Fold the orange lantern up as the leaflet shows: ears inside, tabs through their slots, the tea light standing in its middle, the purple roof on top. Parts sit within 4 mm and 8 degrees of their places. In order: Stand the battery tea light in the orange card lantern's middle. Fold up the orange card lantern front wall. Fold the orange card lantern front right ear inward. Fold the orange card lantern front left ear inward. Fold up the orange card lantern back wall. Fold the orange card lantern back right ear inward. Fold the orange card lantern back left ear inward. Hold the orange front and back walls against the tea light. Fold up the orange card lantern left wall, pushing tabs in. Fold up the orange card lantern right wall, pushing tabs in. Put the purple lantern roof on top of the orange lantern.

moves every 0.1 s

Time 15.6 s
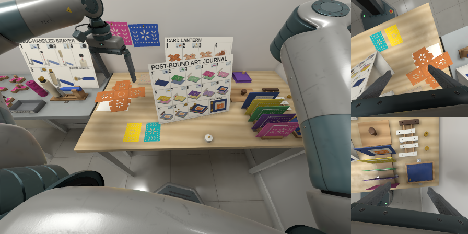C553 R658583331500600500598500479128e573522326 L434583372500600500402500521128e367528321 E512553

R501500499 L501499499
E509499
E531495
R500499499 E563489
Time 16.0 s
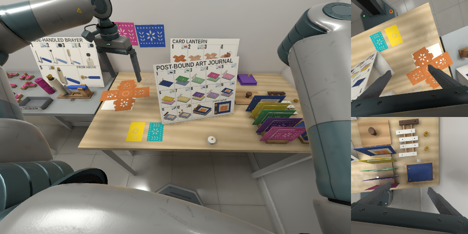C552 R664584320500600500596500473128e580523321 L444584376500600500404500527128e374528329 E516552

E596484
E623479
E639477
E643476
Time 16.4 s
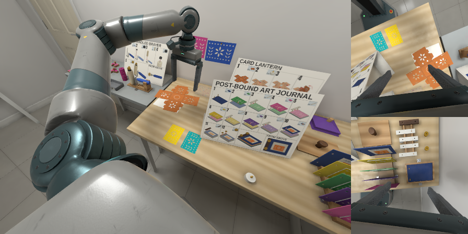C547 R686585226500600500570500429128e614524268 L524585384500600500430500572128e439530378 E546547

E634478
E612481
E579486
hold
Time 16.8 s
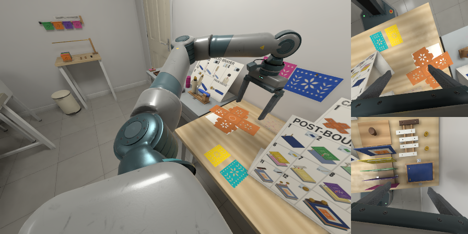C543 R667587147500600500533500406128e619526216 L587587359500600500467500594128e508531389 E571543

hold
hold
hold
hold
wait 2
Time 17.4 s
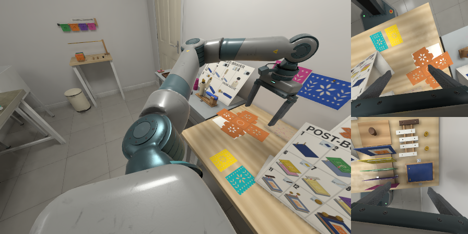C542 R661587136500600500527500404128e618526208 L595587353500600500473500596128e518532388 E575542

R499491499
R499481499
R499467498
R499457498
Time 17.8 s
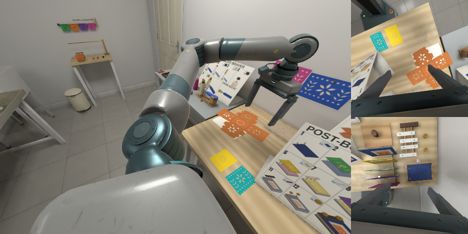C542 R661580136500600500527500404128e617523208 L595587353500600500473500596128e518532388 E575542

R498450498
R499449499
R499455499
R499463499
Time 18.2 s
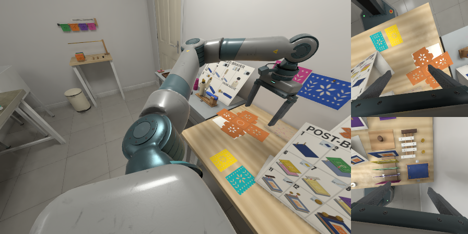C542 R661565136500600500527500404128e615515205 L595587353500600500473500596128e518532388 E575542

R499473498 L499499499
R499480499
R499489499
hold
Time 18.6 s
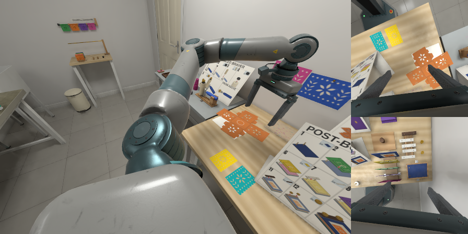C542 R661557136500600500527500404128e614511203 L595587353500600500473500596128e518532388 E575542

hold
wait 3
R498499498
hold
hold
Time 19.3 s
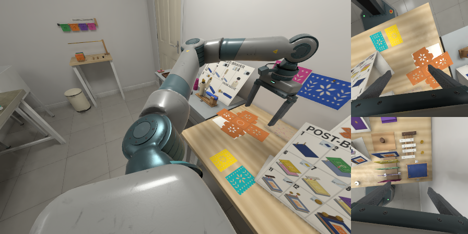C542 R661557135500600500527500404128e614510203 L595587353500600500473500596128e518532388 E575542

hold
R499500498
B500504502
B501511505
B501519509
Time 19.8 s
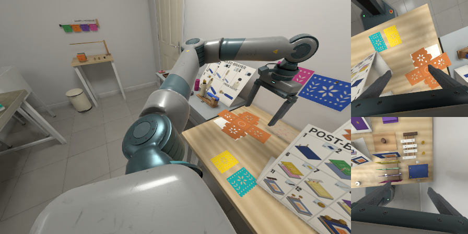C542 R661558135500600500527500404128e614510203 L595587353500600500473500596128e519532389 E575542

B501526513
B501533517
B501540520
R498498501 B501547523
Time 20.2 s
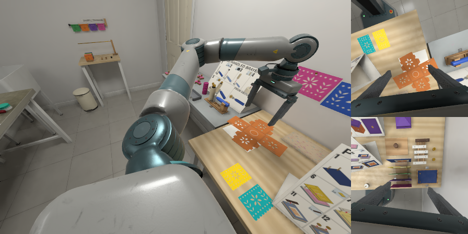C542 R661557135500600500527500404128e614510200 L595587353500600500473500596128e520532386 E575542

B502553526
B502557529
B502561531
B501565533
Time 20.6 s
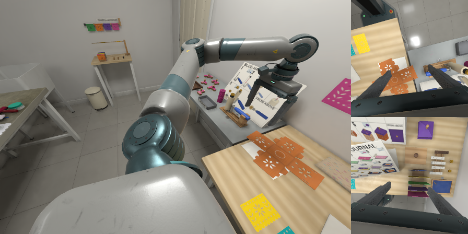C542 R661557135500600500527500404128e614510198 L595587353500600500473500596128e521532385 E575542

B501569535
B501571536
B502572536
B502572536
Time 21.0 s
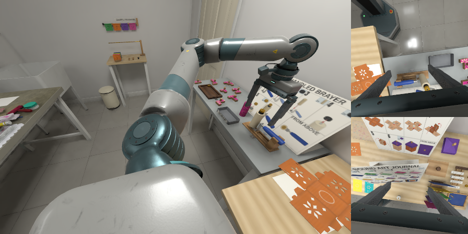C542 R661557135500600500527500404128e615510197 L595587353500600500473500596128e521532384 E575542

B502571536
B501570535
B501568534
B502565533
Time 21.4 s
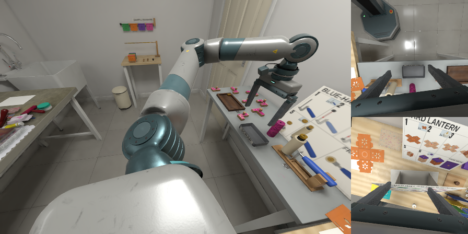C542 R661557135500600500527500404128e615510197 L595587353500600500473500596128e521532384 E575542

B502561531
B501556528
B501551526
B502545523
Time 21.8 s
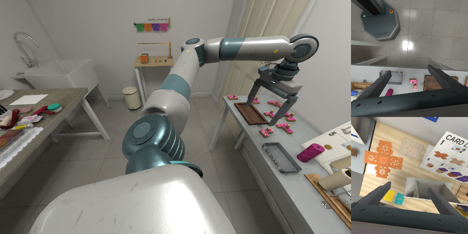C542 R661557135500600500527500404128e615510198 L595587352500600500473500596128e520532385 E575542

B502539520
B501532516
B501525512
B501517509
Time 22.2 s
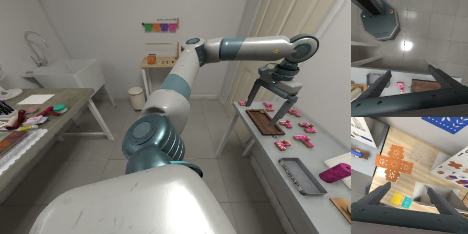C542 R661557135500600499527499404128e615510200 L595587352500600499473500596128e519532386 E575542

B500509505
hold
hold
hold
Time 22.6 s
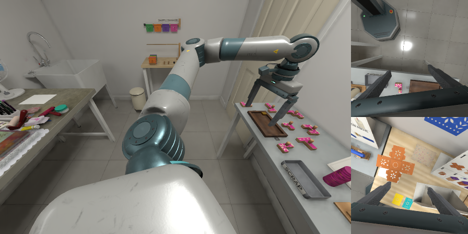C542 R661557135500600500527500404128e615510202 L595587352500600500473500596128e519532388 E575542

hold
hold
hold
hold
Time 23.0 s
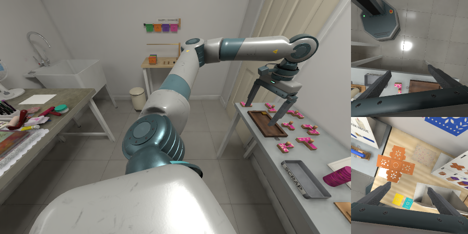C542 R661557135500600500527500404128e614510203 L595587353500600500473500596128e518532388 E575542

hold
hold
E491500
E472499
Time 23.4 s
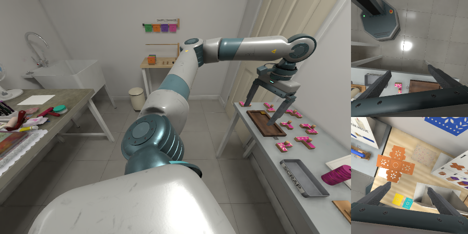C542 R663557138500600500529500404128e615510205 L593587355500600500471500596128e515532389 E574542

E447498
E420496
E394495
E371494
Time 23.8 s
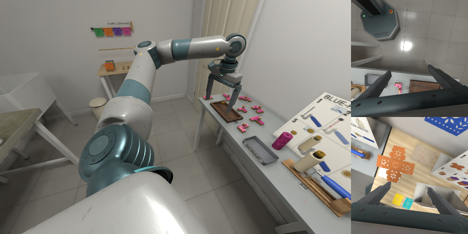C541 R684557200500600500560500420128e616511246 L544588378500600500440500580128e459532384 E554541

E352494
E338493
E329492
E325492
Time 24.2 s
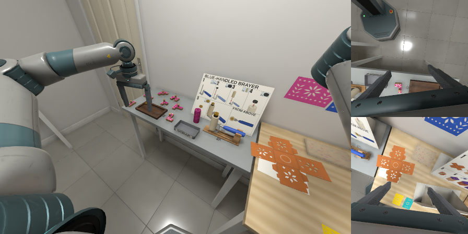C539 R660558324500600500597500477128e578511316 L437588370500600500403500523128e369533320 E513539

E327492
E334493
E346493
E363494
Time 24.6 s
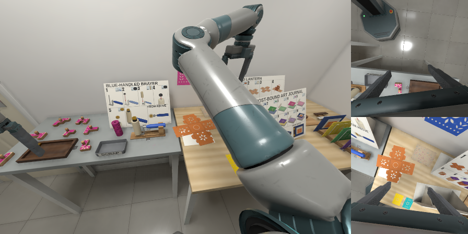C537 R558559404500600500588500547128e502512345 L360589294500600500412500453128e341533211 E473537

E385495
E410496
E438497
hold
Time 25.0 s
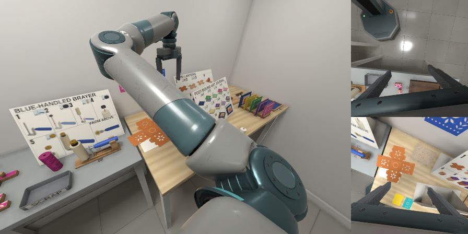C536 R488559413500600500565500576128e459512337 L346589236500600500435500424128e359534153 E451536

hold
hold
hold
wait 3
R512501499e504494501 L507499509500497499500
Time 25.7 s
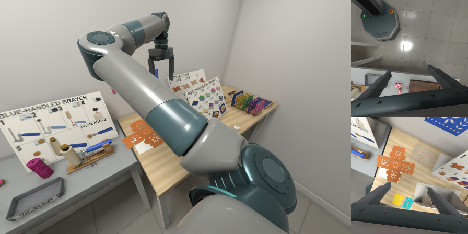C536 R483559413500600500562500578128e455512335 L345589231500600500438500422128e361534148 E449536

R525502498500500500495e508487501 L514500520500494498500
R542504497e513485506 L524501536500490496500
R556506497500501500495 L531501548500486495500
R563508497 L535501555500484494500
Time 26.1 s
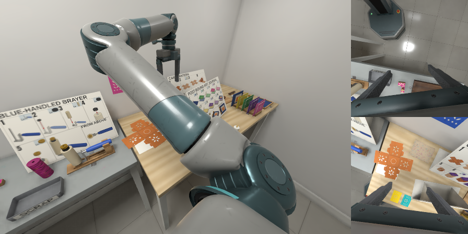C536 R494560412500600500562500578120e459508337 L352590242504600500446502416128e359532158 E449536

R566510496500501500496 L536501558501483494497e492493552
R565511495500501500500 L537501558501483494500e494493552
R565513494500501500497 L537501557501483494497e496494552
R564515494 L537501557501483493500e498496553
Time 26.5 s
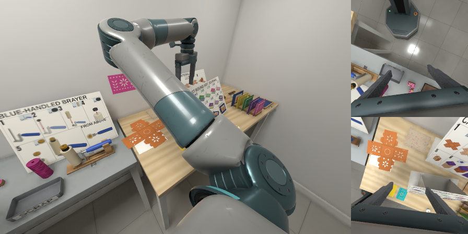C536 R516564410499600500563500577113e466506343 L363591261511599502465506407124e357530175 E449536

R564518495500501499497 L536502557501483493500e500497552
R563521495 L536502557501483493500e502498552
R562523495500501499497 L536502557501483494500e504499552
R561525495 L536501557501484494500e506501551
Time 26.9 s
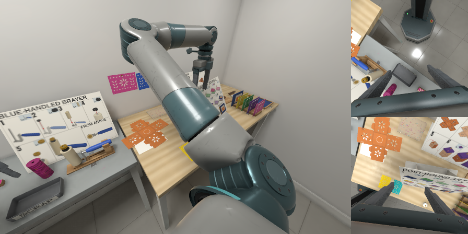C536 R538572409500600500564500577107e476506352 L375592281518598505486508401124e357528193 E449536

R560526495500501500497 L536501557502484494497e508502551
R559527495 L535501557502483494500e510502550
R559527494500501499497 L535502557501483493497e512502550
R559526494500501499500 L535503557501483493500
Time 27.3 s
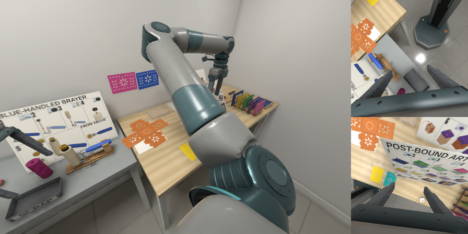C536 R555580408499600500564501576101e488507361 L386592299523597509503509400120e360528210 E449536

R559526494500501499497 L534504557501483493500
R559526495 L534506557502483494500
R559527494500501500497 L534507556502483494500
R559527494 L534509556502483494500
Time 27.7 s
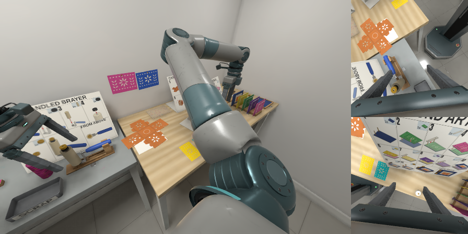C536 R576589407500600499565501576095e504511370 L397594319528595515524508403120e365530226 E449536

R558528494501501500496e549512518 L534510556501483494497e523509546
R555532495501501499500e547515516 L534512556501484494500e525510546
R550538495 L533514556502484494500
R542546495 L532515555502484494500
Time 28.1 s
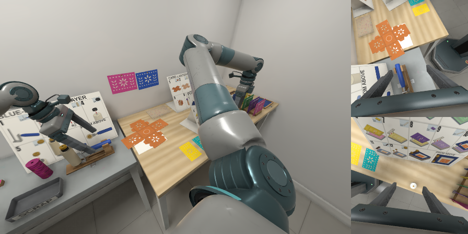C536 R595600405499600500566501575091e521516376 L409598339532593521543505410117e373533242 E449536

R532551496 L532515555502483494500
R521549497 L532517555501483494500
R512542497 L531520553501483494497
R505531498 L527529548502485495500
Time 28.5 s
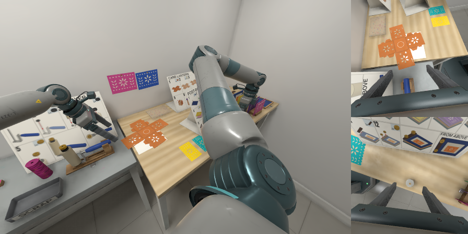C536 R606619404500600499566501575091e530524379 L421605361534590529563501422116e384539257 E449536

R502521498 L522538539502487496500
R500511498 L515542526
L508540515
L503532506
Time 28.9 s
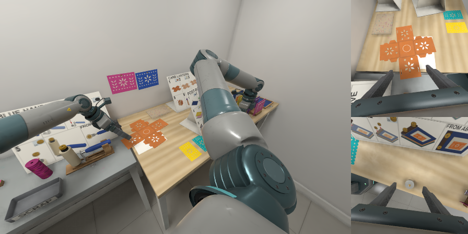C536 R606625404500600500566500575091e531527380 L427618372534588533571499430114e391549265 E449536

L501522501
L500512499
hold
L500501498500499500500
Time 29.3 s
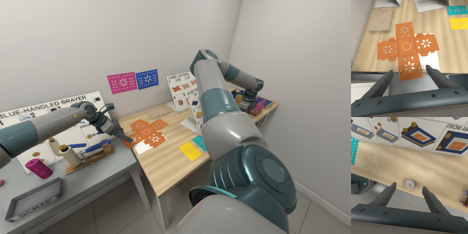C536 R606625404500600500566500575091e531527380 L428624373534588534571500430114e392552266 E449536

hold
hold
hold
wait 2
R499498498 L500497497
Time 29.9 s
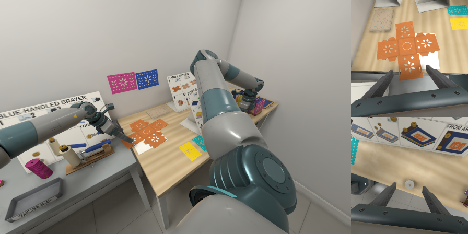C536 R606625404500600500566500575091e531527380 L428625372533588534572500430114e392552266 E449536

hold
hold
hold
hold
R500503499500501500492
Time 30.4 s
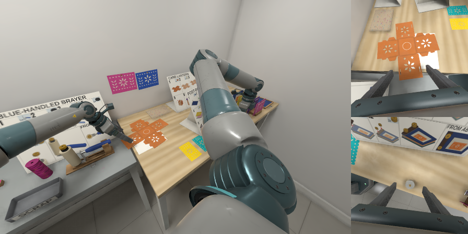C536 R606625404500600500566500575091e530527380 L427624372533588534572500430114e392552265 E449536

R501509498500501500478
R501517498
R502522499500500500492
R502523499
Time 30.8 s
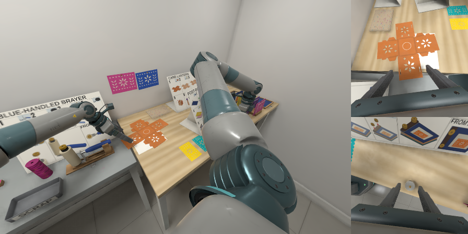C536 R606630404500600500567500574061e532530381 L427624372533588534572500430114e392552265 E449536

R502519499500500500496
R501514499
R500510499
hold
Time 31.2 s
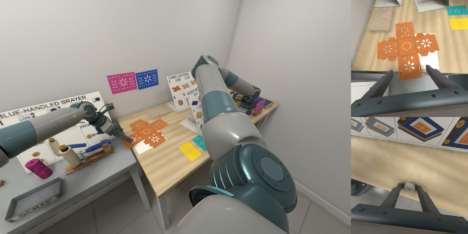C536 R606636404500600499567501574057e533533381 L427624372533588534572500430114e392552265 E449536

L500499498
hold
R500499499501500500473
hold
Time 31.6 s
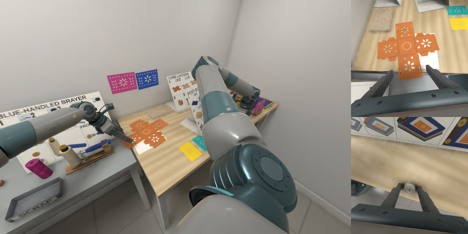C536 R607637404500600500567500574048e533533382 L427624372533588534572500430114e391552265 E449536

hold
hold
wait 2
R500487498500500500490
R499474498
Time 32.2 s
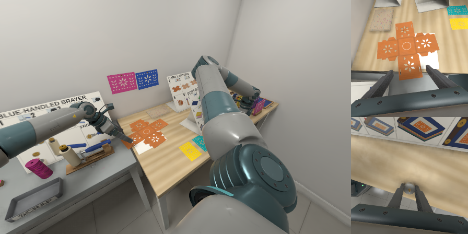C536 R606636404500600500567500574036e533533381 L427624372533588534572500430114e391552265 E449536

R494457498
R487445498
R477441497
R468442497
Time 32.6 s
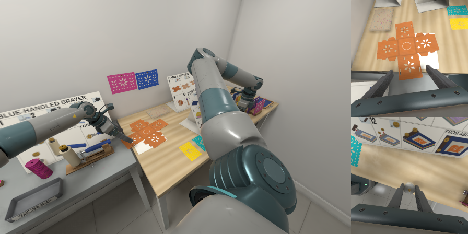C536 R603620404500600500567499574036e526524379 L427624372533588534572500430114e391552265 E449536

R458449496
R450456497
R444462496e449479481
R442465496499501501500
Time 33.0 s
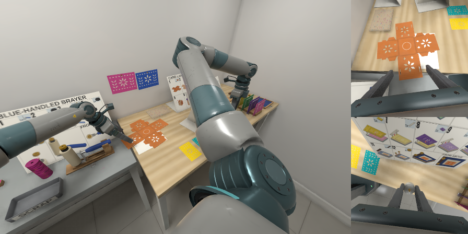C536 R589606403501600500567499574036e510515373 L428624372533588534572500430114e392552265 E449536

R441466495
R441467495
R440467496
R440467496
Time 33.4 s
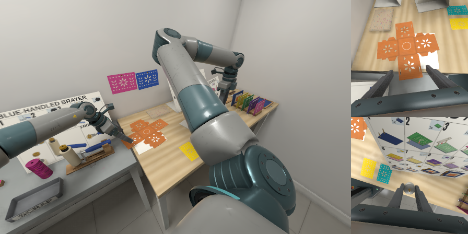C536 R566593402500600500568500574036e492510364 L428624372533588534572500430114e392552265 E449536

R441467496
R441467496
R441467496500501501500e460491466
R440467496
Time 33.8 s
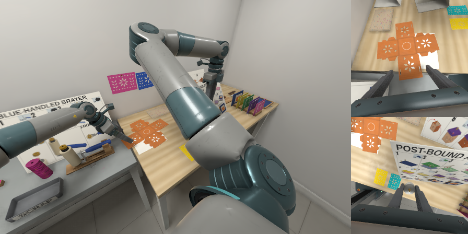C536 R546582401500600500568500573036e477507353 L428624372533588534572500430114e392552265 E449536

R440468495
R439471495
R437478495
R435487496500501500500
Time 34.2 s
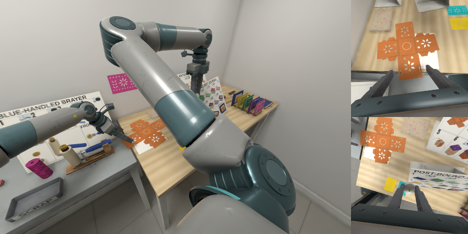C536 R525572400500600500568500573036e464505341 L428624372533588534572500430114e392552266 E449536

R435499496e467514470
R436510496e468518472
R439522495e470523475
R442531496
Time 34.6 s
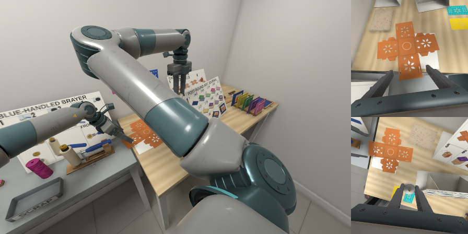C536 R503575399500600500569500572036e453511330 L428624372533588534572500430114e392552266 E449536

R445537496
R446539496
R447540496500501501500
R447540496
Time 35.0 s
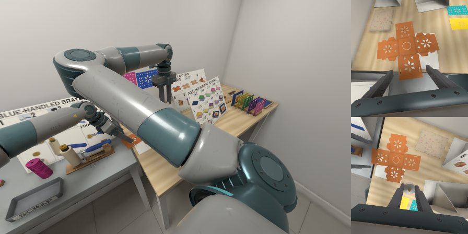C536 R484588398500600500569500572036e444522323 L428624372533588534572500430114e392552266 E449536

R447540496
R447541496e484529483
R448542496
R450544496
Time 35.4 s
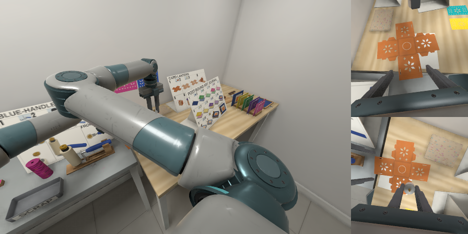C536 R468601397500600499570500572036e438532317 L428624372533588534572500430114e393552266 E449536

R457548496
R464552497
R476550497
R486544498
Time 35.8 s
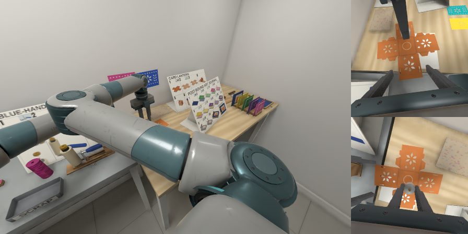C536 R452620396500600499570500572036e435544314 L428624372533588534572500430114e393552266 E449536

R494533498
R498522499
R500512499
hold
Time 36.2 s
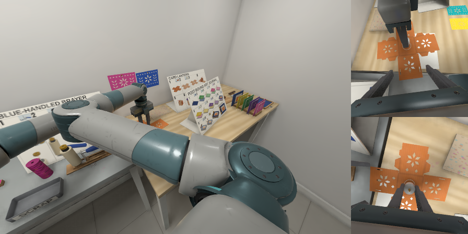C536 R451630396500600500570501572036e435549314 L428624372533588534572500430114e393552266 E449536

R501501499500501500500
hold
hold
hold
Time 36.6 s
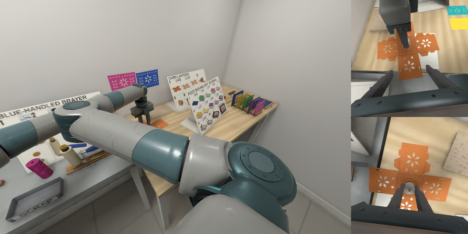C536 R451631396500600499570501571036e435550314 L428624372533588534572500430114e393552266 E449536

R500504498
R501510498
R501514498
R500512499
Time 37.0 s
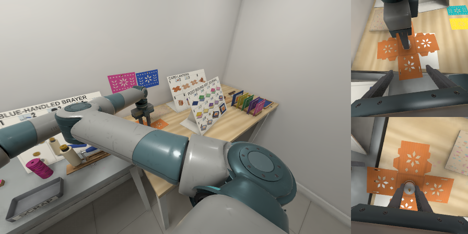C536 R451634396500600499570501571036e435551314 L428624372533588534572500430114e393552266 E449536

R500509499
R500505498
R501502498
R500500498501500500520
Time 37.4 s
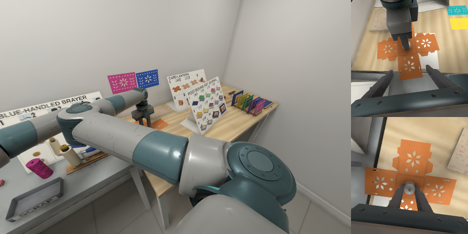C536 R451636396500600499570501571036e435553314 L428624372533588534572500430114e393552266 E449536

hold
R500499499
hold
R501497499500500500507
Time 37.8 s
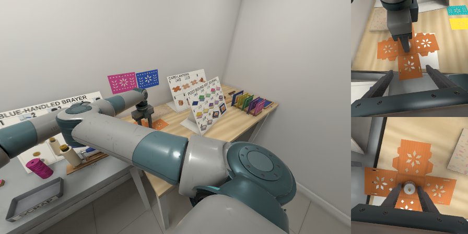C536 R451637396500600500570500571056e435553314 L428624372533588534572500430114e393552266 E449536

R502490498
R505482494500500500513e500487499
R515482484e499475494
R526488473500500500511e501456492 L501499498
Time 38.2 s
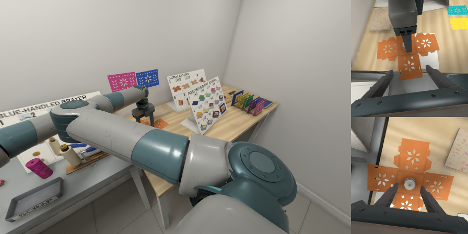C536 R453632394500600500570500571076e434549312 L428624372533588534572500430114e393552266 E449536

R535496464e503448491 L500504498e503503502
R538501460500499500511e505450492 L500510498
R539504459e506460494 L499519498
R538505460499500499507e505470495 L498526498
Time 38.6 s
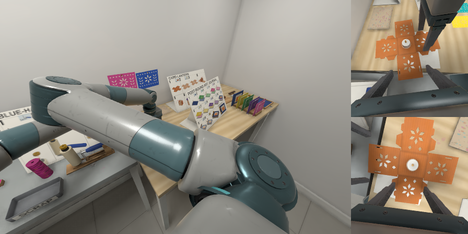C536 R467632381499600501570500572105e435531310 L428629372534588534571500430114e393553266 E449536

R534504464e504479497 L498527498
R528503470499500499503e503487498 L499522499
R521502478500500499500e502493499 L501516499
R515502484e501497499 L501510499
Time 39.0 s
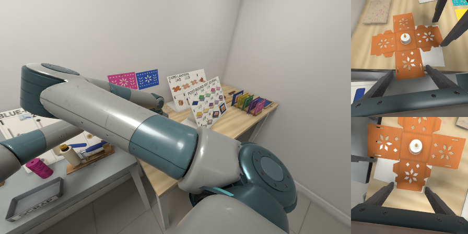C536 R476634372499600500570500571108e437525308 L428636372533588534572500430114e393558267 E449536

R508500491 L501505498
L500502498
hold
hold
hold
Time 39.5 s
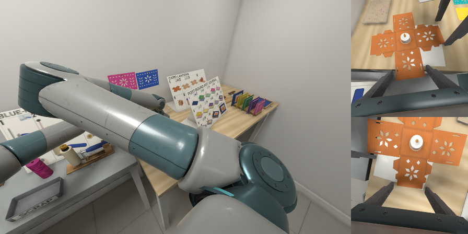C536 R477634370500600500570500571108e437524308 L427637373533588535572501430114e393559267 E449536

hold
L500501498499500500497
R501500499 L500500498499500500481
R501505499
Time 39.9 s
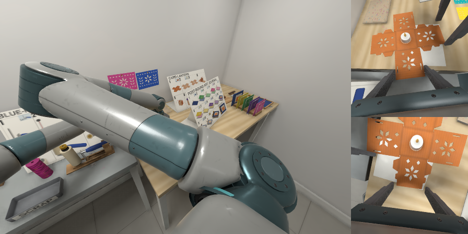C536 R477634370500600500570500571108e437524308 L427637372533588535572501430101e393559267 E449536

R501510499
R501511499
R501509499 L502500498500500499492
hold
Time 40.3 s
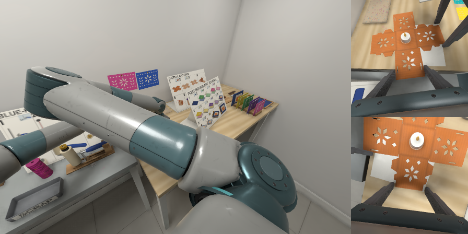C536 R477638370500600500570500571108e437527309 L427637372533588535572501430100e393559267 E449536

hold
hold
hold
hold
R500501499500500500482
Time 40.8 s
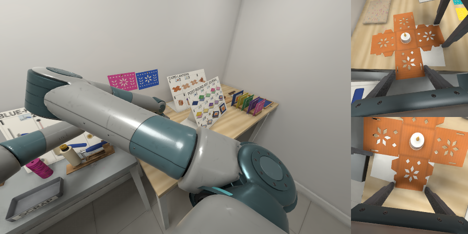C536 R477638370500600500570500571108e437527310 L428637372533588535572501430100e393559266 E449536

hold
hold
R500501499 L500500499
hold
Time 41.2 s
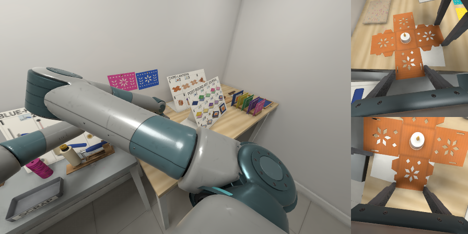C536 R477638370500600500570500571095e437527310 L428637372533588535572501430100e393559267 E449536

R500500499500500500492
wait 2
R501496499497500497500
R501491498493500494500
R500485499488500489500
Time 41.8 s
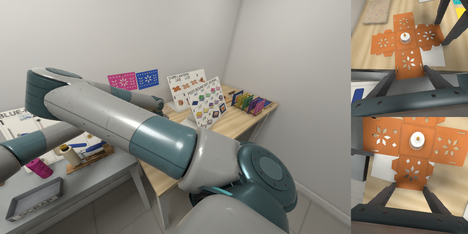C536 R477637370503600497570500571095e437527310 L428637372533588535571501430100e393559267 E449536

R499481500485500486500
R498478502484500484500
R496477503485500485500
R493472507492500492500
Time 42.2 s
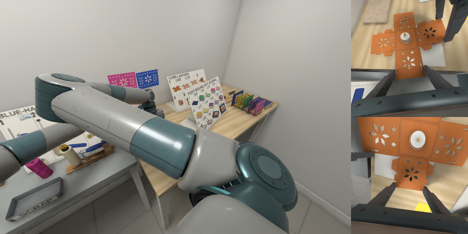C536 R477630371521596479570500571095e436531312 L428637372533588535572501430100e393559266 E449536

R489468511500500501500e505483502
R483464516508500509500e506471495
R478465521513500513500e506468491
R474470525515500514500e506472491
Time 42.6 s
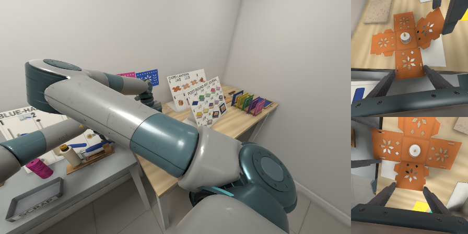C536 R471618377515598485570500571096e438523311 L427637373533588535572500431100e393559266 E449536

R471476528515500514500
R470484529512500512500
R471491529509500509500
R474497526506500506500
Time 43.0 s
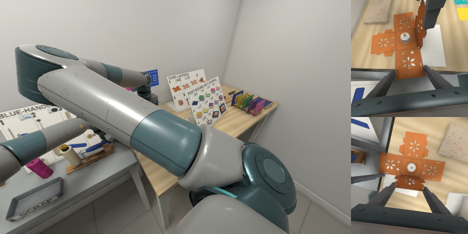C536 R462613386503600497570500571096e440517310 L427637373533588535572501431100e393559267 E449536

R478501521
R484503515
R489504510501500501532
hold
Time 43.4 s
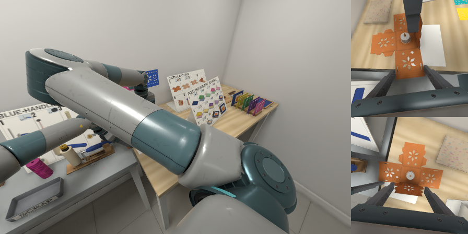C536 R455613392500600500570500571103e440519312 L427637373533588535572501431100e393559266 E449536

hold
hold
R502501499500501500500
R506513499497504503500e505504516
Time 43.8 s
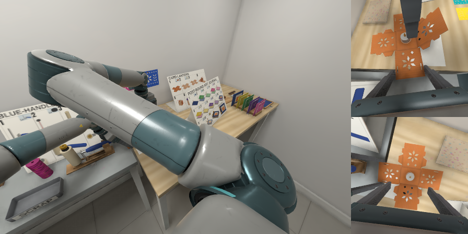C536 R455614393500600500571500571128e440520313 L427637372533588535572501430100e393559266 E449536

R512528499495507505500e508508526
R518540495493509507500
R521544491493509507500
R520538487494508506500
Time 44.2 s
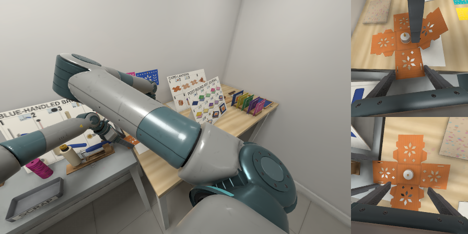C536 R461627391492599492577511563128e443523321 L427637372533588535572501430100e393559266 E449536

R516528485496506504500
R506514487
R497504489500501501500
R491496493501499499500
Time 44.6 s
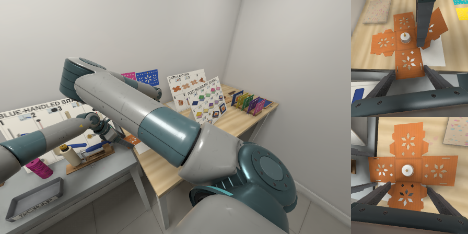C536 R463633387489599490579515559128e443525324 L427637372533588535572501430100e393559266 E449536

R489492496502497498500
R489491497504494496500
R487492495506492495500
R486495491507490493500e486503470
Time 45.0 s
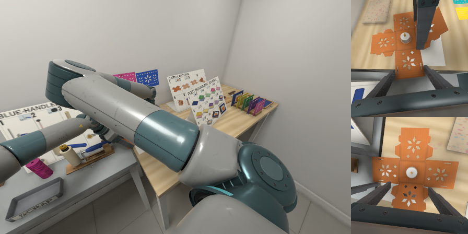C536 R459630386494600495575508565128e440525318 L427637372533588534571501430100e393559266 E449536

R487497489507491493500e489499471
R495499494505493495500e497493487
R505501501e503493502
R513509497
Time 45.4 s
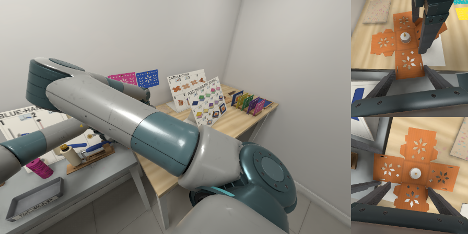C536 R457630385500600500571500571128e439523312 L428637372533588535571500430100e393559267 E449536

R516517491
R514515492
R510507499
R505497506
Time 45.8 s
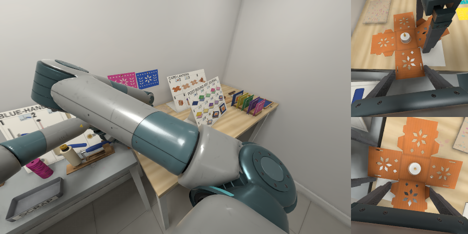C536 R462635383500600500570500571128e439524313 L428637372533588535572501430100e393559267 E449536

R502491510
R500488512
R501488515
R505490517
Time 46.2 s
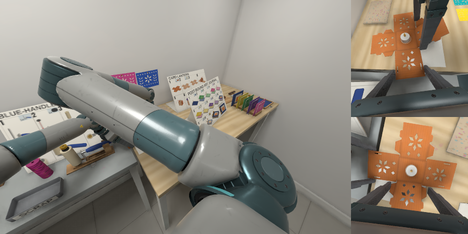C536 R462632388500600500570501571128e440523316 L428637373533588535572501431100e393559266 E449536

R506491516
R498492506 L500500497499501500500
R486490498
R474486504
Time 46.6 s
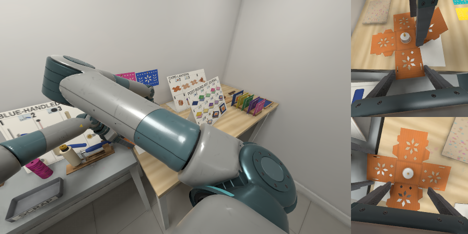C536 R461630390500600500571500571128e441523317 L428637372533588534571500430100e393559266 E449536

R466483517e501503504
R462486529
R461491536
R461498537
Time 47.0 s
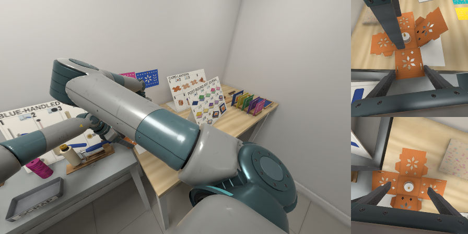C536 R449625399500600500570500571128e441525320 L428637372533588534571500430100e393559266 E449536

R461503538500500501497
R461508538
R463510537
R470515529501500501500
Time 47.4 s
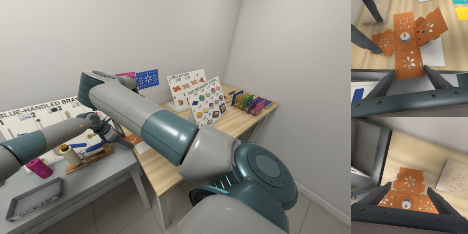C536 R436627412501600499570500571125e445534331 L428637372533588534571500430100e393559266 E449536

R478519520
R487520511
R494518505
R498511501e504508507
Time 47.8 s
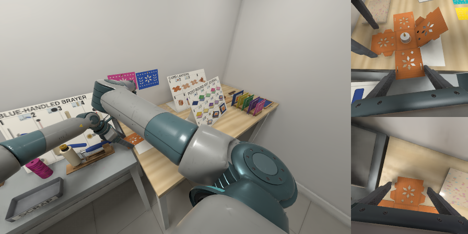C536 R430634418500600500570500571125e447542337 L428637372533588534571500430100e393559266 E449536

hold
hold
hold
hold
R501503499
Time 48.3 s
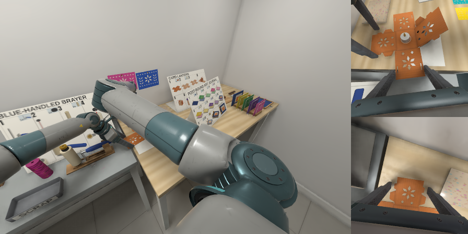C536 R430635418500600500570500571125e448542338 L428637372533588534571500430100e393559266 E449536

R502507499500501500500
R502509499
R501507499
hold
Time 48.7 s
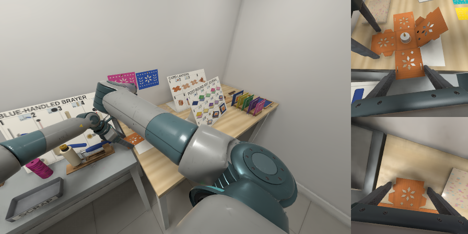C536 R430638418500600500571500570124e448544338 L428637372533588534571500430100e393559266 E449536

R501501498
hold
R501500498500500500481
hold
hold
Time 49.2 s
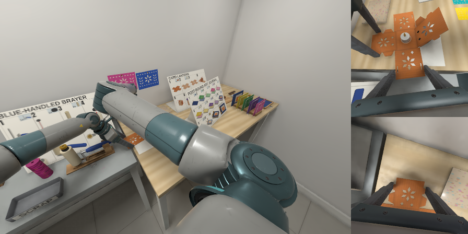C536 R430638418500600500571500570111e448544338 L428637372533588534571500430100e393559266 E449536

hold
hold
R500500498500500500492
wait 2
R500497498503500503500
R500493498507500507500
R501488498511500511500
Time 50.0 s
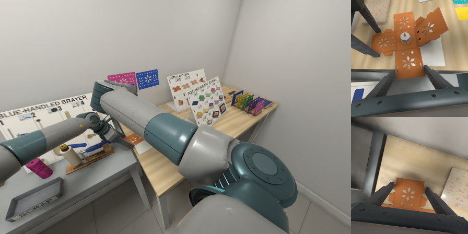C536 R430638418497600503571500570111e446542335 L428637372533588534571500430100e393559266 E449536

R501483497514500514500
R502482496516500516500
R504481495516500515500 L501500499
R508478492508500507500
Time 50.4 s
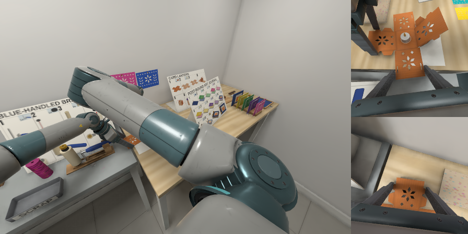C536 R430633417481596519571500570111e443529326 L428637372533588534571500430100e393559266 E449536

R511475489499500499500
R514474484491499491500
R516475481487499488500
R519479478485500486500
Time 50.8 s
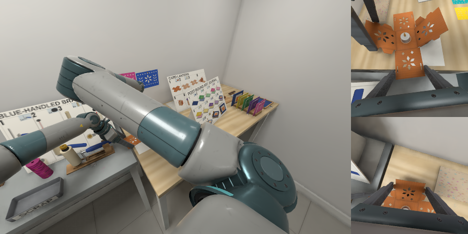C536 R434625414481596519571500570111e443524323 L428637372533588534571500429100e393559267 E449536

R522483476485500486500
R523489475487500488500e502501504
R523494476490500491500e501499501
R520499479
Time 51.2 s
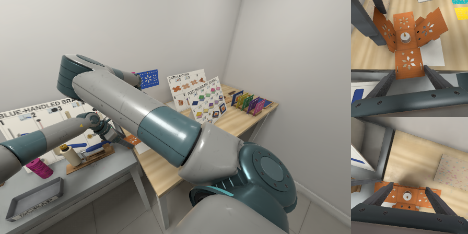C536 R442619406497600503571500570111e444523324 L428637372533588534571500429100e393559267 E449536

R517502482497500497500
R513504486
R509504490499500499517
hold
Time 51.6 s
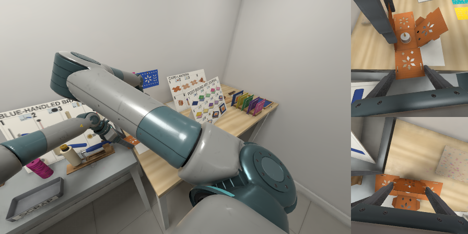C536 R446619402500600500571500570111e443522321 L428637372533588534571500429100e393559267 E449536

hold
hold
R501500499
R502506503498496503500
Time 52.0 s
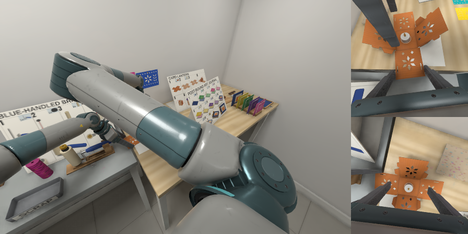C536 R447620401500600500571500570128e443522321 L428637372533588534571500430100e393559267 E449536

R502514508495493506500
R499522514493491508500
R495528518493491508500
R490527517494492506500
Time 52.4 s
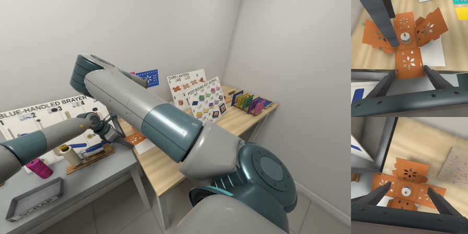C536 R447627405493599492564510576128e448525332 L428637372533588534571500430100e393559266 E449536

R488522514496495504500
R488512504
R491504495
R495496490502501500500
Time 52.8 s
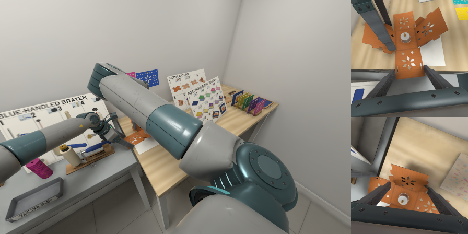C536 R443633407490599488560515579128e450531337 L428637372533588534571500430100e393559266 E449536

R498492488503503498500e493492486
R498490488505505496500e489493481
R496492486506508494500e484498474
R492495484507509493500
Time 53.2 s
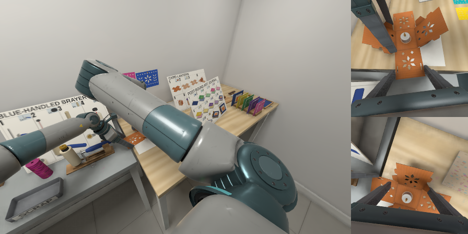C536 R442631405493599492563510577128e446528330 L427637372533588534571500430100e393559266 E449536

R489497486507509493500
R495499494504506495500
R502502504
R500510511
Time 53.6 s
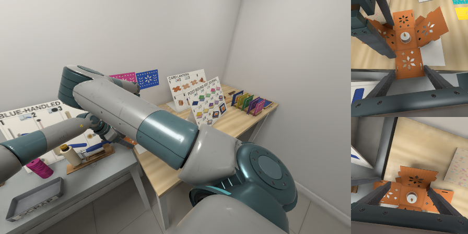C536 R440630402500600500571500571128e442529323 L428637372533588534571500430100e394559267 E449536

R493518515
R493515513
R500507509
R507496503
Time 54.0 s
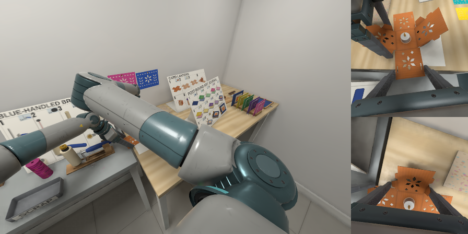C536 R439635407501600499571500571128e443535328 L428637372533588534571500430100e393559266 E449536

R511491499
R514488498
R516487499501500500500
R518489503
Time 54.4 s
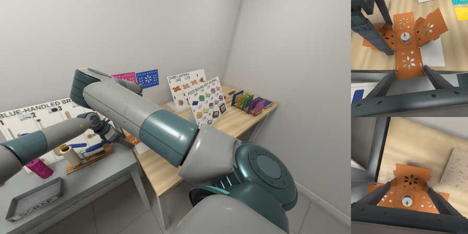C536 R443632407500600499571501571128e444532328 L428637372534588534571500429100e393559267 E449536

R517491505
R508491497
R498489488
R491480485500496500500e496489487
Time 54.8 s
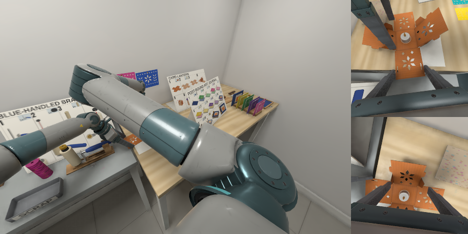C536 R446629406500600500571500571128e444529327 L428637372533588534571500430100e393559266 E449536

R491470490500491500500e500483490
R490459500500485500500e505480498
R489456507500478500500e509480504
R491466507500463500500e510483507
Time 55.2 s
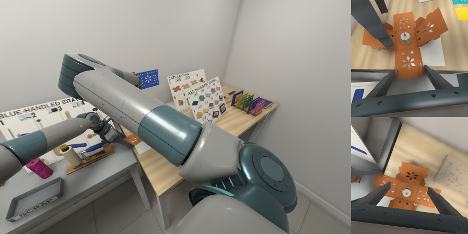C536 R442618405500600500559500581128e445522324 L428637372533588534571500430100e393559267 E449536

R496482504500448500500e511486510
R499494501500438500500e510488509
R500498499500434500500e510489509
R500498498500432500500
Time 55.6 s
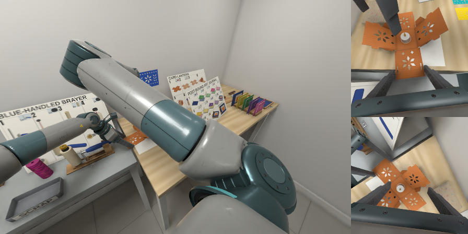C536 R441613407500600500496500600128e448516327 L428637372533588534571500430100e393559266 E449536

R499498499501435500500
R494496505501447500500
R490494510501463500500e503508512
R491495509500480500500e500513509
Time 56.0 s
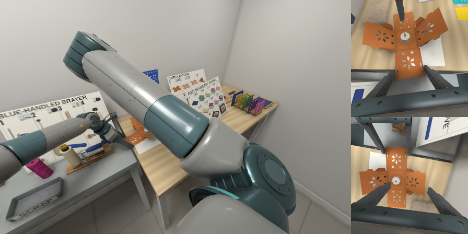C536 R439612408500600500435500576128e451513329 L428637372533588534571500430100e393559267 E449536

hold
hold
hold
hold
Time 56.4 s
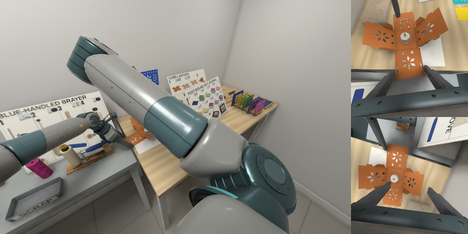C536 R438612410500600500430500571128e451515330 L428637372533588534571500430100e393559266 E449536

R500513499
R500528499
R500538499
R501536498
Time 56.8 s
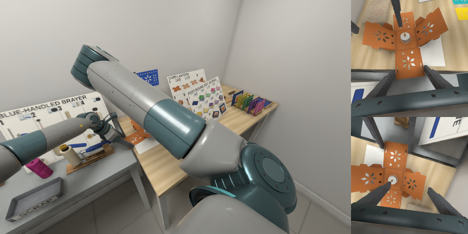C536 R438621410500600500430500571128e450519331 L428637372533588534571500430100e393559266 E449536

R505518494
R511499488
R515483483
R517478480e501476486
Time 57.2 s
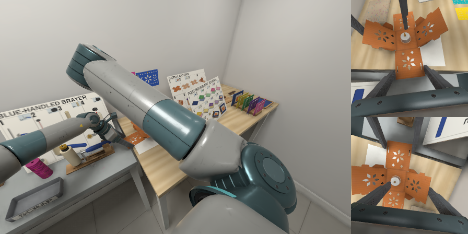C536 R442622406500600500430500571128e449519329 L428637372533588534571500430100e393559266 E449536

R521479478
R524482475
R528486470
R532490466
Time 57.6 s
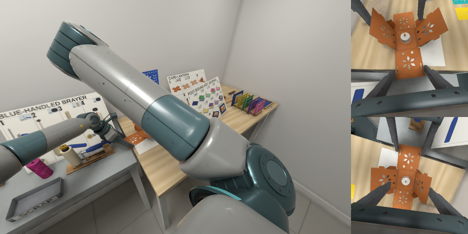C536 R450616398499600501430499571128e449509323 L428637372533588534571500430100e393559267 E449536

R535494462
R537497461e504479482
R533501465e504483486
R527504471500500500500e505487492
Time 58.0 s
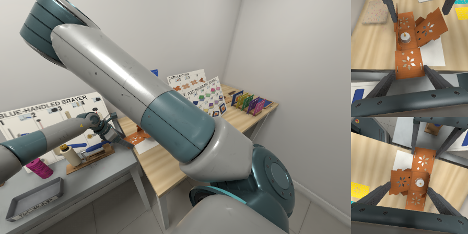C536 R461615387499600501430499571128e451501316 L428637372533588534571501430100e393559267 E449536

R516509482505500505500
R508511491511500511500
R502512497515500514500
R501510499515500514500
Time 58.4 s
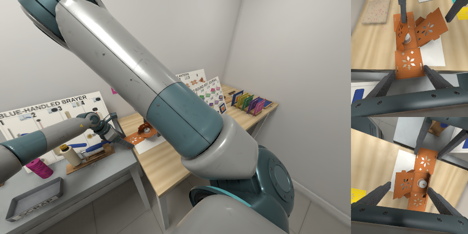C536 R464620383486598513431481570128e456493316 L428637372533588534571500430100e393559267 E449536

R498504503
R493495508502500501500e496505500
R486489513495500495500e480518491
R483486515492500492500
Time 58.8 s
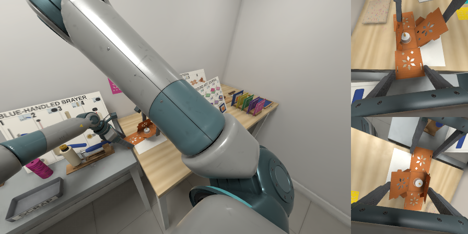C536 R461619386485598515431478569128e458491318 L427637372533588534571501430100e393559267 E449536

R481488517490500490500
R481491520490500490490
R480498520491500490494
R481505520493500492485
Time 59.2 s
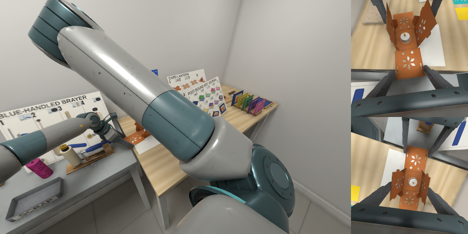C536 R455616392495600504430493571118e451502318 L428637372533588534571500430100e393559267 E449536

R486519514495500494500
R492533507498500497482
R498543502e495529518
R500549499500500501497
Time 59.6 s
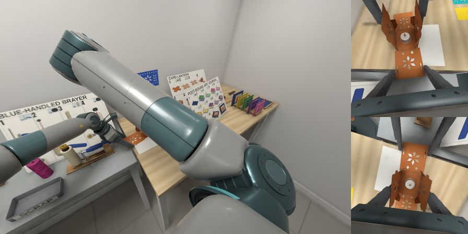C536 R452625396501600500430501571096e448513324 L428637372533588534571500430100e393559267 E449536

R500540500
R500528499
R500517499
R500510499501500500500
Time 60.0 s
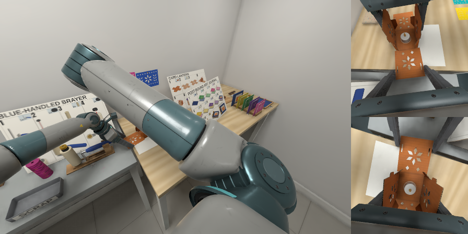C536 R452638396500600499430500571094e448519328 L427637372533588534571500430100e393559266 E449536

hold
hold
hold
hold
R500500498500500500490
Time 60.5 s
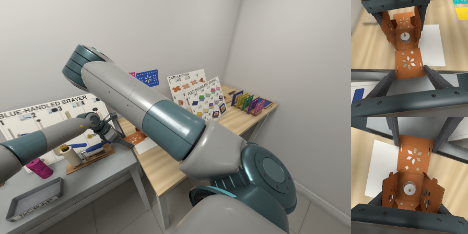C536 R452638396500600500430500571094e447519328 L427637372533588534571500430100e393559267 E449536

R500500498500500500490
R500500498500500500491
hold
hold
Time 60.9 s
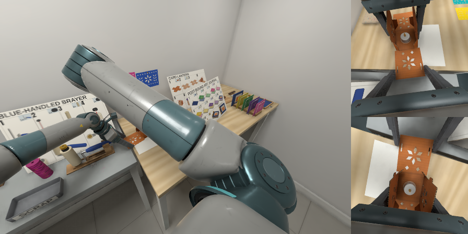C536 R452638396500600500430500571086e447519328 L427637372533588534571500430100e393559267 E449536

hold
L501495499501501499500
L501489499502501497500
L503480501506502494500
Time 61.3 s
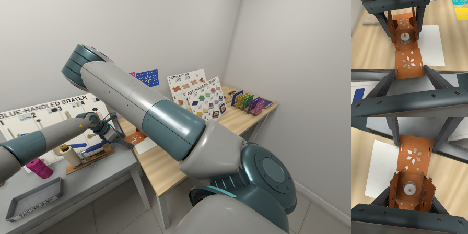C536 R452638396500600500430500571086e447519328 L427636372534587535571500430100e393559266 E449536

L504472502509501490500
L508467505513501487500
L511463508514501485500
L515463512513500486500
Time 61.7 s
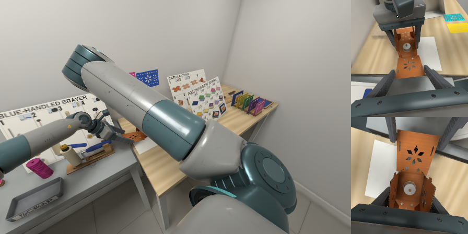C536 R452638396500600500430500571086e448519328 L429628374543579543570500429101e386561260 E449536

L518465516512500488500
L522470519510500490500
L524474521510500490500
L523481521508500491500
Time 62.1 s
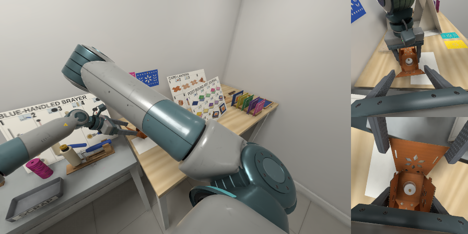C536 R452638396500600500430500571086e447519328 L436615380554565554570500429101e387565260 E449536

L522487520507500493500
L518492516
L514496512502500498500
L509499507501500499500
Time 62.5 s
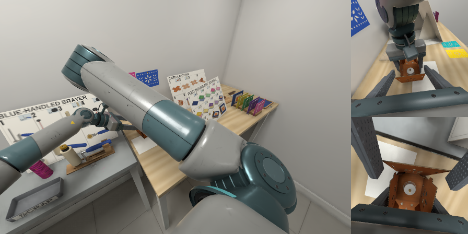C536 R452638396500600500430500571086e447519328 L442612387558558557570500429101e391568264 E449536

hold
hold
hold
R500500499500500500510
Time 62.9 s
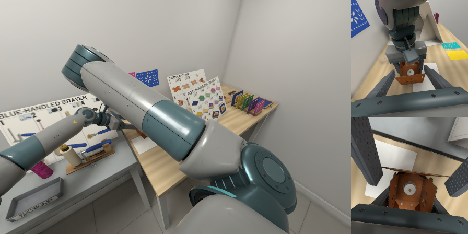C536 R452638396500600500430500571086e447519328 L443611388559557557570500429100e392568265 E449536

hold
hold
R500500499500500500490
R500500499500500500490
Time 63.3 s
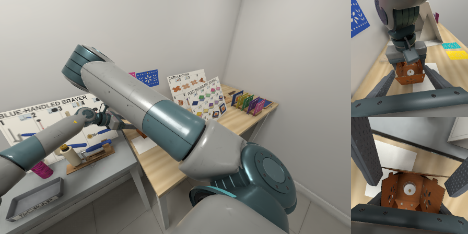C536 R452638396500600500430500571092e447519328 L443611388559557558570500429100e392568265 E449536

hold
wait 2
L501501499
L502501500
L504501502
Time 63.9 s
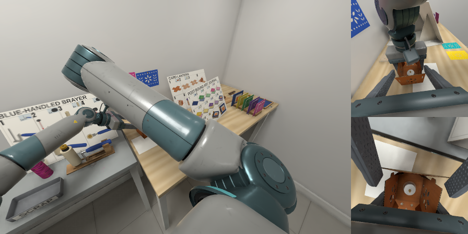C536 R452638396500600500430500571087e447519328 L443611388558557558570500429100e392568265 E449536

L506501504
L507501505
L508501506
L508501506
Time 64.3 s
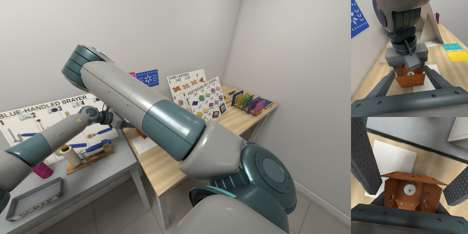C536 R451638396500600500430500571087e447519328 L446611390558557557570500429100e395568267 E449536

L506502504
hold
L502502500
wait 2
L501502499500500500490
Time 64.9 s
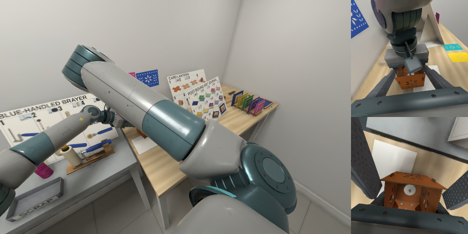C536 R452638397500600500430500571087e447520328 L447611391559557557570500429100e396568268 E449536

R500500498500500500513 L501501498
hold
R501498499500500500513
R505493503
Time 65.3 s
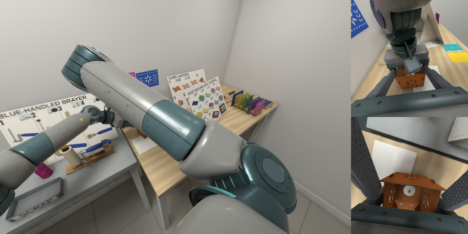C536 R452638396500600500430500571113e447519328 L447611391559557557570500429100e396568268 E449536

R510489509
R521489520e508505516
R531493530e511512524
R538497536e512521530
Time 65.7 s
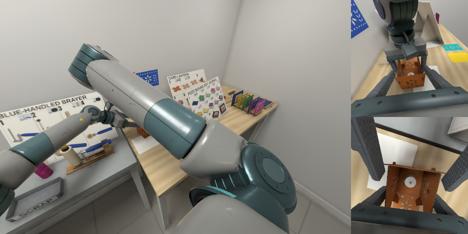C536 R458635402500600500430500571113e450520332 L447611391559557558570500429100e396568268 E449536

R540499539e514524532
R541499538e518521534
R541499537
R536500533
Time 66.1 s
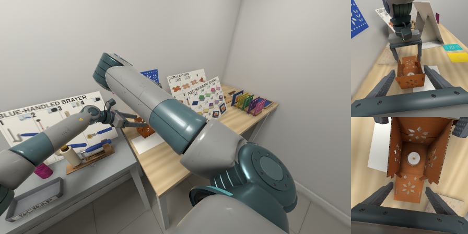C536 R471635416500600500430500571113e456525343 L447611391559557557570500429100e396568267 E449536

R529503526
R518506517 L499501498
R509508508
R503507502
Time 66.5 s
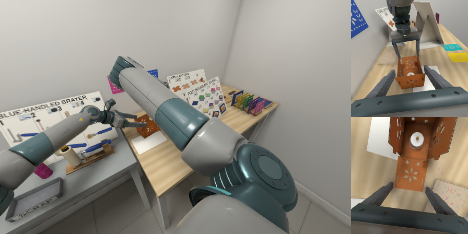C536 R478637423500600500430500571113e461529350 L447611391559557557570500429100e396568267 E449536

hold
hold
hold
hold
R501500499500500500482
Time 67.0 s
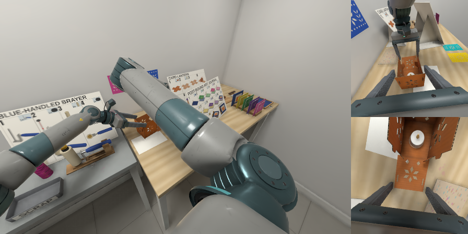C536 R479638423500600500429500571113e461529351 L447611391559557558570500429100e396568268 E449536

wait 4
R500500499500500500492
hold
hold
R500496499
R499490499
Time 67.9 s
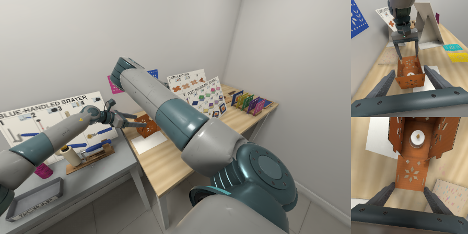C536 R479638423500600500429500571100e461529351 L447611391559557558570500429100e396568268 E449536

R498480497
R496472495
R493466491
R489464488
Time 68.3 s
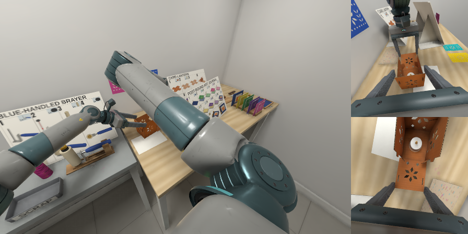C536 R477629422500600500429500571101e460524347 L447611391559557558570500429100e396568267 E449536

R485464484
R481465480
R478470477e489482477
R476475475
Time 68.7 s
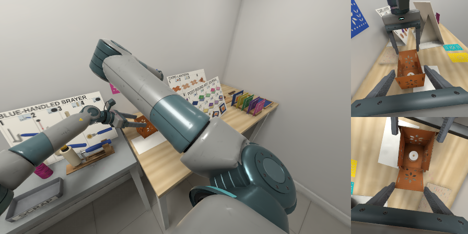C536 R471618416500600501429500571101e457517340 L447611391558557558570500429100e396568267 E449536

R476482475
R477487477
R480492479
R482496482
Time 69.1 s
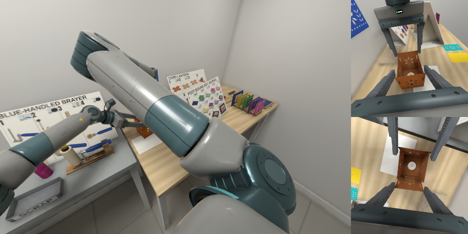C536 R464613409500600500430500571100e452513331 L447611391558557558570500429100e396568268 E449536

R486499485
R488501488
R490502489
R490502490
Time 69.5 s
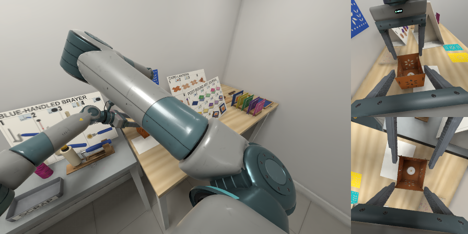C536 R460612405500600500430500571100e450512327 L447611391558557558570500429100e396568268 E449536

R493503493
R496503496
hold
hold
R499501498 L501500498
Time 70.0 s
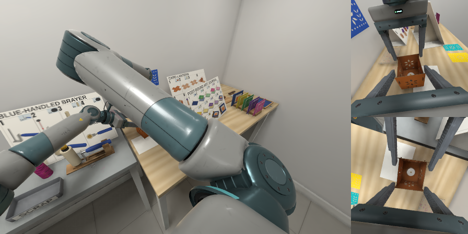C536 R459612404501600500430500571100e449512325 L446611391558557558570500429100e396568268 E449536

R500499499500500501514 L501499498500500500514
L501498498
hold
hold
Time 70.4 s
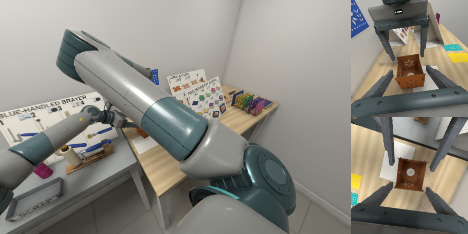C536 R459612404500600500429500571114e449512325 L447611391558557558570499429114e396568267 E449536

R501498498
hold
R501497499500500500506 L499498498500500501506
R504490503 L496491494
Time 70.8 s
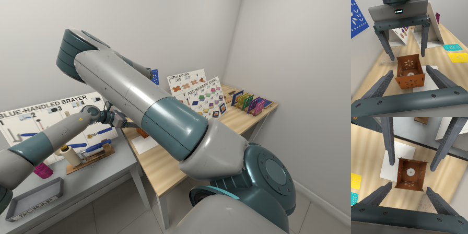C536 R460612404500600500429500571120e449512325 L447610391558557558570500429114e396567267 E449536

R509481507500501500500 L492480489
R514470509500508500497e510490508 L489465482498500503500
R517463509500515500494e511488507 L487452477495500505500
R518459509500520500500e511488507 L485444473493500507500
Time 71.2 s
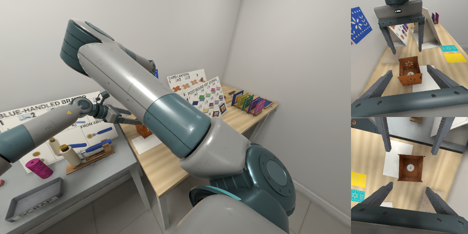C536 R464602408500600500438500578114e453508327 L443599385556562556571500429120e391559264 E449536

R519458509500522500497e511489507 L485442470491500508500
R519458509500522500500e511490507 L483443468491500509500
R519459509500522500497e511491508 L483443468491500509500
R518458509500522500500e511491508 L483443468491500509500
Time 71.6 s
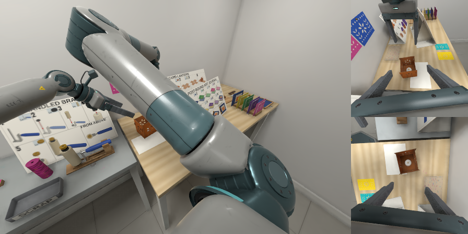C536 R470590411500600500457500590108e456503328 L438582376549571550571500429120e387538259 E449536

R518458509500523500497e512491509 L484443468491500508500
R519458509500523500500e513492510 L486450471492500507500
R519459509500523500497e514492511 L488459476494500506500
R519458509500522500500 L491470483496500505500
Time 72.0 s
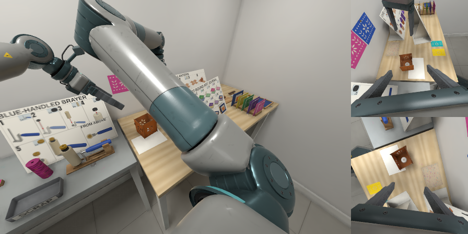C536 R477574415500600500487500599102e461499331 L432563366542580543571500430120e387522255 E449536

R518459509500521500500 L494478488497500503500
R516464508500519500500 L497487492
R513470506500516500500
R510478504500512500500
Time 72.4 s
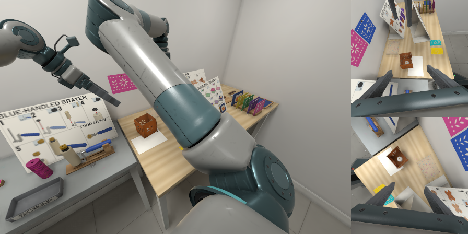C536 R481563418500600500507500600102e465496334 L431559364541582541571500430120e388518253 E449536

R507484502500508500497
hold
R502495499
hold
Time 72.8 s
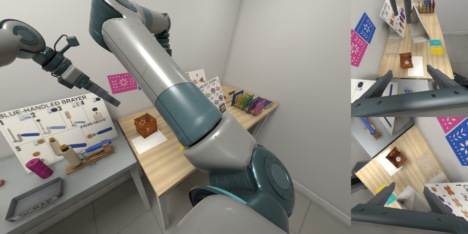C536 R483559419500600500514500599099e467495335 L431559364541582541571500430120e388518253 E449536

hold
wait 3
B500499500
B499495500
B498489501
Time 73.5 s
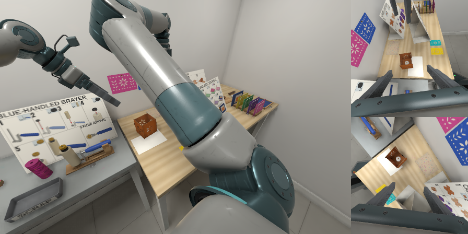C536 R483559419500600500514500599099e468495335 L431559364541582541571500430120e389518254 E449536

B496483501
B495477501
B494471501
B494466502
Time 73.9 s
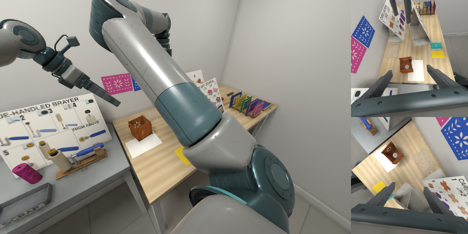C536 R483559419500600500514500599099e466495334 L431559364541582541571500430120e387518253 E449536

B493461502
B492457502
B490452502
B489448502
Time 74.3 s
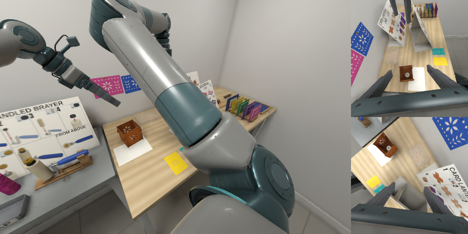C536 R483559419500600500514500599099e465495333 L431559364541582541571500430120e387518252 E449536

B489444502
L501499499 B489440503
B488437503
B487435503
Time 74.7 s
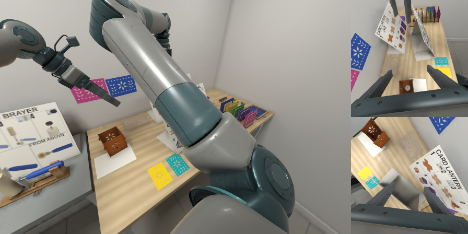C536 R483559419500600500514500599099e465495333 L431559364541582541571500430120e386518251 E449536

B487433503
B487431503
B486430503
B486429503
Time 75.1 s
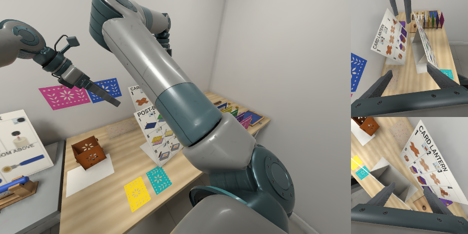C536 R483559419500600500514500599099e464495333 L431559364541582541571500430120e385518251 E449536

B486429503
B486429503
B486430503
B487431503
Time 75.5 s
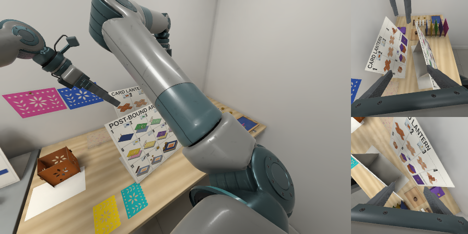C536 R483559419500600500514500599099e464495332 L431559364541582541571500430120e385518251 E449536

B487433503
B487435503
B488438503
B489441503
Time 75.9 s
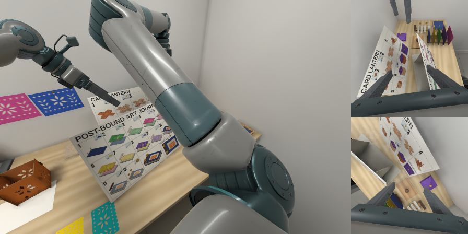C536 R483559419499600500514500599099e464495333 L431559364541582541571500430120e385518251 E449536

B489445502
B490449502
B491453502
B492457502
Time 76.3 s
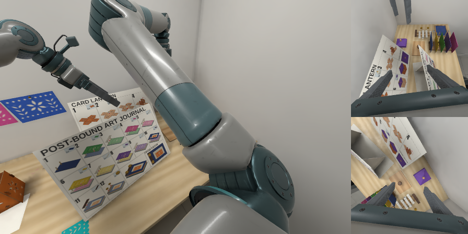C536 R483559419499600500514500599099e465495333 L430559364541582541571500430120e386518252 E449536

B492462502
B493467501
B495473501
B496479501
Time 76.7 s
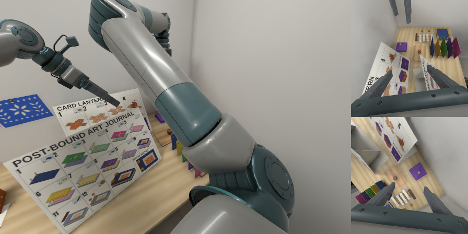C536 R483559419499600500514500599099e465495334 L430559364540582541571500430120e386518252 E449536

B497484501
B498490501
B499496500
hold
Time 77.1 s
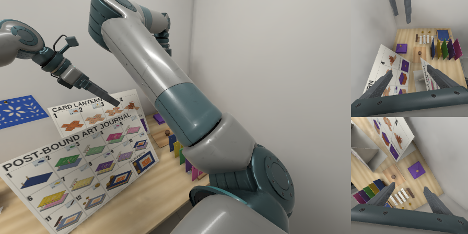C536 R483559419500600500514500599099e466495334 L430559364541582541571500430120e388518253 E449536

hold
hold
hold
R499509503500504500497 L501499499
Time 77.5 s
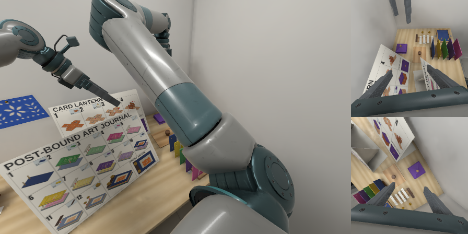C536 R483559419500600500514500599099e467495335 L431559364541582541571500430120e388518254 E449536

R497519506500509500500
R493535511500515500500
R491546515500519500487
R491554518500522500500
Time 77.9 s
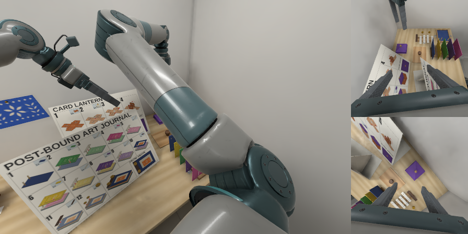C536 R481570423500600500529500596083e465503339 L431559364541582541571500430120e388518254 E449536

R491556519500523500493e494540522
R491556520501524500500e496540522
R490556519501524500494
R491556517501524500500
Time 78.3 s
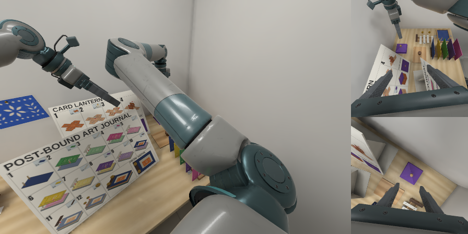C536 R477592431500600499557500582070e463516346 L431559364541582541571500430120e388518253 E449536

R492556515501523500500
R495550511501520500500
R496542506501516501500
R498530502501512501500
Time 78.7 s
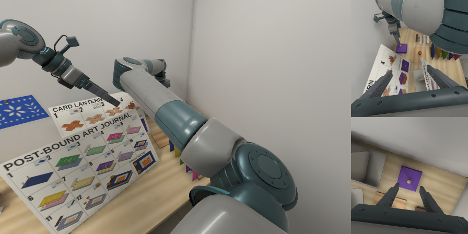C536 R475609434500600500575500567070e462529350 L431559364541582541571500430120e388518253 E449536

R500520500501509501500
R501510499500505500500
hold
hold
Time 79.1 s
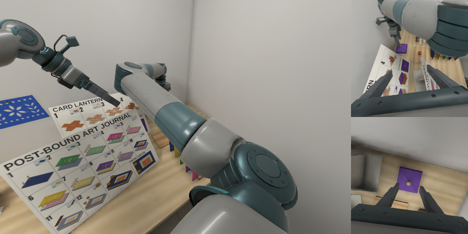C536 R475614435500600500579500562070e462533351 L431559364541582541571500430120e388518253 E449536

hold
hold
R500504498501500500493
R499510498501500500478
R499519498
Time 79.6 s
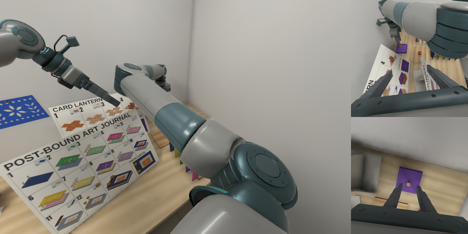C536 R475616435500600500579500562048e461534351 L431559364541582541571500430120e388518253 E449536

R499524498500500500492
R499525498
R499521498500500500496
R499516498
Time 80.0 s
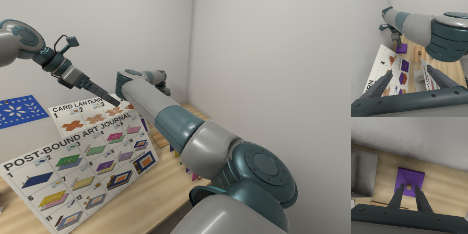C536 R475624435500600500579500562036e460539352 L431559364541582541571500430120e388518253 E449536

R500510498
R500506498
hold
hold
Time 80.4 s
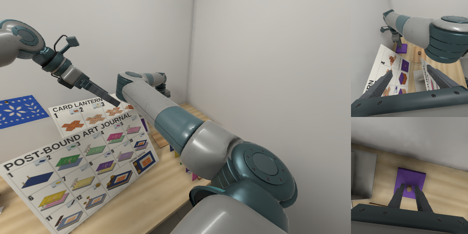C536 R475627434500600500579500562036e460541352 L431559364541582541571500430120e388518253 E449536

R500498498500500500474
hold
hold
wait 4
R501487499e504492502
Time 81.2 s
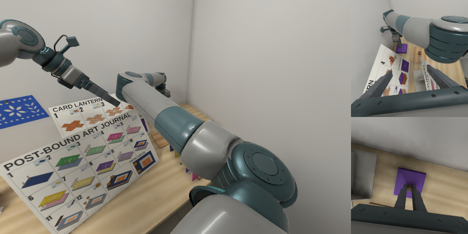C536 R475627434500600500579500562017e460541352 L431559364541582541571500430120e388518253 E449536

R501474498e503485499
R502456496
R504443492
R507436486
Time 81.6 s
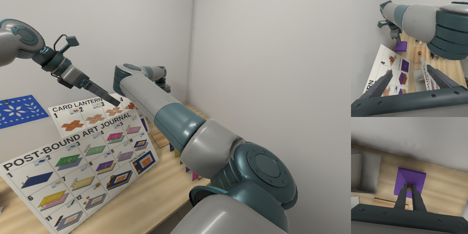C536 R475615434500600500579500562017e461532350 L431559364541582541571500430120e388518253 E449536

R510434481
R513436475
R514438472e499461480
R515439470
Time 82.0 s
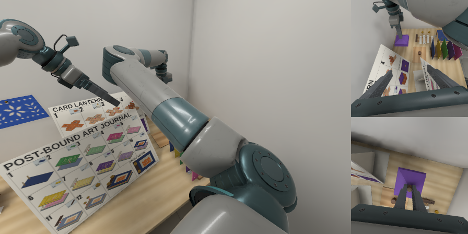C536 R479593427500600501579500562017e459518343 L431559364541582541571500430120e388518253 E449536

R516440469
R516440469
R516440469
R516439469e506467479
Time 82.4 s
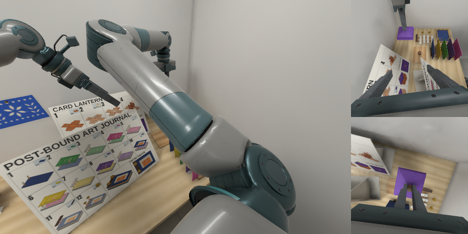C536 R484575418500600501579500562017e459505335 L431559364541582541571500430120e388518253 E449536

R516441470e507468479
R514447473e508472482
R512456478
R509468483
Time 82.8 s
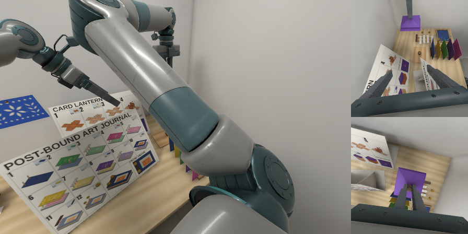C536 R489554408500600500579500562017e462495328 L431559364541582541571500430120e388518254 E449536

R506478488
R503487493
hold
hold
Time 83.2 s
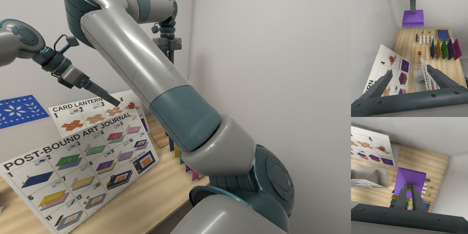C536 R491549405500600500578500562017e463492326 L431559364541582541571500430120e388518254 E449536

hold
hold
B502505506
B506514517
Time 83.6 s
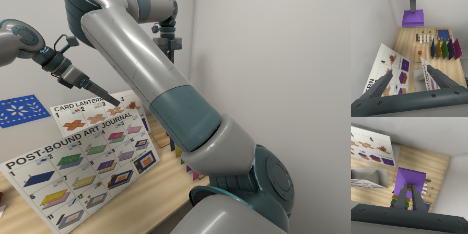C536 R491549405500600500579501562017e462492325 L430559364540582541571500430120e387518253 E449536

B510524528
B513534539
B516543549
B519550557
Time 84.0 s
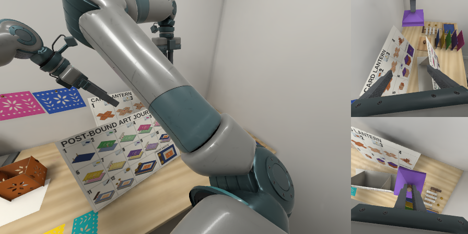C536 R490549405500600500578500562017e467492327 L430559363541582541571500430120e391518256 E449536

B521556564
B521560570
B522563573
B522564574
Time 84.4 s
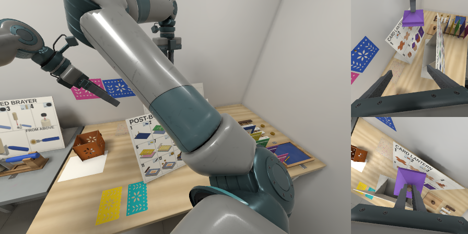C537 R491549405500600499578500562017e463492325 L430559364541582541571500430120e388518252 E449536

B522563573
B521560570
B520556565
B518550558
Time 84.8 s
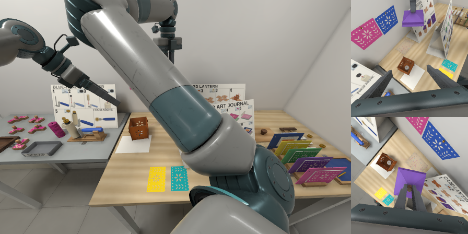C536 R491549405500600500579500562017e469492328 L431559364541582541571500430120e393518258 E449536

B516542549
B513534540
B510524529
R504500501500500501500 B506514517
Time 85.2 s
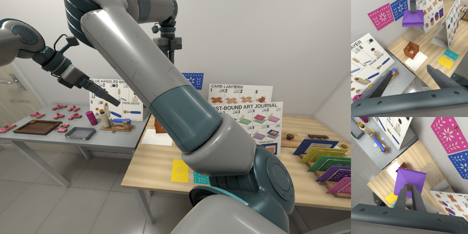C536 R492548405501600500579499562017e464492326 L431558364541581541571500430120e390518254 E449536

hold
hold
hold
hold
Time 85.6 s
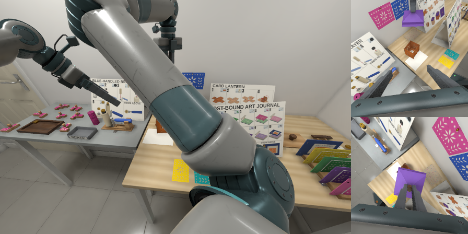C536 R491549405499600500579501562017e463492325 L431559364541582541571500430120e388518253 E449536

R497498497
hold
hold
hold
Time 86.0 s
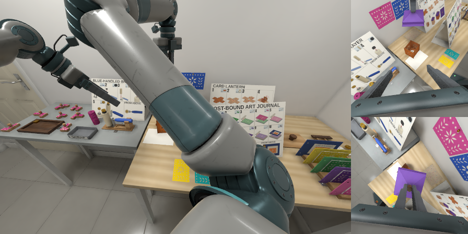C536 R491549405500600500578500562017e463492326 L431559364541582541571500430120e388518254 E449536

hold
hold
hold
R498509498500503500500
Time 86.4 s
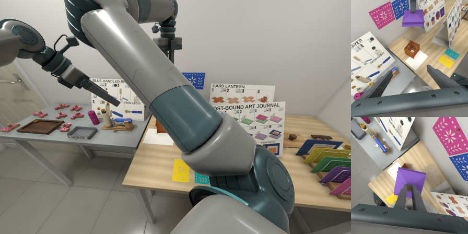C536 R491549405500600500579500562017e463492325 L431559364541582541571500430120e388518253 E449536

R495521497500507500500
R492538497500512500500
R488550497500516500500e478531502
R487558497500519500500e476536502
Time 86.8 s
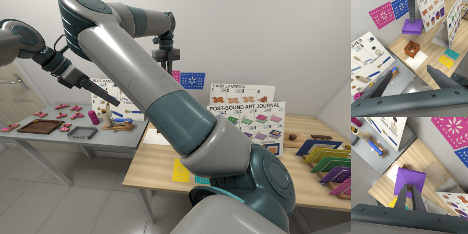C536 R488563405500600500587500550017e458498326 L431559364541582541571500430120e388518254 E449536

R487560496500520500500e477538502
R487561496501520500500e478539502
R487560496500519500500e480539502
R489553497500517500500e483536502
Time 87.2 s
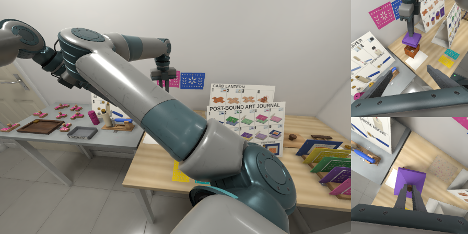C536 R483584404500600500596500528017e450511326 L431559364541582541571500430120e388518254 E449536

R491543497500514500500e488530503
R495531498500510500500
R497521498501507500500
R499510498
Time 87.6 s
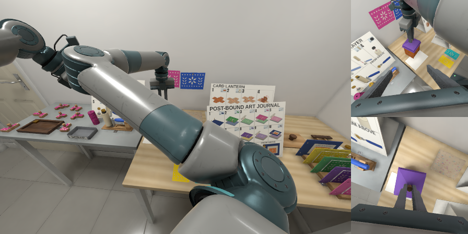C536 R482594404500600500599500517017e447519327 L431559364541582541571500430120e388518253 E449536

R500504498
hold
hold
hold
R500504498e501501502
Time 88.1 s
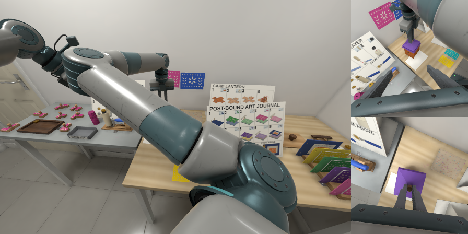C536 R481596404500600500599500515017e447520326 L431559364541582541571500430120e388518253 E449536

R500509498500501500500e502500503
R500513498e502499503
R501513499e502499503
R500512498e501502503
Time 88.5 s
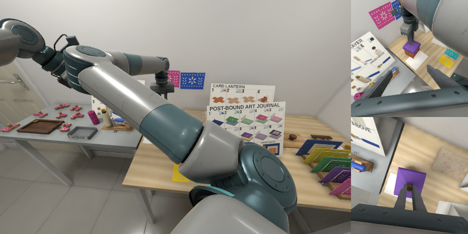C536 R482601404500600500599500515017e447519327 L431559364541582541571500430120e388518253 E449536

R500509499e500503502
R500507498e499506502
R500504499500501500500
hold
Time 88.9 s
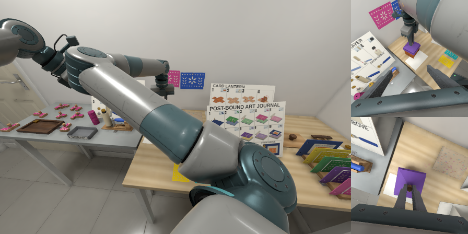C536 R481603404500600500599500514017e447520327 L431559364541582541571500430120e388518253 E449536

R500500499
hold
hold
R501499498501500500528
hold
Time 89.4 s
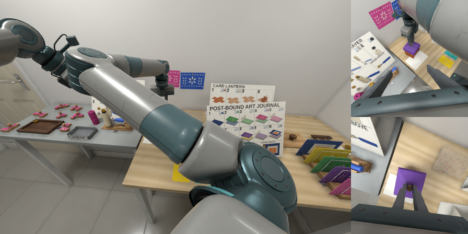C536 R481603404500600500599500514021e447520327 L431558364541582541571500430120e388518254 E449536

hold
R500499499500500500500
R500493499500500500506
R500482499
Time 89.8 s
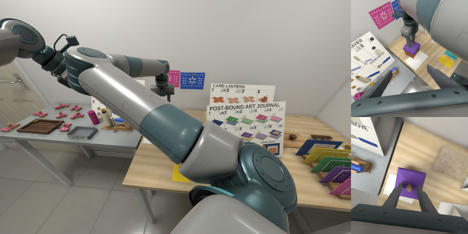C536 R482603404500600500599500514051e447520327 L431558364541582541571500430120e388518253 E449536

R505468498500500500516
R515456496
R530455494500500500518e514472503
R545463492e519473509
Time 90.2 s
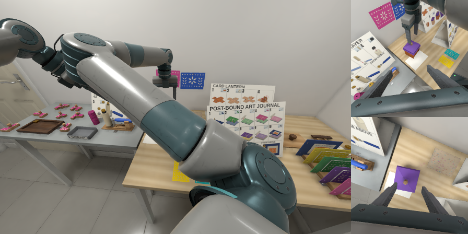C536 R488589403500600501599500514085e450513327 L431559364541582541571500430120e389518254 E449536

R552476491500500500511e520478513
R550485492e518485514
R539490493500500500504
R528493494
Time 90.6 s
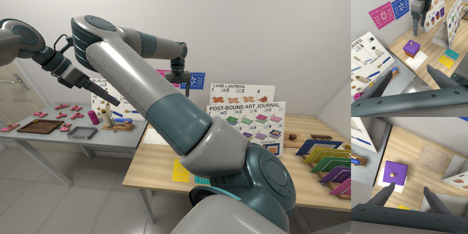C536 R503584401499600501599501514100e456506330 L431559364541582541571500430120e388518253 E449536

R518495495
R509497497
hold
hold
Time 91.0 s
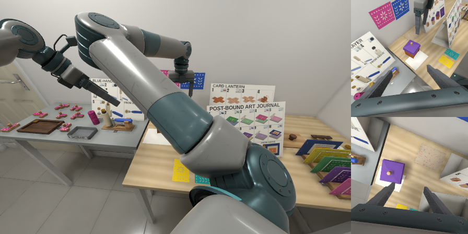C536 R507584401499600501599500514100e458504332 L431559364541582541571500430120e388518253 E449536

hold
hold
hold
hold
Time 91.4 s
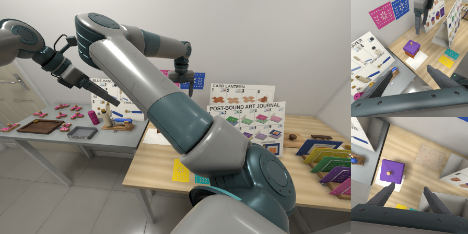C536 R507584401500600501599500514100e458504332 L431559364541582541571500430120e388518253 E449536

hold
hold
hold
hold
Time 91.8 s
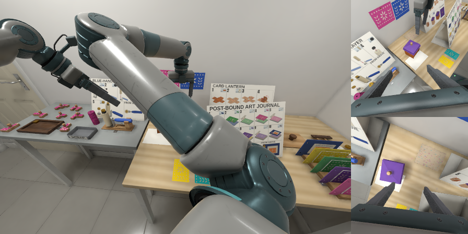C536 R507584401500600501599500514100e458504332 L431559364541582541571500430120e388518253 E449536

done
